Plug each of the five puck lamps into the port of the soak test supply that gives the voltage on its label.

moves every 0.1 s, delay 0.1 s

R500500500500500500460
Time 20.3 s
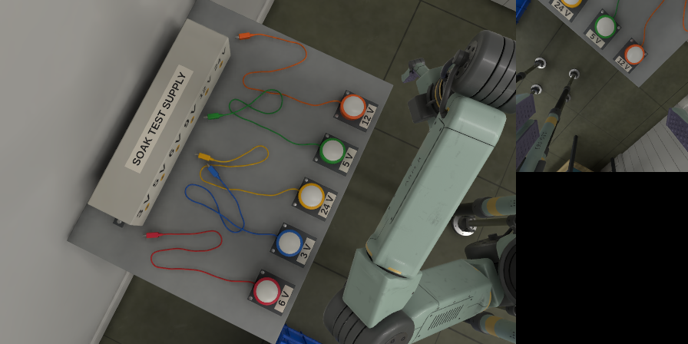C582 R567671297503600507474494596120e541659221

R495504498500501501460
R486510496501503503460e497508492
R475517494501507506460e495514487
R467521492502510508460e495517481
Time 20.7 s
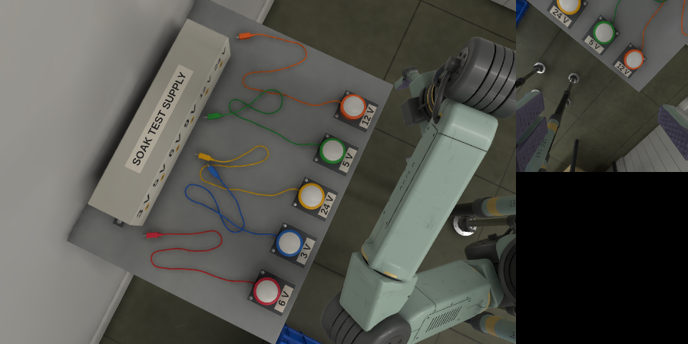C582 R563674296501600507477493597104e541661219

R463525491502513511460e500513472
R463525490503514512460e507507465
R466523491503515513460e506510468
R468522491503515513460e503517472
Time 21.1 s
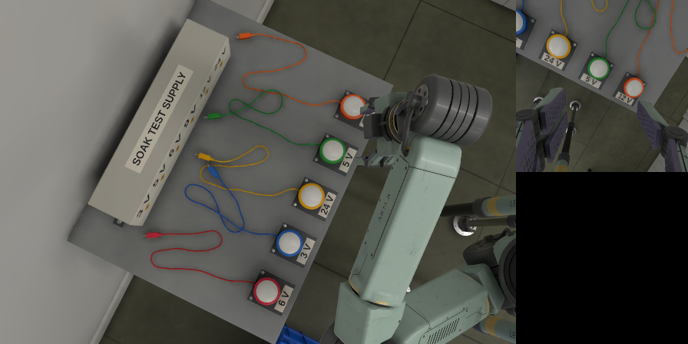C582 R549684292487598512497488599067e541666209

R469521492503515513460e506515471
R470520492503515513500e506518471
R472519492503515513500e508517471
R473520493503515513500e510518470
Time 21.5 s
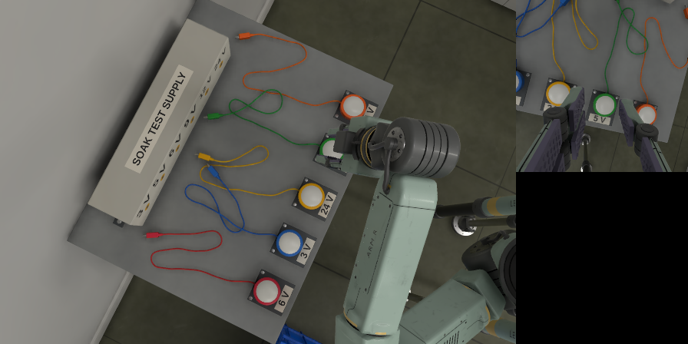C582 R536692289473594520522485597031e543673197

R472520492503515513500e509524470
R472520491503515513500
R471521491503515513500
R471522491503515513500
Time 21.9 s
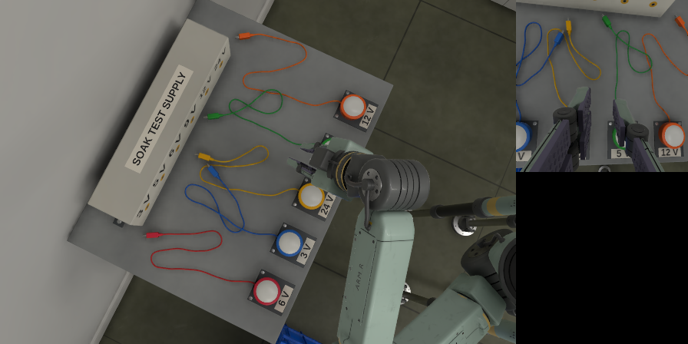C582 R524701285462587531544487589023e546683185

R469524490503515513500
R468525489503515513500
R464527488503515512500
R460530487503514512500
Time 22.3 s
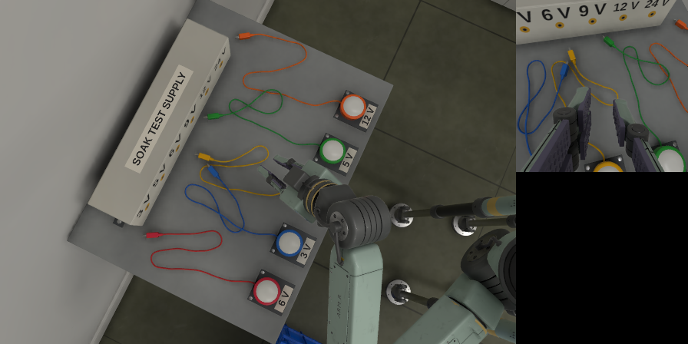C582 R511711281455578544564494576023e549702176

R459531487503511510500
R462529488502507507500
R469522490
R477515493
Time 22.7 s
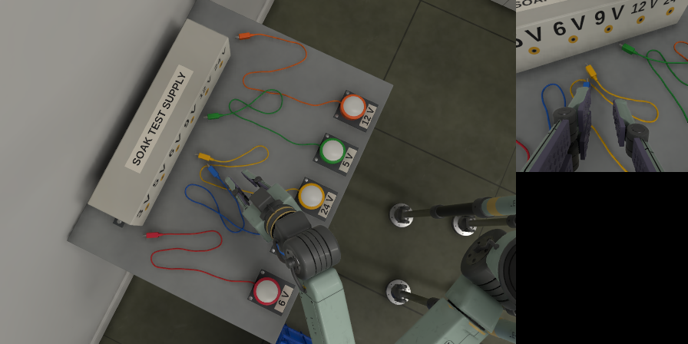C582 R495723276453570553575500566023e555721171

R487509496
R495504498
R499501499
hold
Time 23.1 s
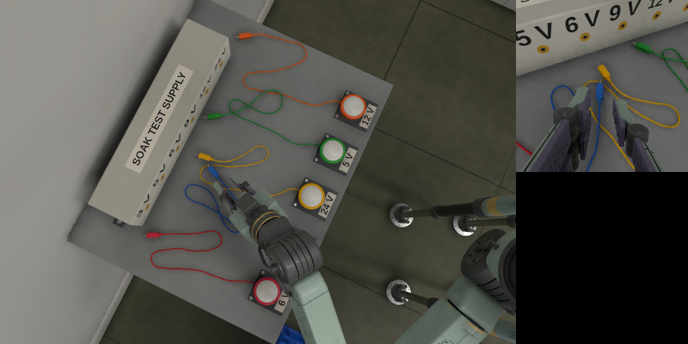C582 R490726275453570553575500566023e556724171

R500500500500500500496
R496504504e497506504
R491510510501499501500
R485518516502497502500
R482522519503496504500
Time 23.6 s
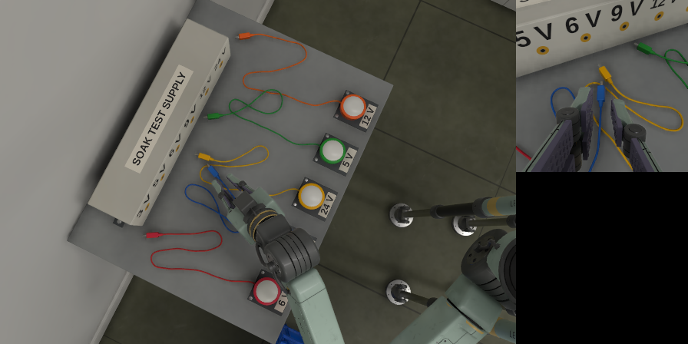C582 R488728277452570553574500567019e555726172

R483524518503496503500
R488524513502497502500
R493520507
R497513504
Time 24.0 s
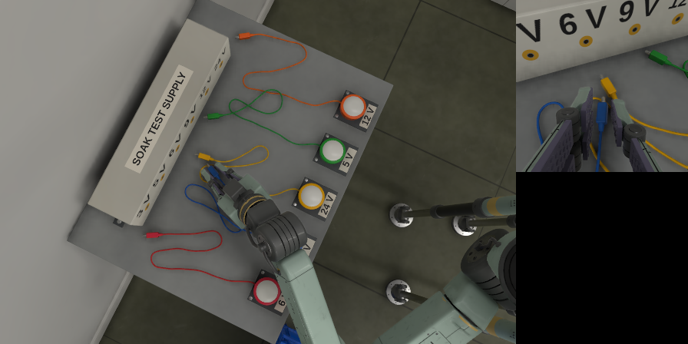C582 R482737284447566553571500570019e552732177

R499508502
R500503500
R502501497
R504501495
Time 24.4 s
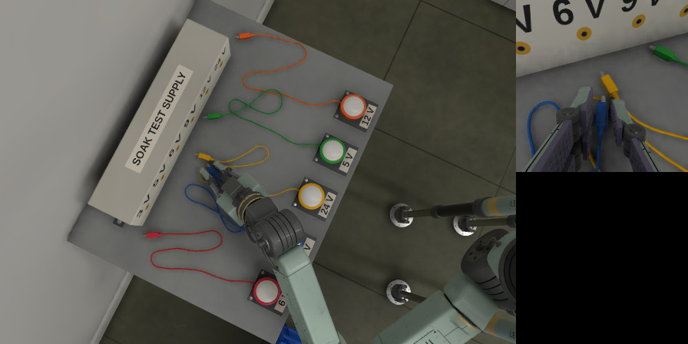C582 R481741285447566553571500571019e553734178

R504501496
hold
R501501499
hold
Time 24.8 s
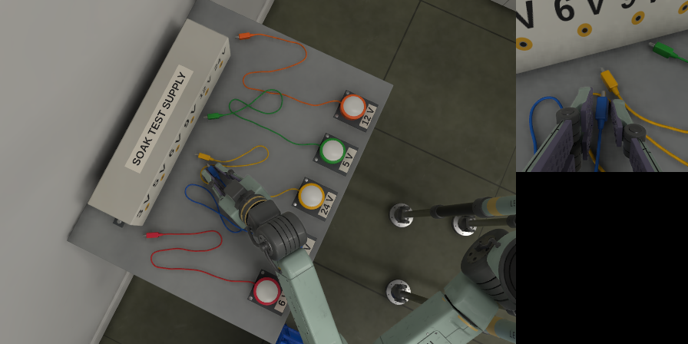C582 R482741283447566553571500571019e554734176

hold
R500500499500502500500
R500499499500504500500
R500500498500505499500
R501500498500506499500
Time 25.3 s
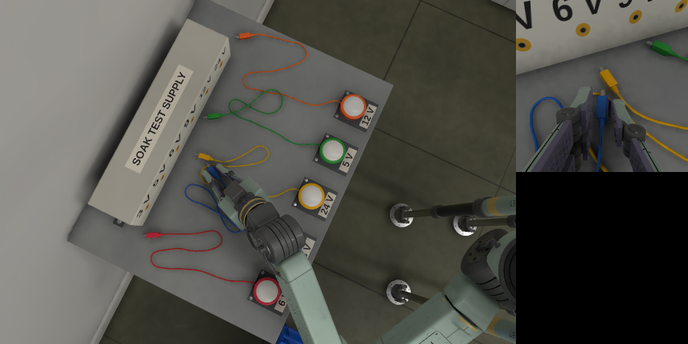C582 R482741283449565555573500568019e555734176

R501500499500505500500
hold
hold
R500500500500500500481
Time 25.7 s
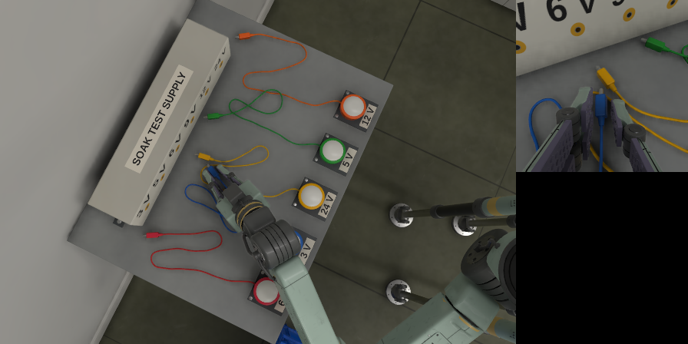C582 R483741283452566558577500564019e555734175

hold
hold
hold
hold
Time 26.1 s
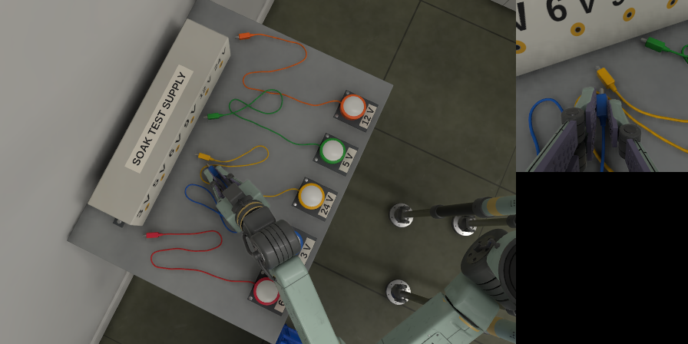C582 R483741283452566558577500564012e555734175

hold
hold
R499495499
R499487497e497495501
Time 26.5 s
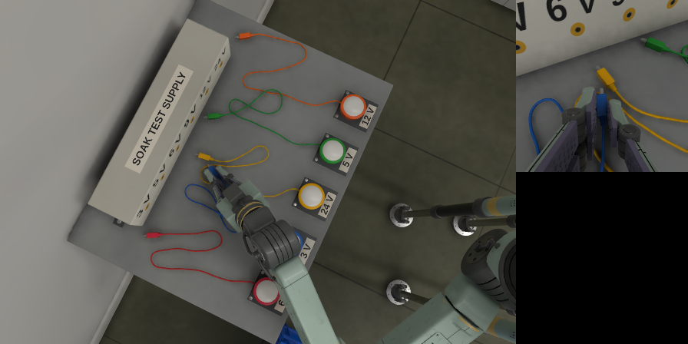C582 R483741283452566558577500564011e555734175

R494480492500497500500
R487478484500493500500
R480483477500489500500
R477491474500486499500
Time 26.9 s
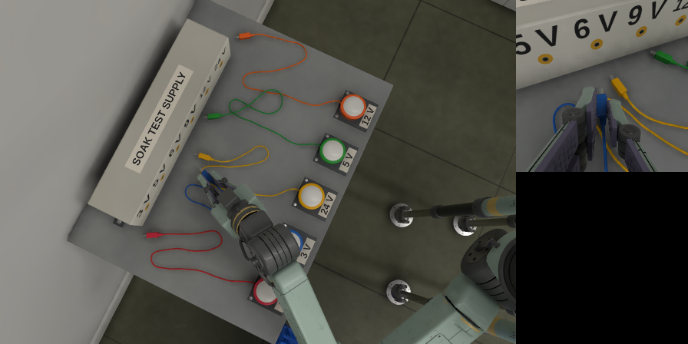C582 R479733278448566555573500569011e554730175

R475498474500484499500
R475500474499483500500
R476500475499484500500
R478500476500485500500e498499502
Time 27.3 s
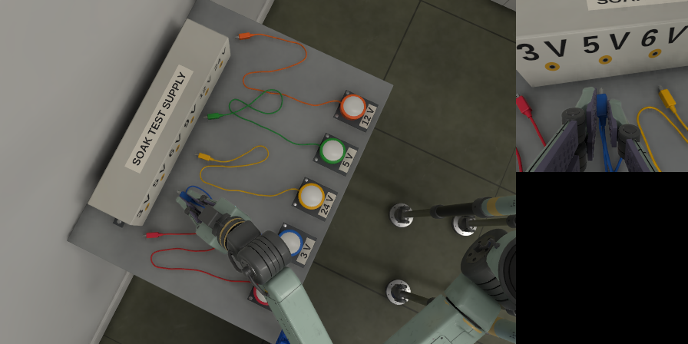C582 R469732267438566542556500583011e554727173

R480500478500489500500
R484500483500493500500
R490499490499496500500
hold
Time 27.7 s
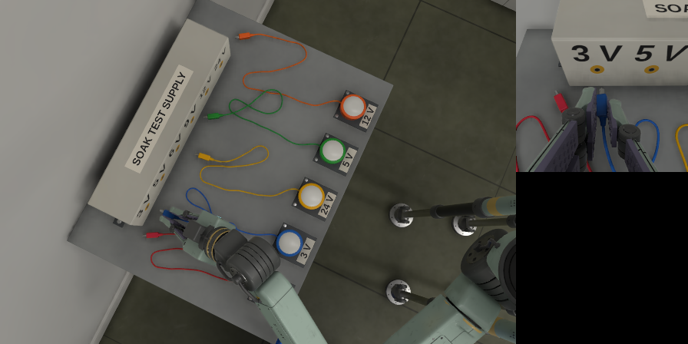C582 R461732259433567533543499590011e554726174

hold
R499500500
R494500502500503500500
R488499504500505500500
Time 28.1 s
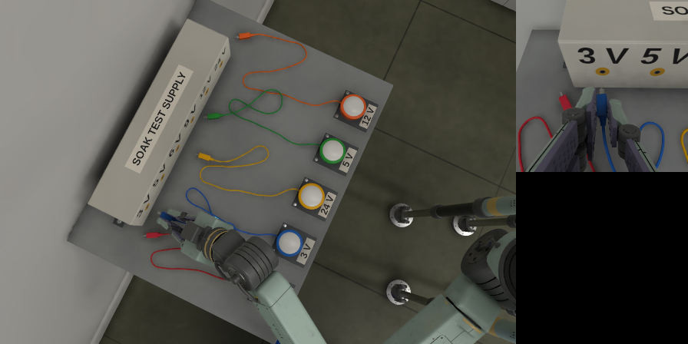C582 R460732259433567532543500590011e553725174

R488499505501504500500
R490499504
R493500504
R494500504
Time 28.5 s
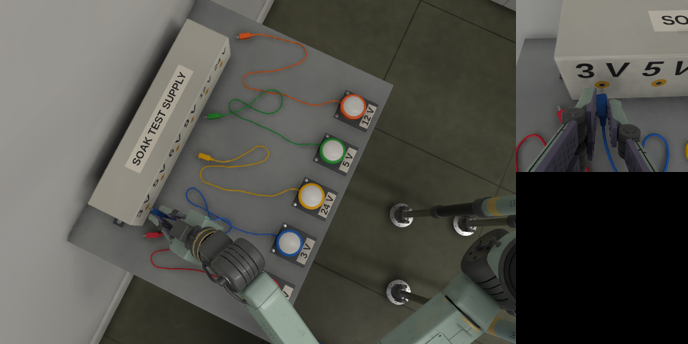C582 R455732260435567535547499588011e551724176

R494500503
R493500503
R492501504500500501500
R491501504
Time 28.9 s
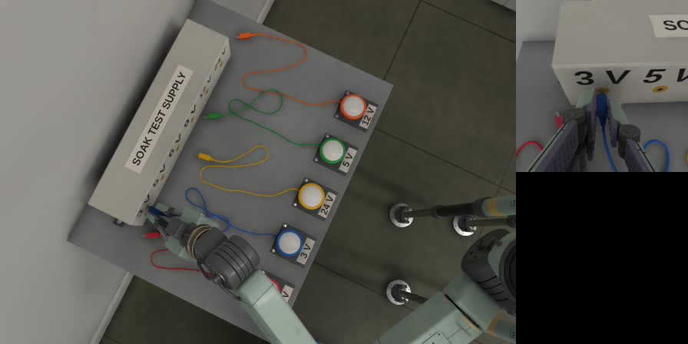C582 R454732262435568535547499588011e550724177

R489502505501500503500
R488503506502500504500
R491503505
R491503505501500503500
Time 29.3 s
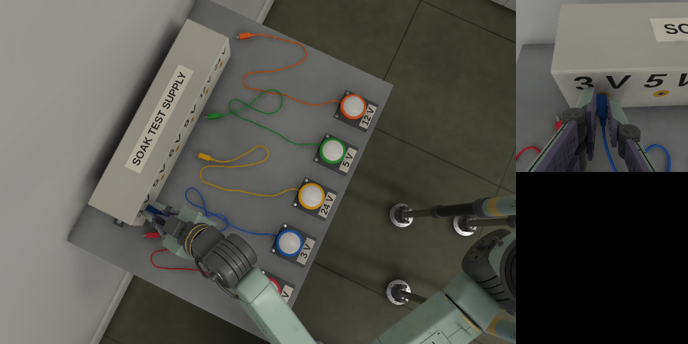C582 R453732262435567535547500588011e549723178

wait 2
R495502502501500502500
R498501501500500501500
R500501500
R501500500
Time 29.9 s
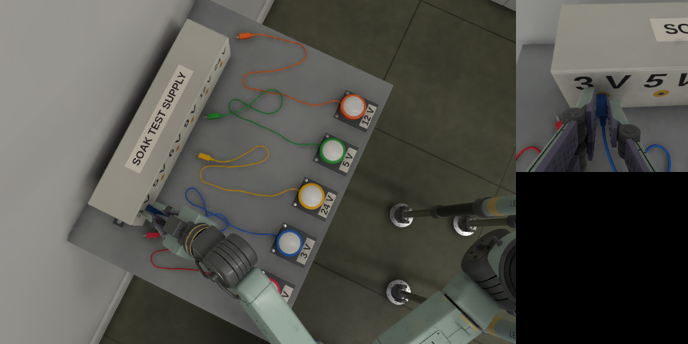C582 R453732262435567535547500588011e549723178

R501500500
hold
hold
R501500500500500499511
hold
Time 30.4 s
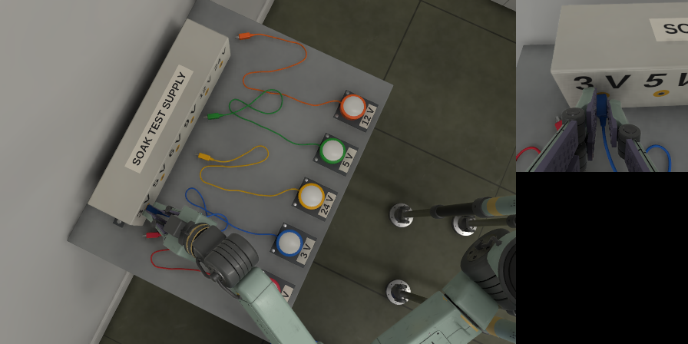C582 R453732262434566535547500588011e549723178

hold
hold
R502496499
R506487497
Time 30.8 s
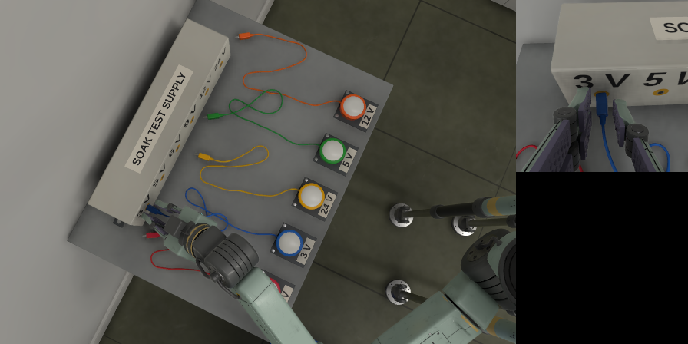C582 R453732262435567535547500588022e549723178

R514482502e502494496
R523483512500498500500e498494501
R531491524500496499500
R535496532499495499500
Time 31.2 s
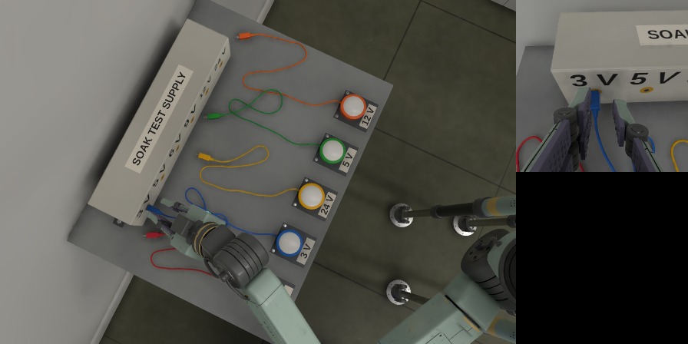C582 R459726263434567535546500589022e550721177

R537501536499495498500
R538503537499494498500
R536504536499495498500e483495522
R533502533499496499500e484495521
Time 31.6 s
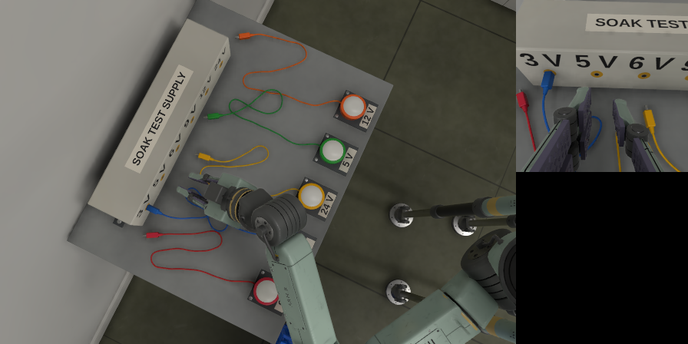C582 R474725277433569529539500592022e545717181

R526502526500497499500
R519502519500498499500
R511501512
R505501505
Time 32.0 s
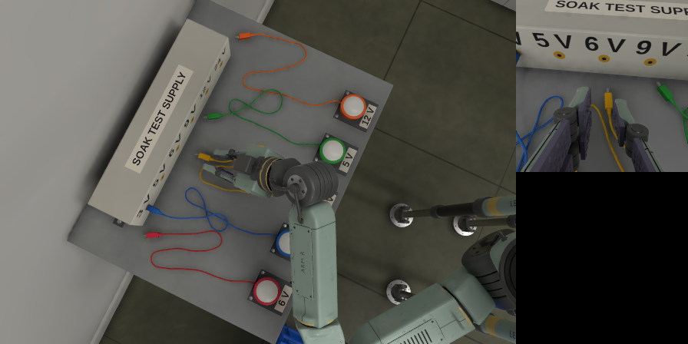C582 R485726288432569525535500594022e540715189

R501500501500500500500
hold
hold
Re501492497
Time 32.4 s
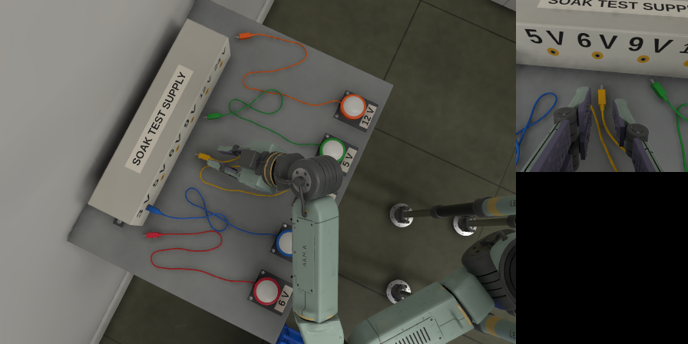C582 R486726290432569525534500594022e539714190

Re503479493
hold
hold
hold
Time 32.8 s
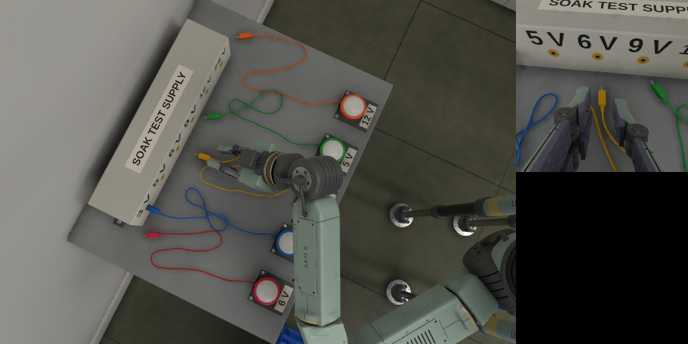C582 R487726290432569525534500594022e539709189

hold
R500499499e510442490
Re519411489
R500499498500499500500
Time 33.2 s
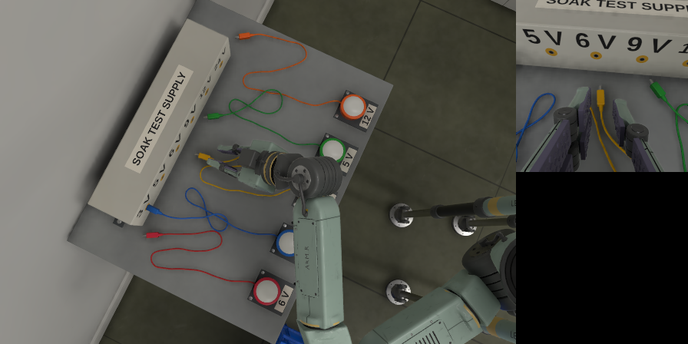C582 R486726290432569525534500594022e541702187

hold
R499500500
hold
hold
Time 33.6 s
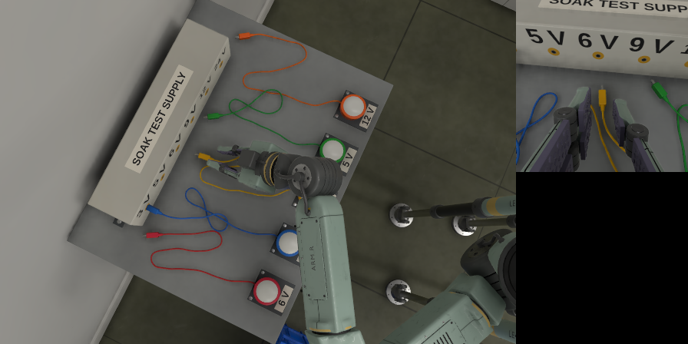C582 R486726290432570525534500594022e544687186

R496507502500500501508
R493515503500499502500
R490522504501498503500
R489525505501498504500
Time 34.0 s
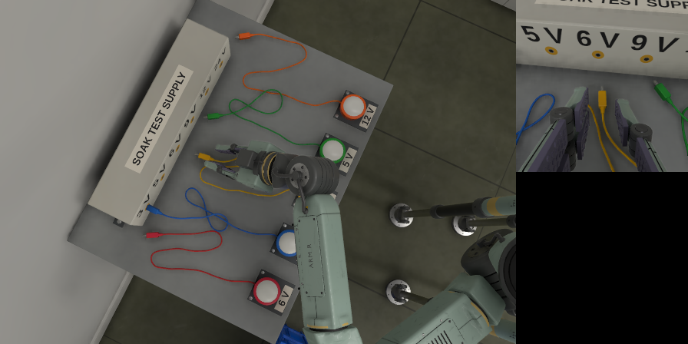C582 R485730291431568524533500594030e543688187

R491524504501498503500
R494520503
R497514501
R498509501
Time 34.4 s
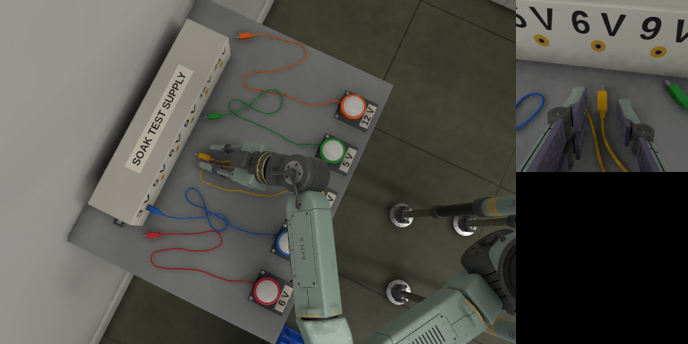C582 R481739292428566523531500595030e541694189

R499504500
R498501500
R496500501
R494500502
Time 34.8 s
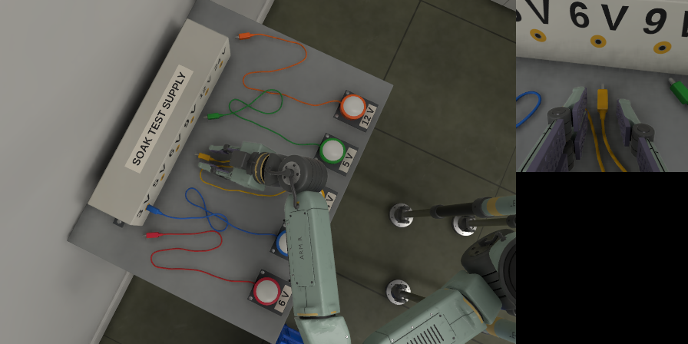C582 R480741292428566523531500595030e540695189

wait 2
R500500500
hold
R500500500500500500470
hold
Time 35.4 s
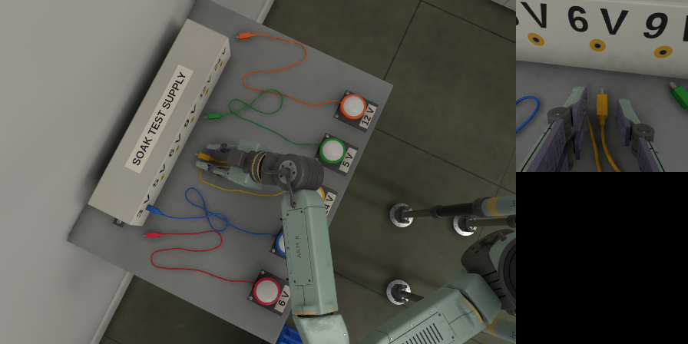C582 R479741293428566523531500595030e540695190

hold
hold
hold
hold
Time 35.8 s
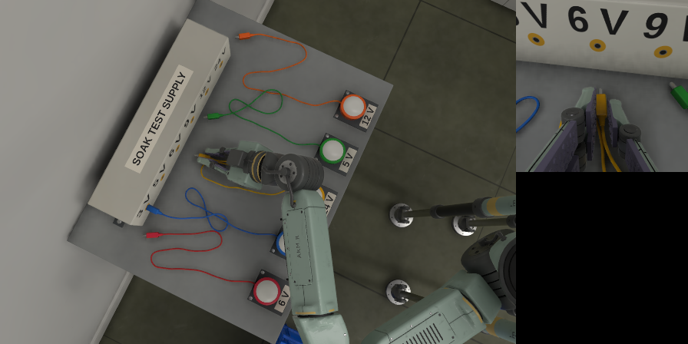C582 R479741293428566523531500595012e540695190

hold
hold
R500499500
R500492502
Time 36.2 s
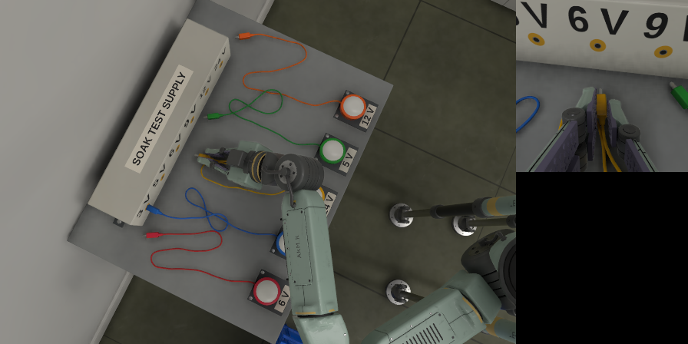C582 R479741293428566523531500595011e540695190

R502483504
R506478513500501500500
R511479524500502500500
R516487535500503501500
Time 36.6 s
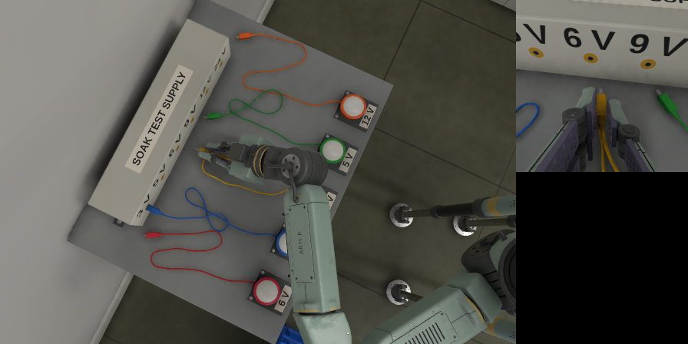C582 R481734296429566524532500595011e539692191

R521496541500503501500e485497531
R522500544500504501500e484502536
R522501545500504500500
R522501545500505500500
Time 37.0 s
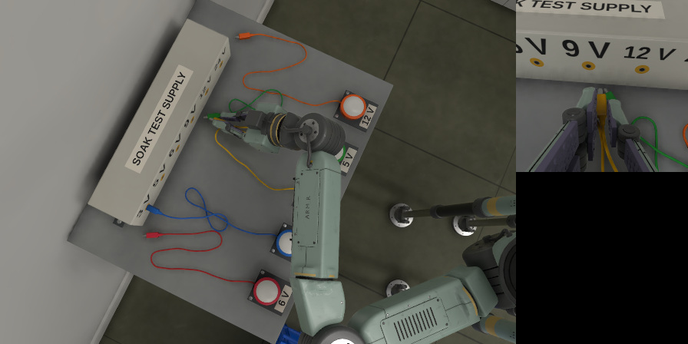C582 R489732313429565527536500593010e534689204

R521500544500505500500
R519500539500504500500
R517500534501503500500
R512500526
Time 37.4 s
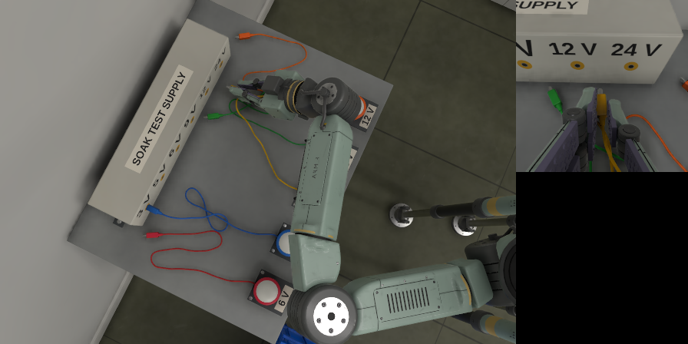C582 R497733330431565531542501591010e530688220

R508500518500501500500
R504500509
R502500503
hold
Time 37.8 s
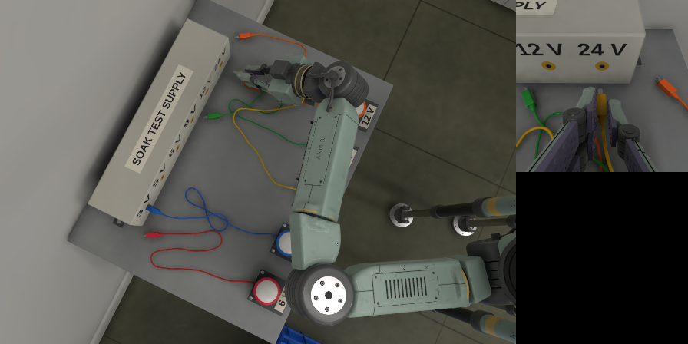C582 R501732337431565532543500590010e529688228

hold
R491497504500505500500
R482495507500508499500
R482496507500506499500
R488499506
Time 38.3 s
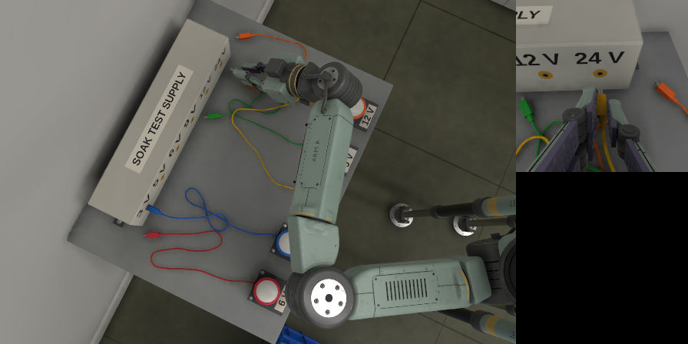C582 R497732338434566536548500588010e529688226

R493500505e498507502
R493500503e499504501
R494500502e499503501
R494500503e500500502
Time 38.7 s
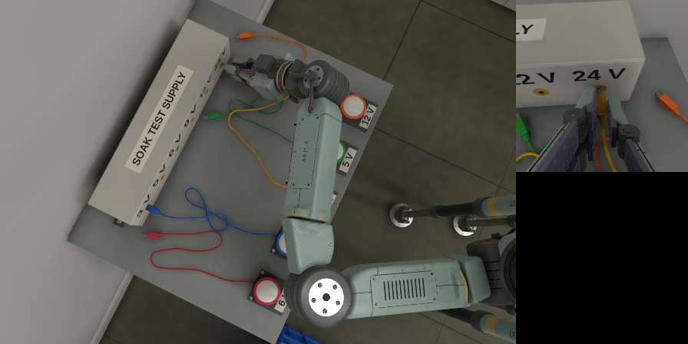C582 R493731340435566537550500587010e528690227

R492500504e499503502
R490501505501501501500e499504502
R490502506502501502500e499503502
R490503506502500503500
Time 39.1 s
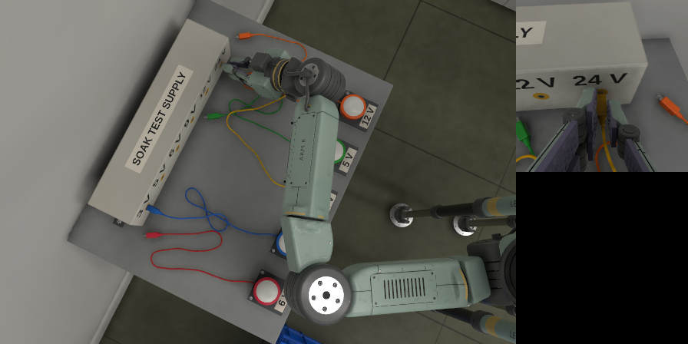C582 R492731341435567537550500587010e528690228

R491503505502500503500
hold
hold
R495502503501500501500
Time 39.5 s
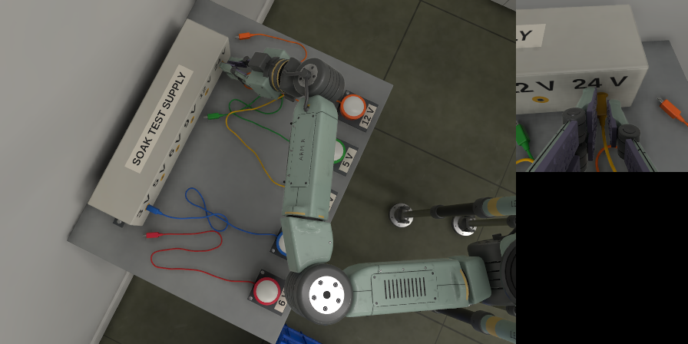C582 R491731341435566537550501587010e528690228

R499500501501500500500
R501500500
R502500499
hold
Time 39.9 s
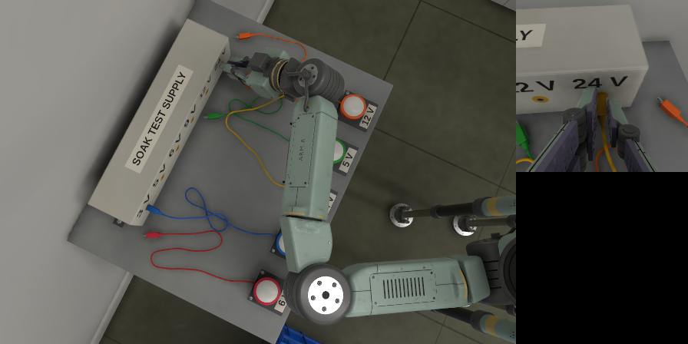C582 R491731341435566538550500587010e528690228

hold
R502500500500500499512
hold
hold
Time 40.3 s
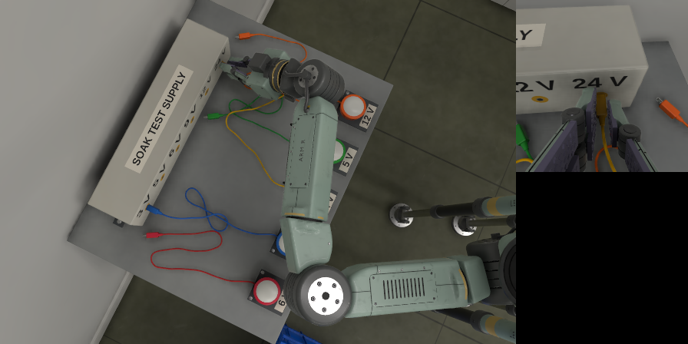C582 R491731341435566538550499587014e528690227

hold
R500498499
R503491497
R507484495500499500500
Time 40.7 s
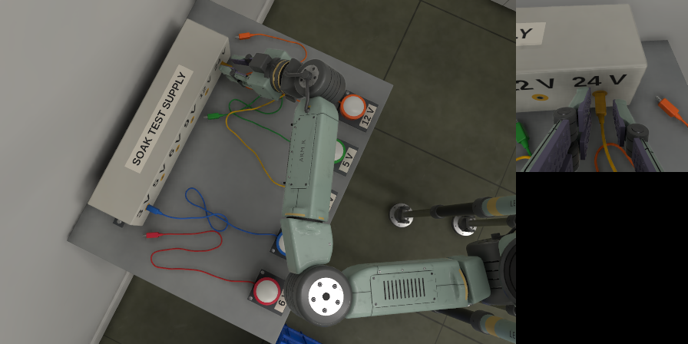C582 R492731341435566538550499587023e528690227

R507483490499494500500
R505488485499488500500
R502494482500484499500
R499499482500483499500
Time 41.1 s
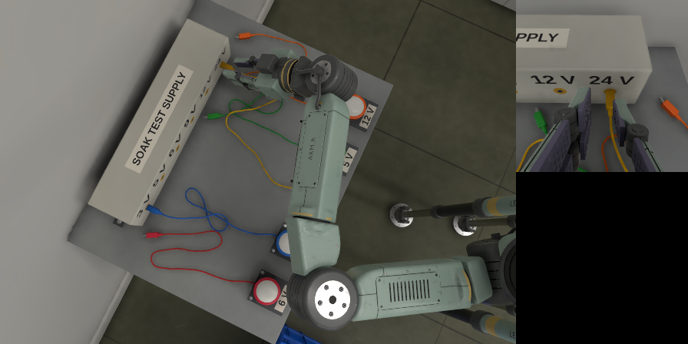C582 R494725336431566530540500592023e529685227

R497501482500482499500
R497502483499481499500
R498502483499481499500e500498515
R499502484499482499500e499501513
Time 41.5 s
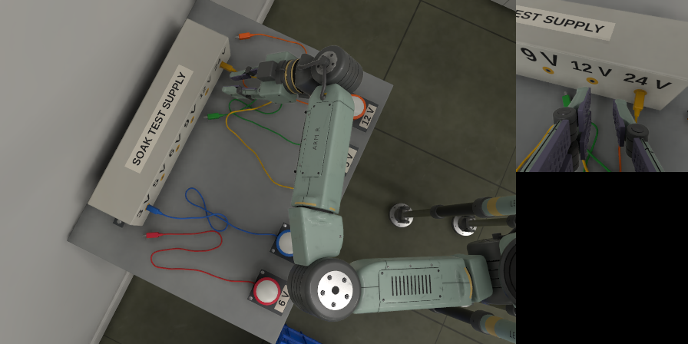C582 R493725329427567512515500599023e530683231

R498503483500483499500
R498502484500486499500
R498502486500489499500
R499501489499492499500
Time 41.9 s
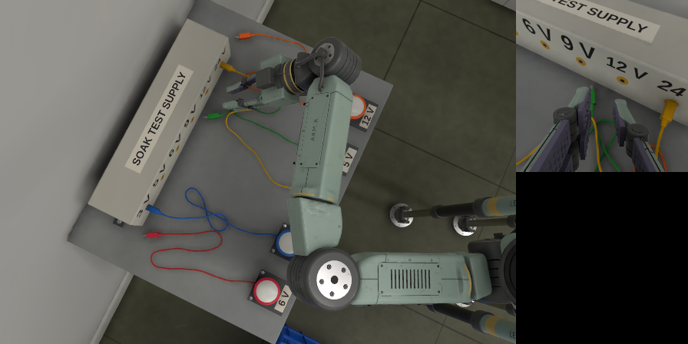C582 R492726322427568495493499600023e529683234

R500500494
R500500498500499500500
hold
hold
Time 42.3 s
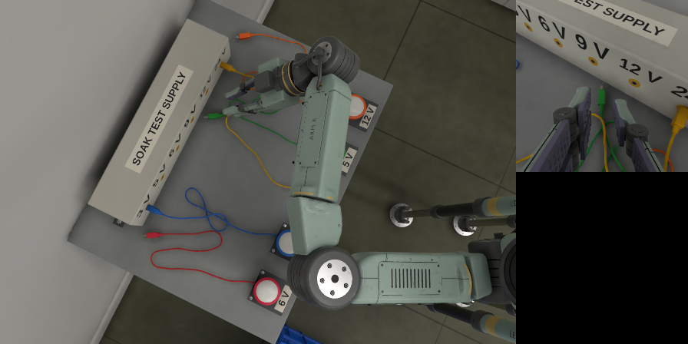C582 R492726319428569491488500599023e530683235

R494507499500500501500
R487514498
R481521497499500502500
R479524497499500503500
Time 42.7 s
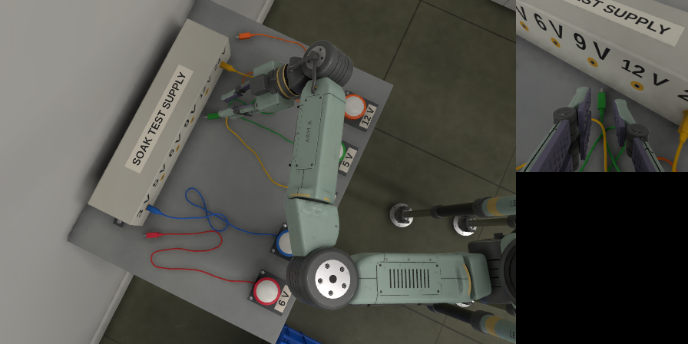C582 R489730319427568491488500599023e529684234

R483525497
R490521498500500501500
R494515499
R497510500
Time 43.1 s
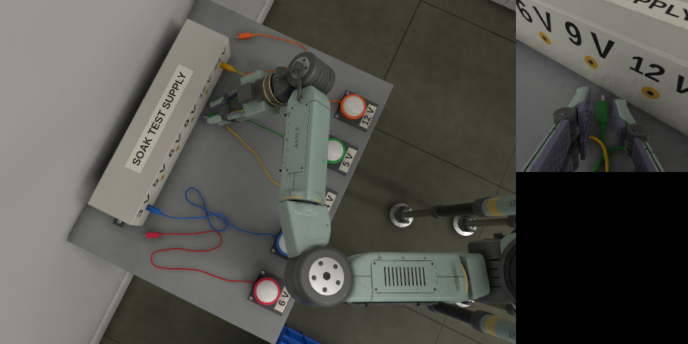C582 R483740318425566490488500599023e528688234

R499505500
R501502500
R503501500
R505501501
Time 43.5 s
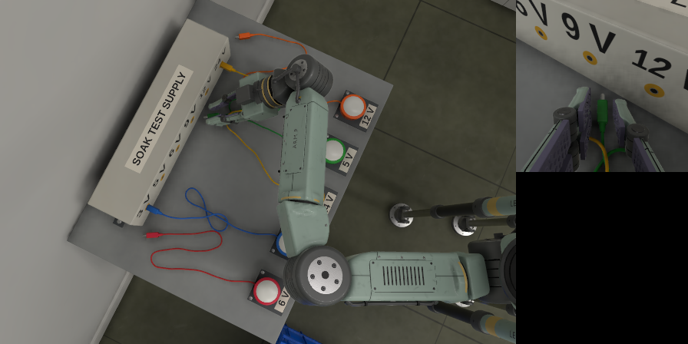C582 R482741318425566491488500599022e528689234

R505501501500500500500
hold
R501501500
hold
R501501500500500500478
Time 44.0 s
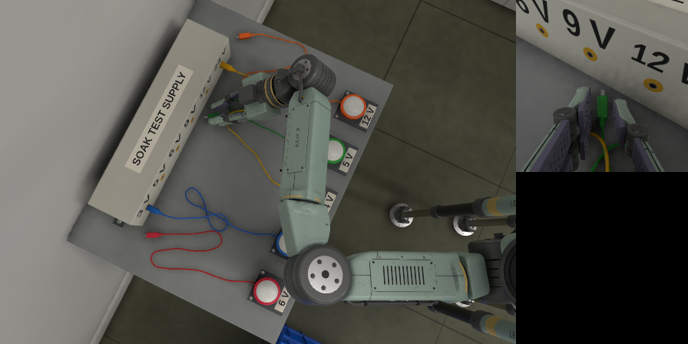C582 R483741318425565490488500599023e528689234

hold
hold
hold
hold
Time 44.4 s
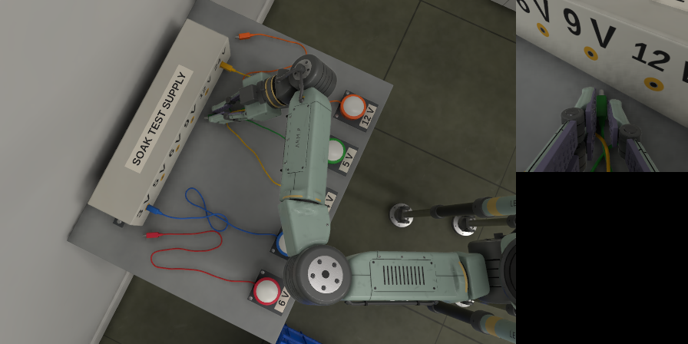C582 R484741318425565490488500599012e528689234

hold
R500499500
R501492498e500501496
R502483494e502494490
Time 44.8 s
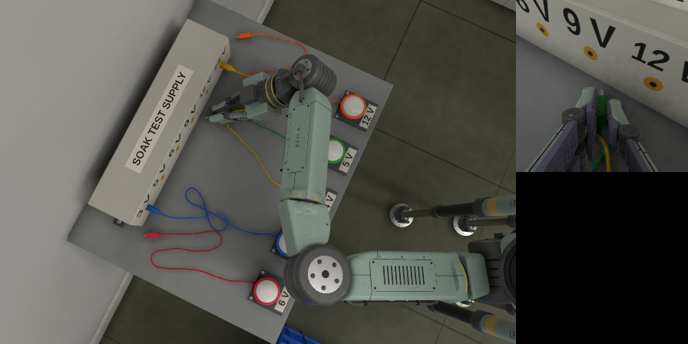C582 R484741318425565491488500599011e528689234

R500478483500504499500e504489475
R496478472500508500500
R489486463500513500500
R485495459500516500500
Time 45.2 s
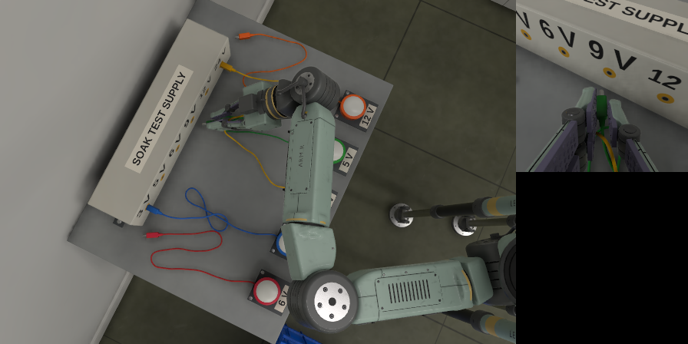C582 R483733310424565496495500600011e529686225

R483499458500517499500
R483500460500518499500e523509437
R483500461500518500500
R483500460501517500500
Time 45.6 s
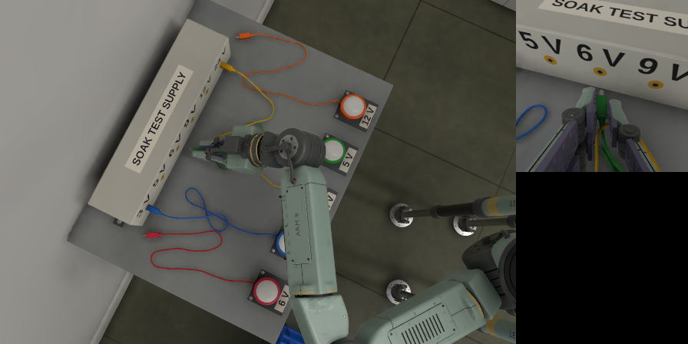C582 R476732293427566515520501598011e537686199

R484499462501515500500
R485499465500513500500
R488499473500509500500
R491500481500505500500
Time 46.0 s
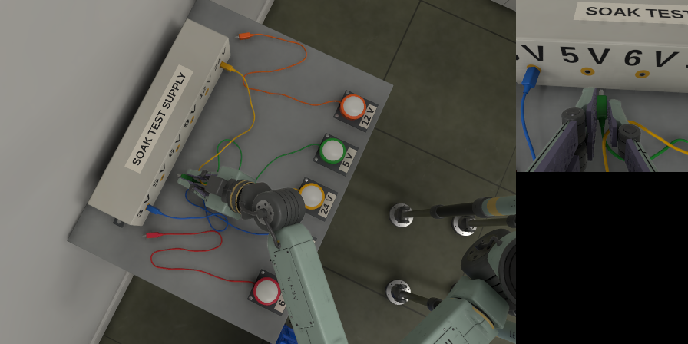C582 R470732278431566530540500592011e549690179

R495500491
hold
hold
R500500500
R499500500
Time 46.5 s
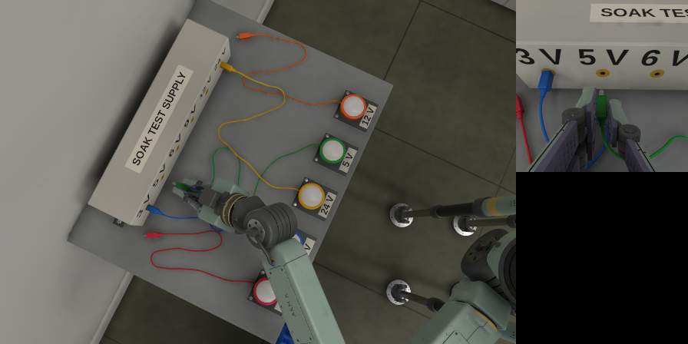C582 R468732275432566532542500591011e552690175

R494500502
R489499505500501500500
R489499506
R491499505500500501500
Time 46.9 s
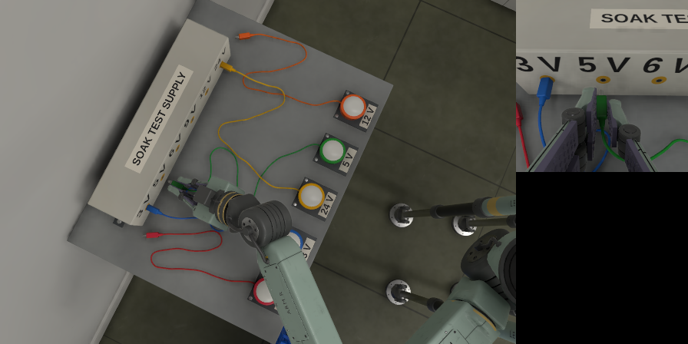C582 R465731276432566532543500590011e550690177

R493500504
R494500503
R494500503
R494500503
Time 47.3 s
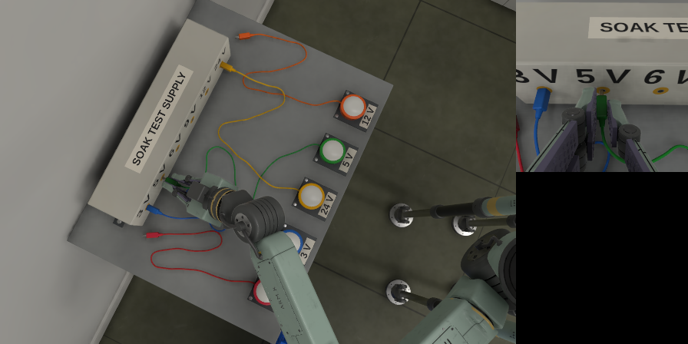C582 R462732278432566532543500590011e548691179

R492500503
R490501504
R489502504501500502500
R488503505502500504500
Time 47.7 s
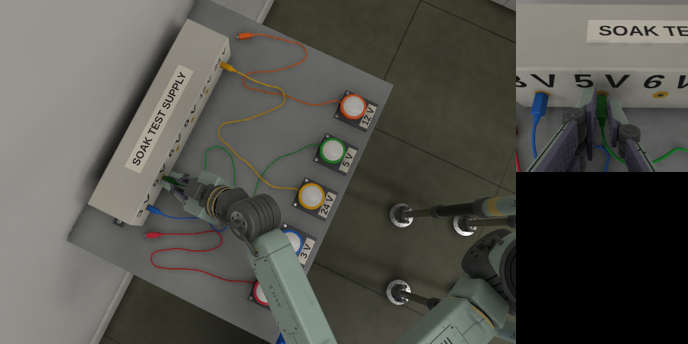C582 R461731279432566532543500590011e547690180

R490503504
hold
hold
R495501502500500501500
R498500500500500500500
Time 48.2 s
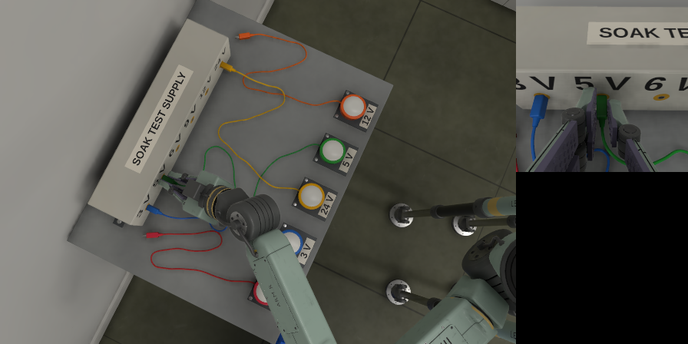C582 R460732278432565533543500590011e547691180

R500500499
R501500499
hold
hold
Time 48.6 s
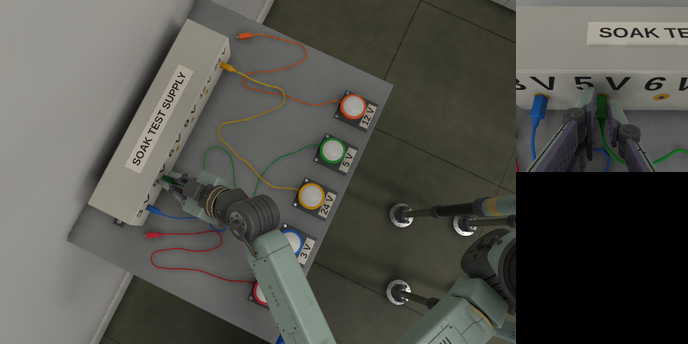C582 R460732278432565533543500590011e547691180

R501500500500500500511
hold
hold
hold
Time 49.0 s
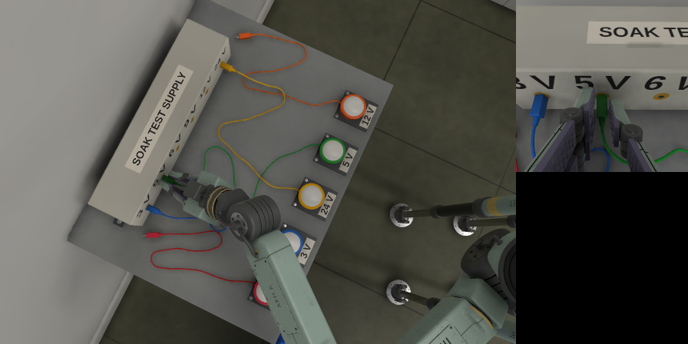C582 R461732278432565533543500590018e548691180

R502495499
R506487497
R507482490500497500500
R505485479499491499500e509490493
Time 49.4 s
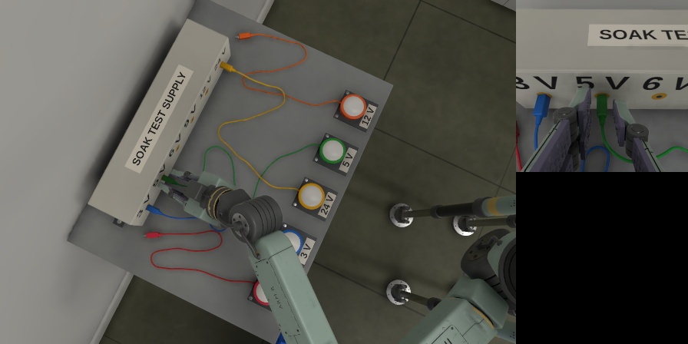C582 R462729278432565533543500590022e549689179

R501490473500487499500
R498497472500484499500
R496501473500482499500
R496503474499481499500
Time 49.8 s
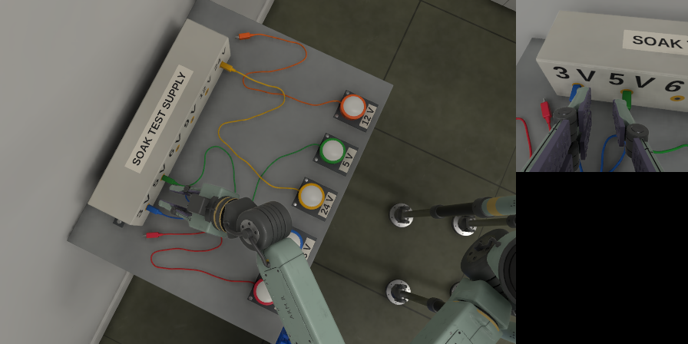C582 R463725268428566521528499596022e552686177

R497502475499483500500
R497502476500484500500
R497502478500487499500
R497502481500491499500
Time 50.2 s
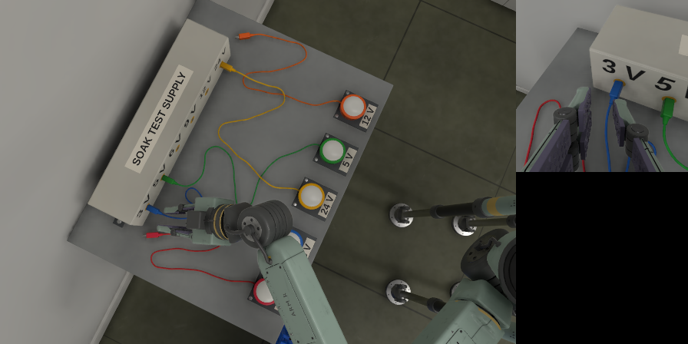C582 R461726257425566503503500600022e552683177

R498501487499494500500
R499501493
hold
hold
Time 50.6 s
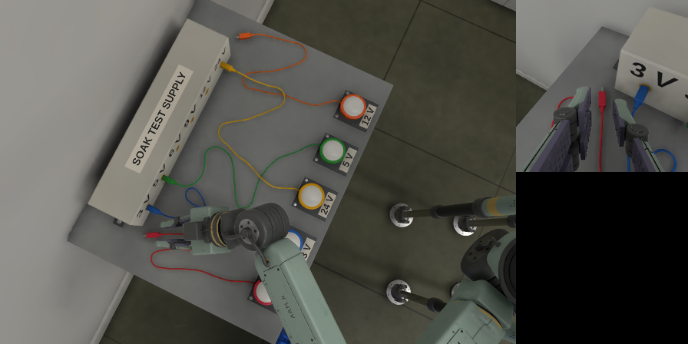C582 R460726252426567495494500600022e552682177

hold
R495507500
R489514500
R484522499500500501500
R482524499
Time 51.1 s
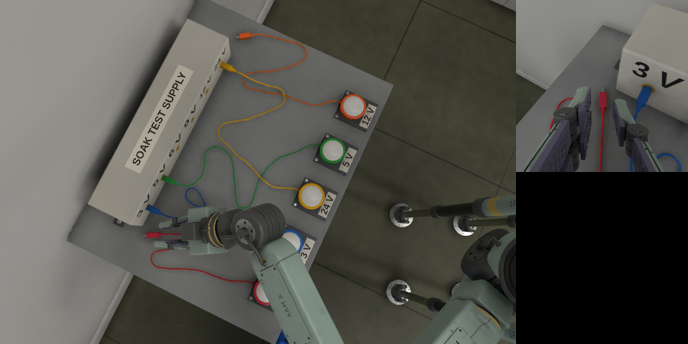C582 R458729252426567495494500600022e551684178

R486525499e492518503
R491521500500500501500e495517500
R496515499
R497510499
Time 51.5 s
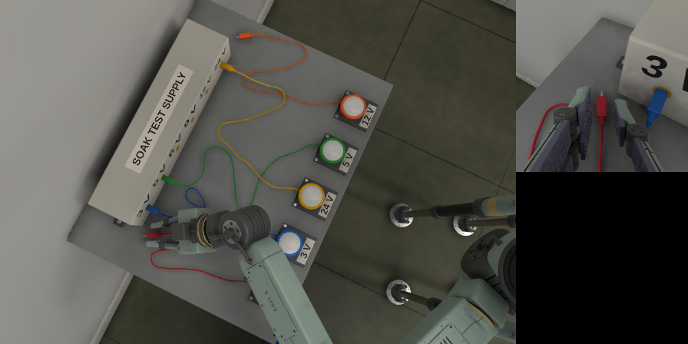C582 R452739252425566495494500600022e548691179

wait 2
R500501500
hold
R500501500500500500478
hold
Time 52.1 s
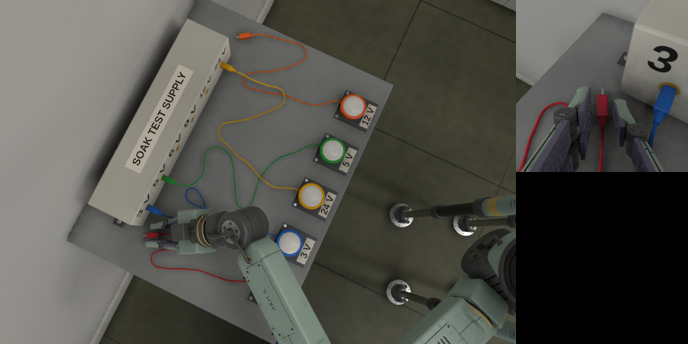C582 R452741251425566495493500600022e548692180

hold
hold
hold
hold
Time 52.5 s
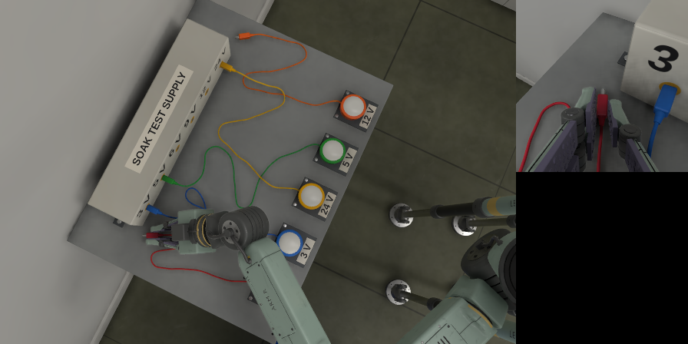C582 R452741251425566495493500600012e548692180

R500499500
R501490500
R503479499
R507465499500503500500
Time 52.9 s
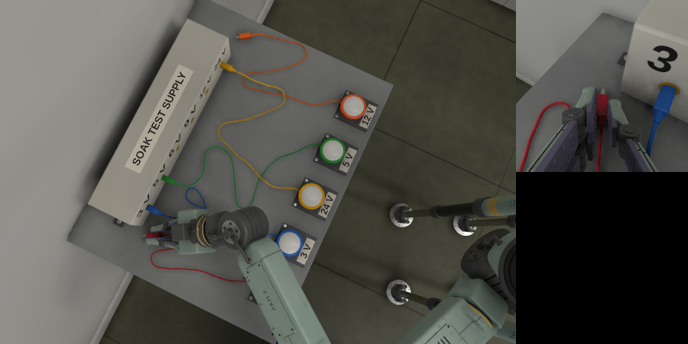C582 R452740251425566495494500600011e548692179

R511460502500506500500
R517469519501510500500
R524483537500514500500
R528494548500517500500
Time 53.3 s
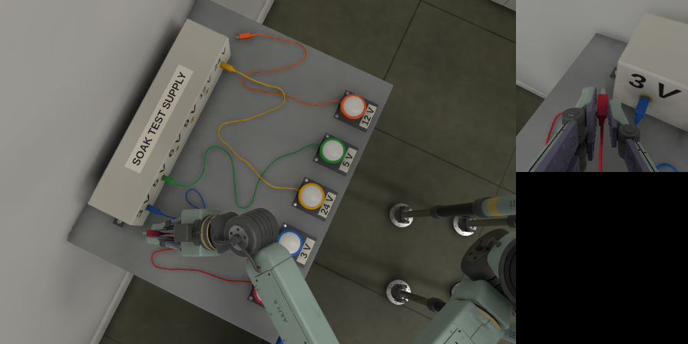C582 R456726254425566501501500600011e552684177

R529498551500518500500e495502505
R528500551501518500500
R527502550500517500500
R522506545500515500500
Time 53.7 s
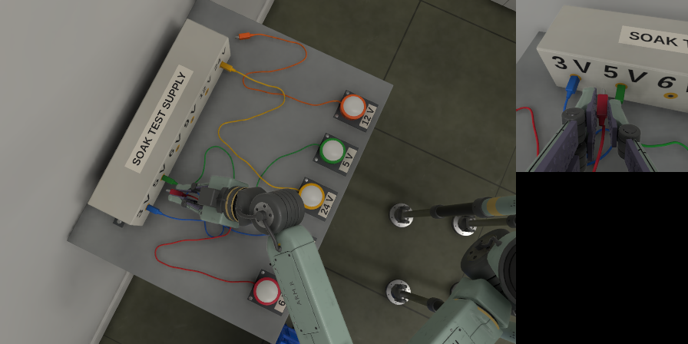C582 R468725274427565519526500597011e550684180

R517512537500512500500
R509517524501507500500
R504518513501504500500
R501512505
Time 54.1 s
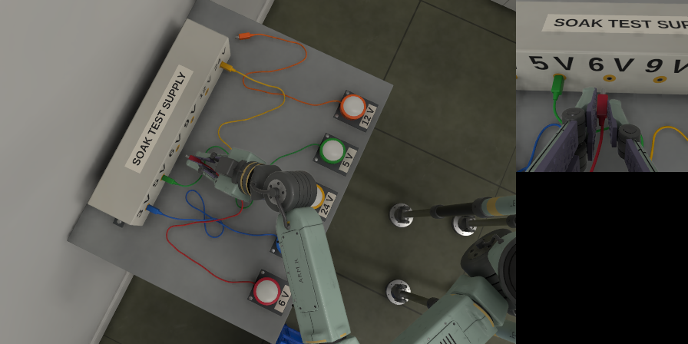C582 R476729289431565531541500591011e546686184

R500504501500501500500
hold
hold
hold
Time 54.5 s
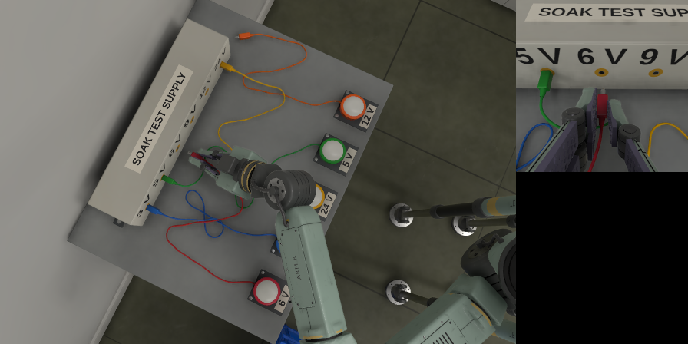C582 R476732291432565533543500590011e545688184

hold
R494499502500499499500
R488499505500498499500
R487499506
R490500505
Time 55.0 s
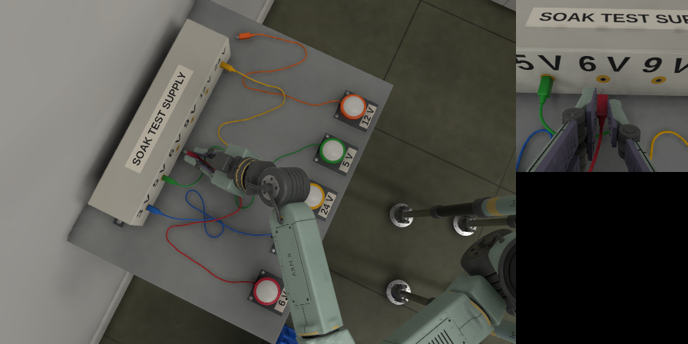C582 R473732292432566532542499591011e544687186

R493499503
R494500504
R494500503
R493500503
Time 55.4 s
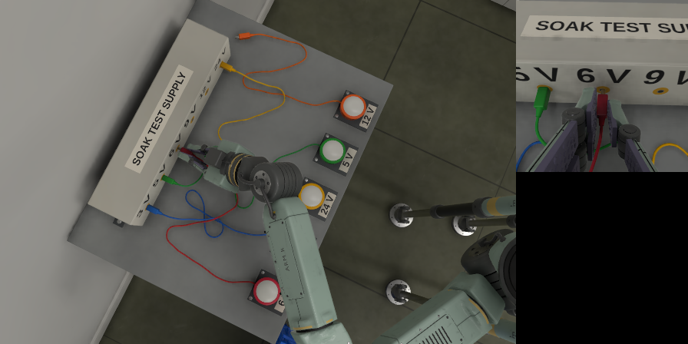C582 R470731293432566531542500591011e542687189

R491501504
R491501505
R489502506501500503500
R487503507502500504500
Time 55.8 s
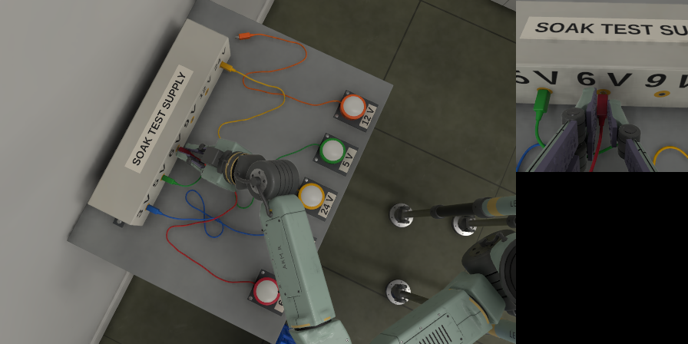C582 R469731294433567531541500591011e541687190

R489504506
hold
R490503505
hold
R491503505
R494502503501501502500
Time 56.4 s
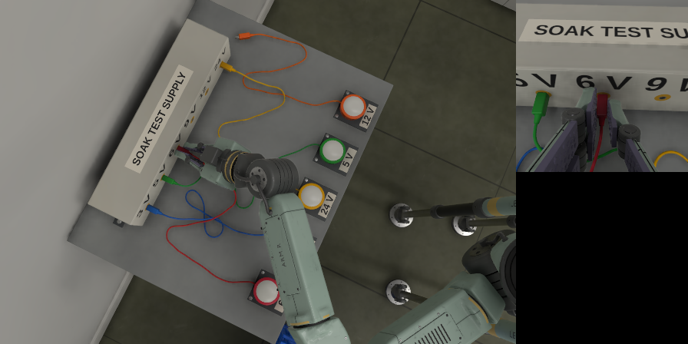C582 R468732294431566530541500591011e541687191

R498500500500501501500
R500500500
R501500499
hold
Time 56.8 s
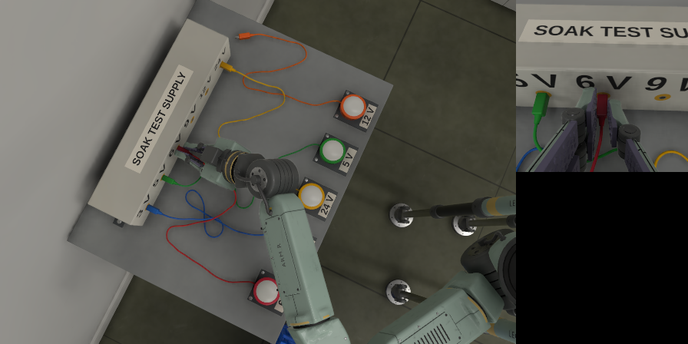C582 R468732294431566531541500591011e541687190

hold
R501500500500500500511
hold
hold
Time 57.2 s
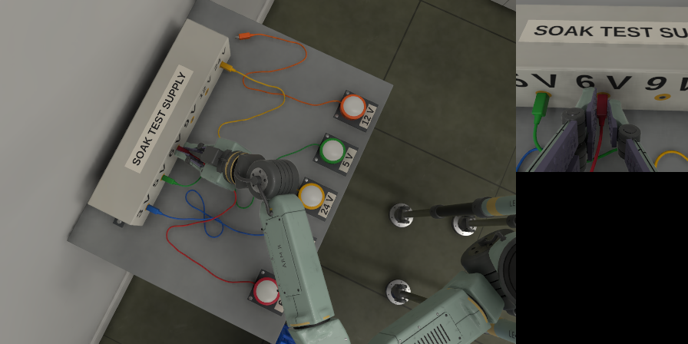C582 R468732294431565531541500591012e541687190

hold
R501499499
R504491498
R508484499e503494498
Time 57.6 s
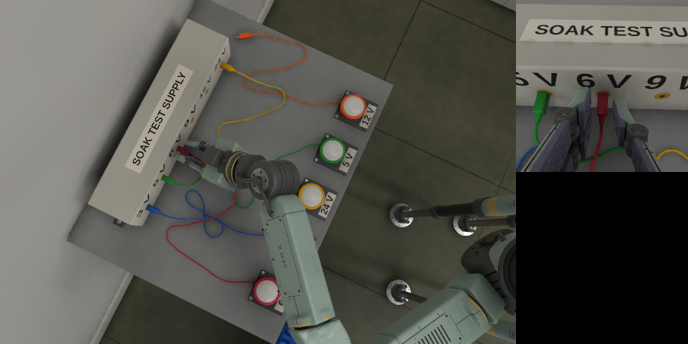C582 R469731294431566531541500591022e542687190

R515482510500498500500
R520486524500496499500
R522492537500494499500
R523498543500492500500
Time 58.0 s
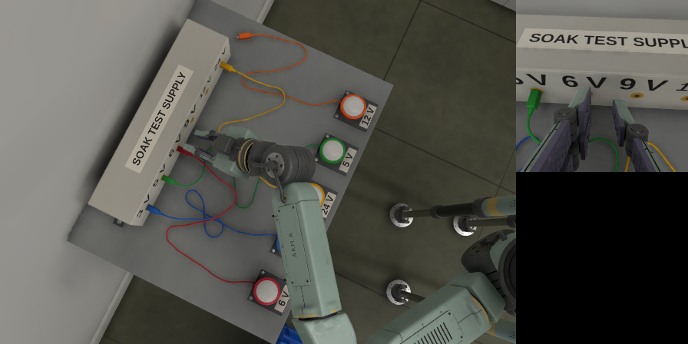C582 R475725300430566528538500593022e541683193

R523501546500491500500
R523501547500490500500
R523501546500490500500
R524501547500489500500
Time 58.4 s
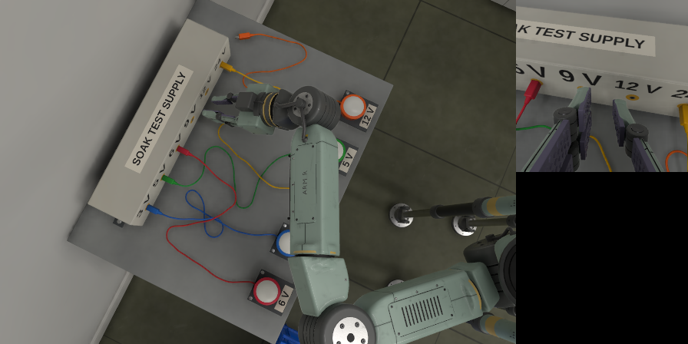C582 R485725318427566519525500597022e534679213

R524501546500489499500e493501565
R524501546500489499500
R524502547499489500500
R523501546499490500500
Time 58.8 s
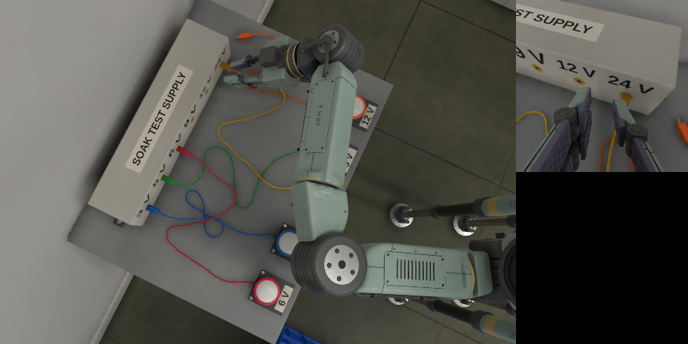C582 R495726338426567507509500600022e531678240

R523501546500491500500
R522501545501491500500
R521501541500493500500
R519501536500495500500
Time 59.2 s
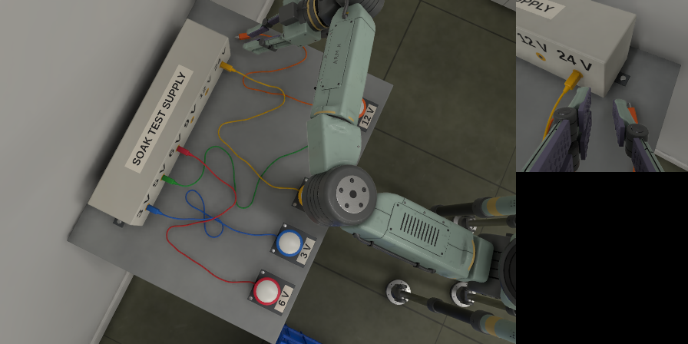C582 R504726357426567497495500600022e536680266

R514501527500497500500
R509501519501498500500
R505500510
hold
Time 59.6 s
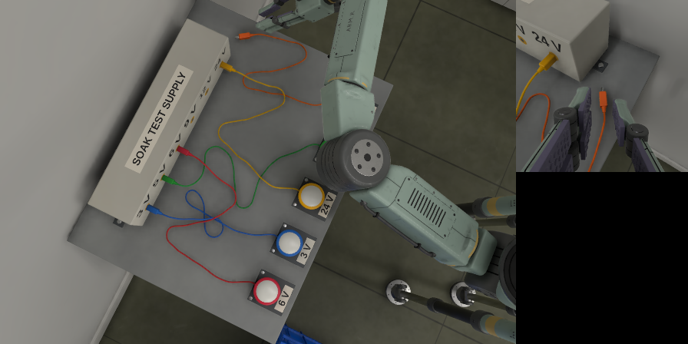C582 R510726367426567493491500600022e542682281

hold
hold
hold
R494507499500499501500
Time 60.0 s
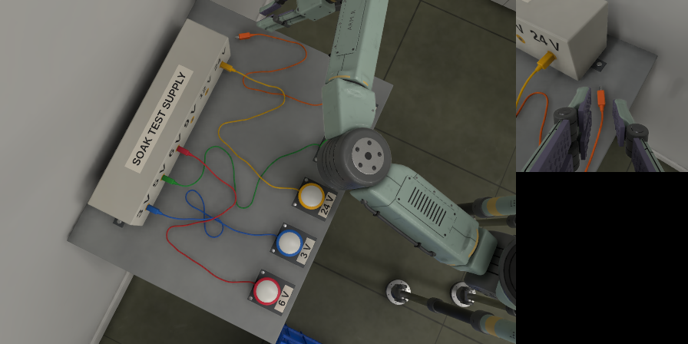C582 R510726367426567493491500600022e543682282

R488515499499498501500
R483522499499496501500
R482525499500495501500
R485524498e497517503
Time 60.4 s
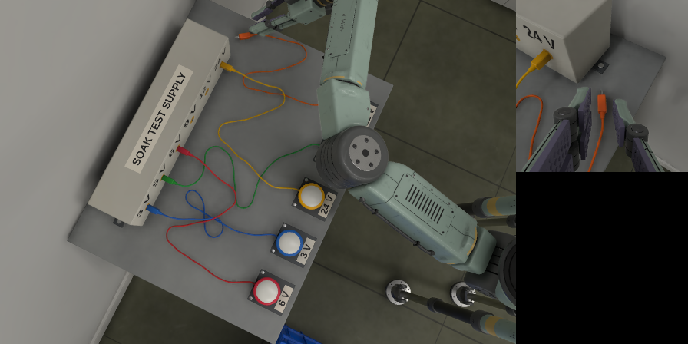C582 R505733367426566490487501599022e543685283

R490522498
R495515499500500500500
R497510499
R499505500
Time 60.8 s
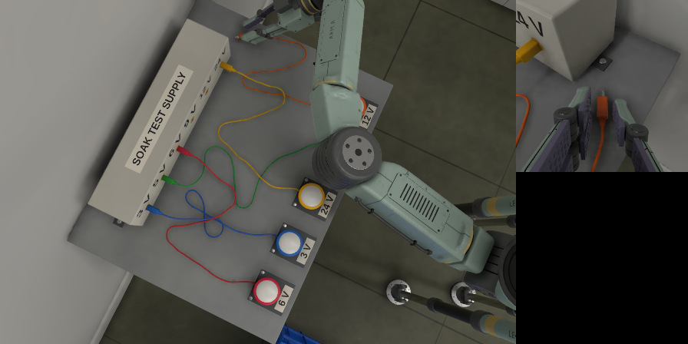C582 R501740366426566488485500599022e542690284

hold
hold
R500500500500500500478
hold
hold
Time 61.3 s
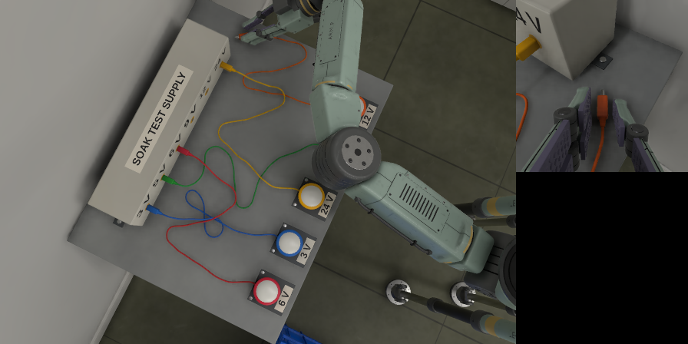C582 R501741366426566488485500599021e542691284

hold
hold
hold
hold
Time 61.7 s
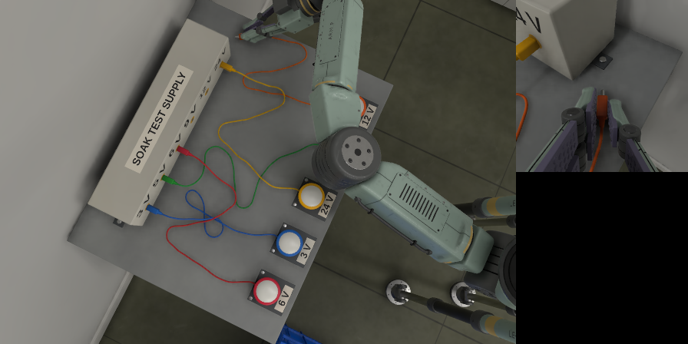C582 R501741366426566488485500599011e542691284

hold
R501494500
R503485499
R505472496500502500500
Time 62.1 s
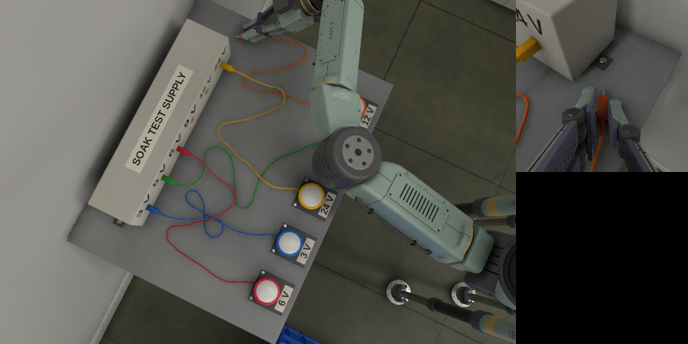C582 R501740366426566488485500599011e542691284

R506462491500505500500
R502463478500510500500
R496477462500515500500e479479440
R490491450500518500500e476487424
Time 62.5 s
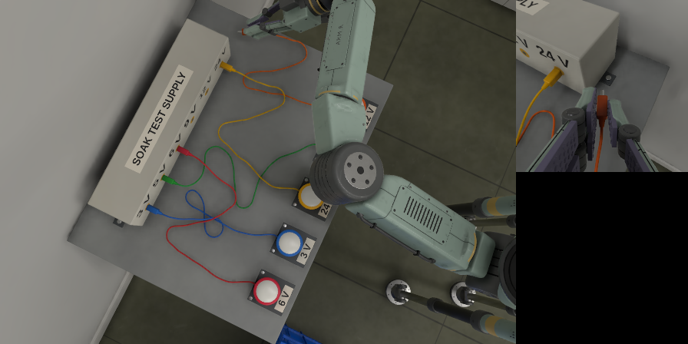C582 R503726360424565497495500600011e540682276

R488498446500519500500
R488500445500519500500
R488501445499519499500
R487506449499518499500
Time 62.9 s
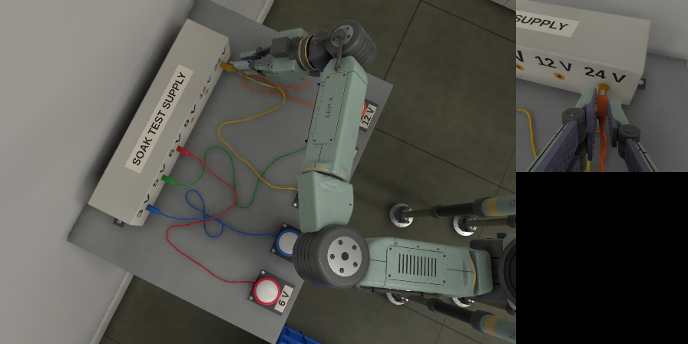C582 R498725338426565517522500597011e532677243

R487513458500515500500
R489518470500511500500e504517451
R492519483500507500500e502516471
R495515492500504500500
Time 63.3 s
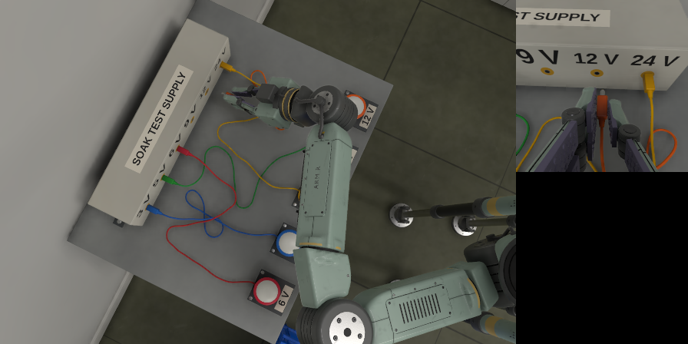C582 R493730322431565531541500591011e533680215

R497508497
hold
hold
hold
R491497505
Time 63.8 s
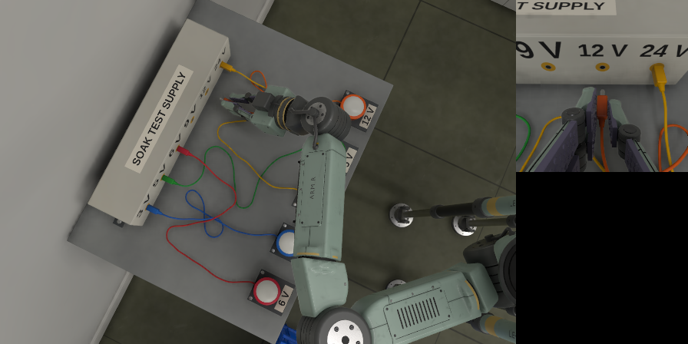C582 R492733321431565533543500590011e533683211

R483495508500499499500
R482496508
R488498506
R492499504
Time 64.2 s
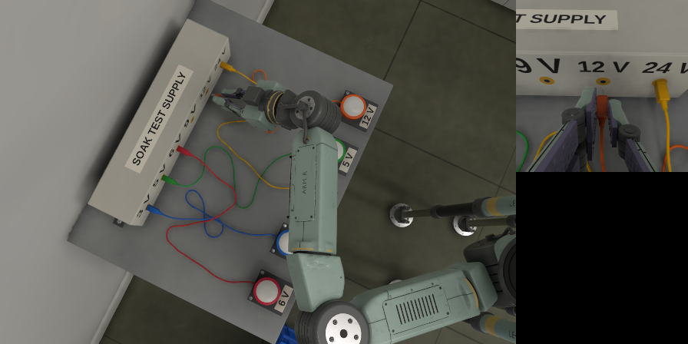C582 R487732324432566532542500591011e532683214

R495500503
R495501503
R493501503
R492501504500500501500
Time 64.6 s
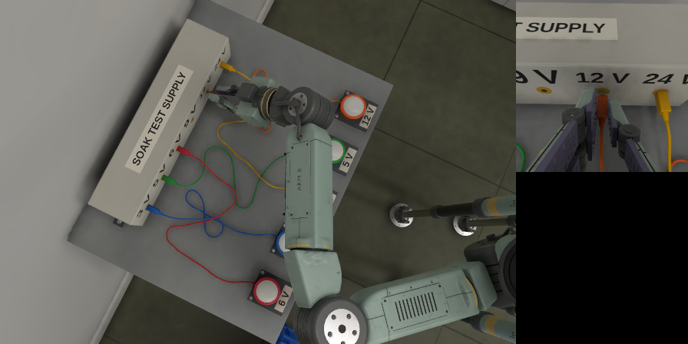C582 R485731325432566532542500591011e532683216

R491502505
R489503506501500502500
R490503505502500503500
R490503505
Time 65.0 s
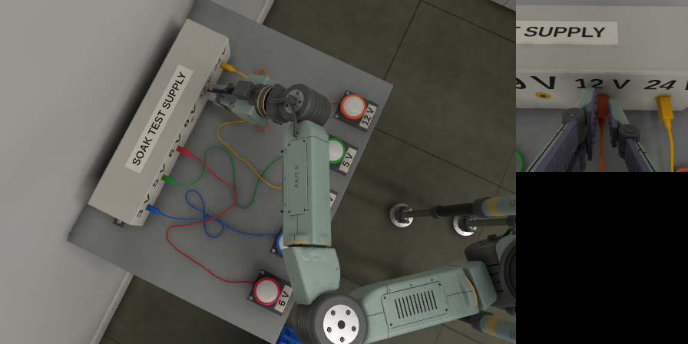C582 R483732326432566531542501591011e532683217

hold
hold
R494502503501500501500
R498501500
R500500500501500500500
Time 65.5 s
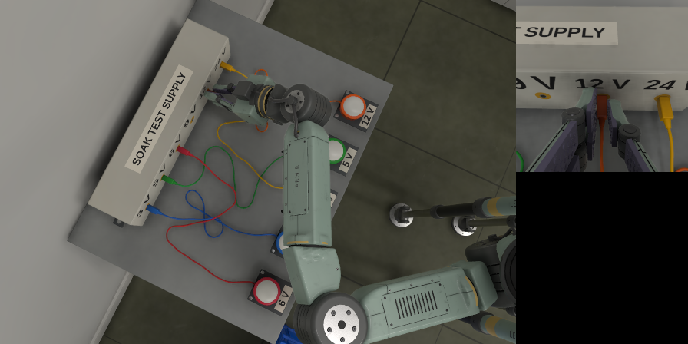C582 R483731326431566531542501591011e532683217

R501500500
R501500500
hold
hold
R501500500500500500511
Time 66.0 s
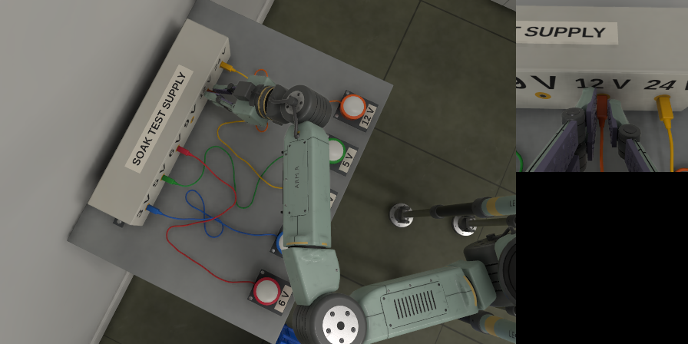C582 R483732326431565532542500591011e532683216

hold
hold
hold
R502496499
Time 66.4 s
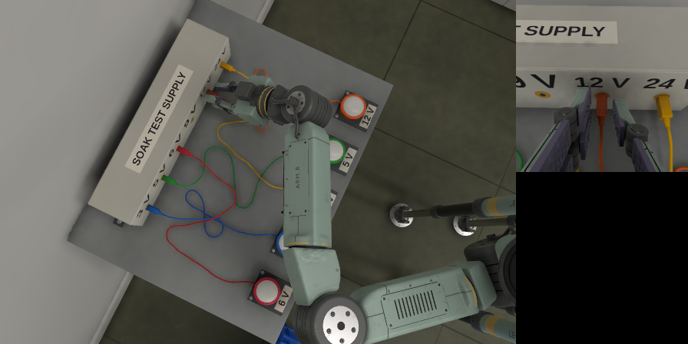C582 R484732326431565532542500591022e532683216

R505488497
R508479492500500499540
R510473485499501499540
R511471477499501498540e511488477
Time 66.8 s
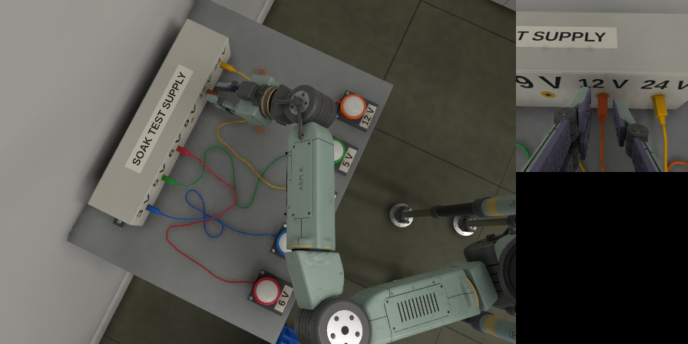C582 R485727324432566532542500591024e533680215

R511473469498501496540e508504472
R510474463498500495533e510506468
R510475461498500495500e514499468
R510475463498500495500
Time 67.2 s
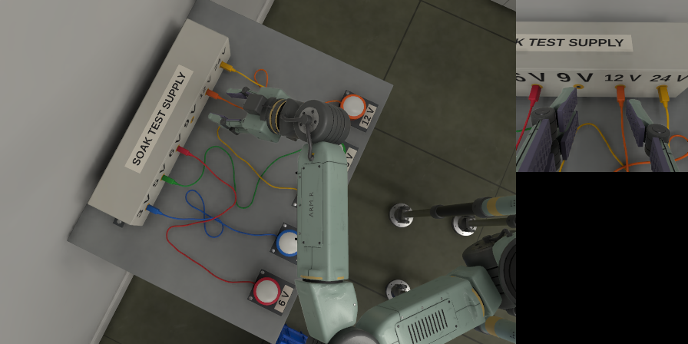C582 R490716312435569531543500590055e537679203

R509477467498501496500
R506482473498501497500
R504487480498500498500
R503492488
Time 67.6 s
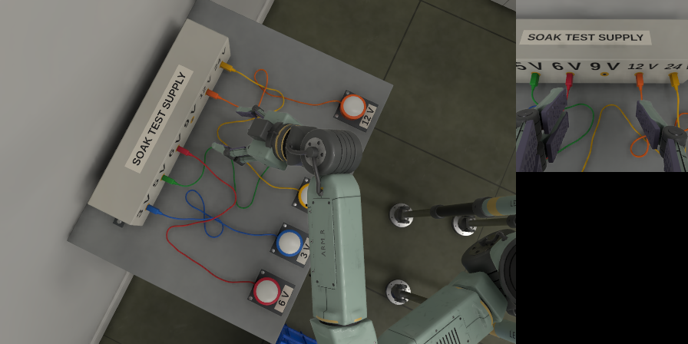C582 R493706298439573530544500590070e544676192

hold
hold
hold
R500500500
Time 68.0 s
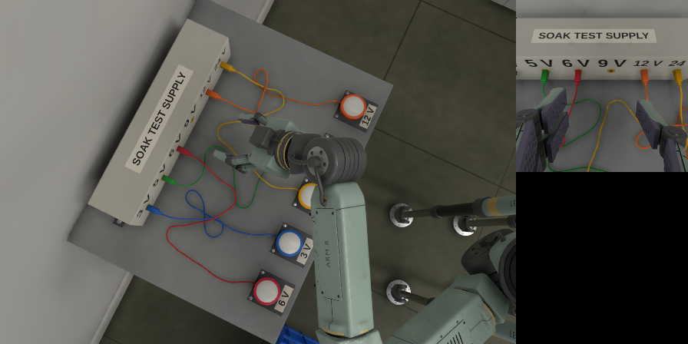C582 R494704295439574529544500590070e545675190

hold
hold
hold
hold
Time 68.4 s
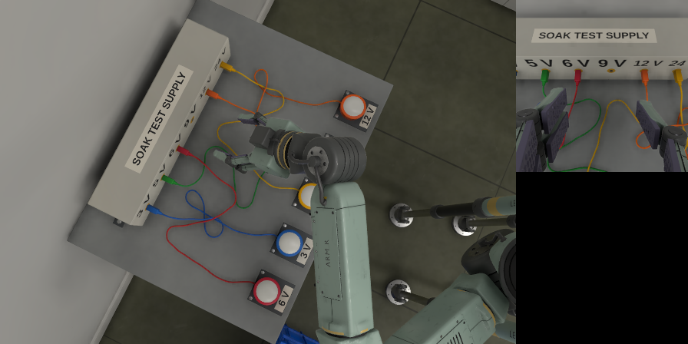C582 R494704295439574529543500590070e545675190

hold
hold
hold
hold
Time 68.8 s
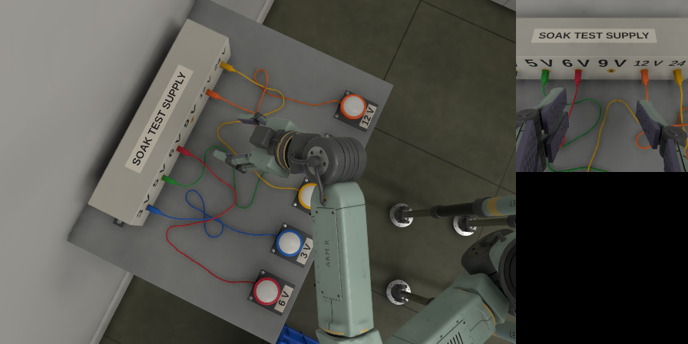C582 R494704295439574529543500590070e545675190

done
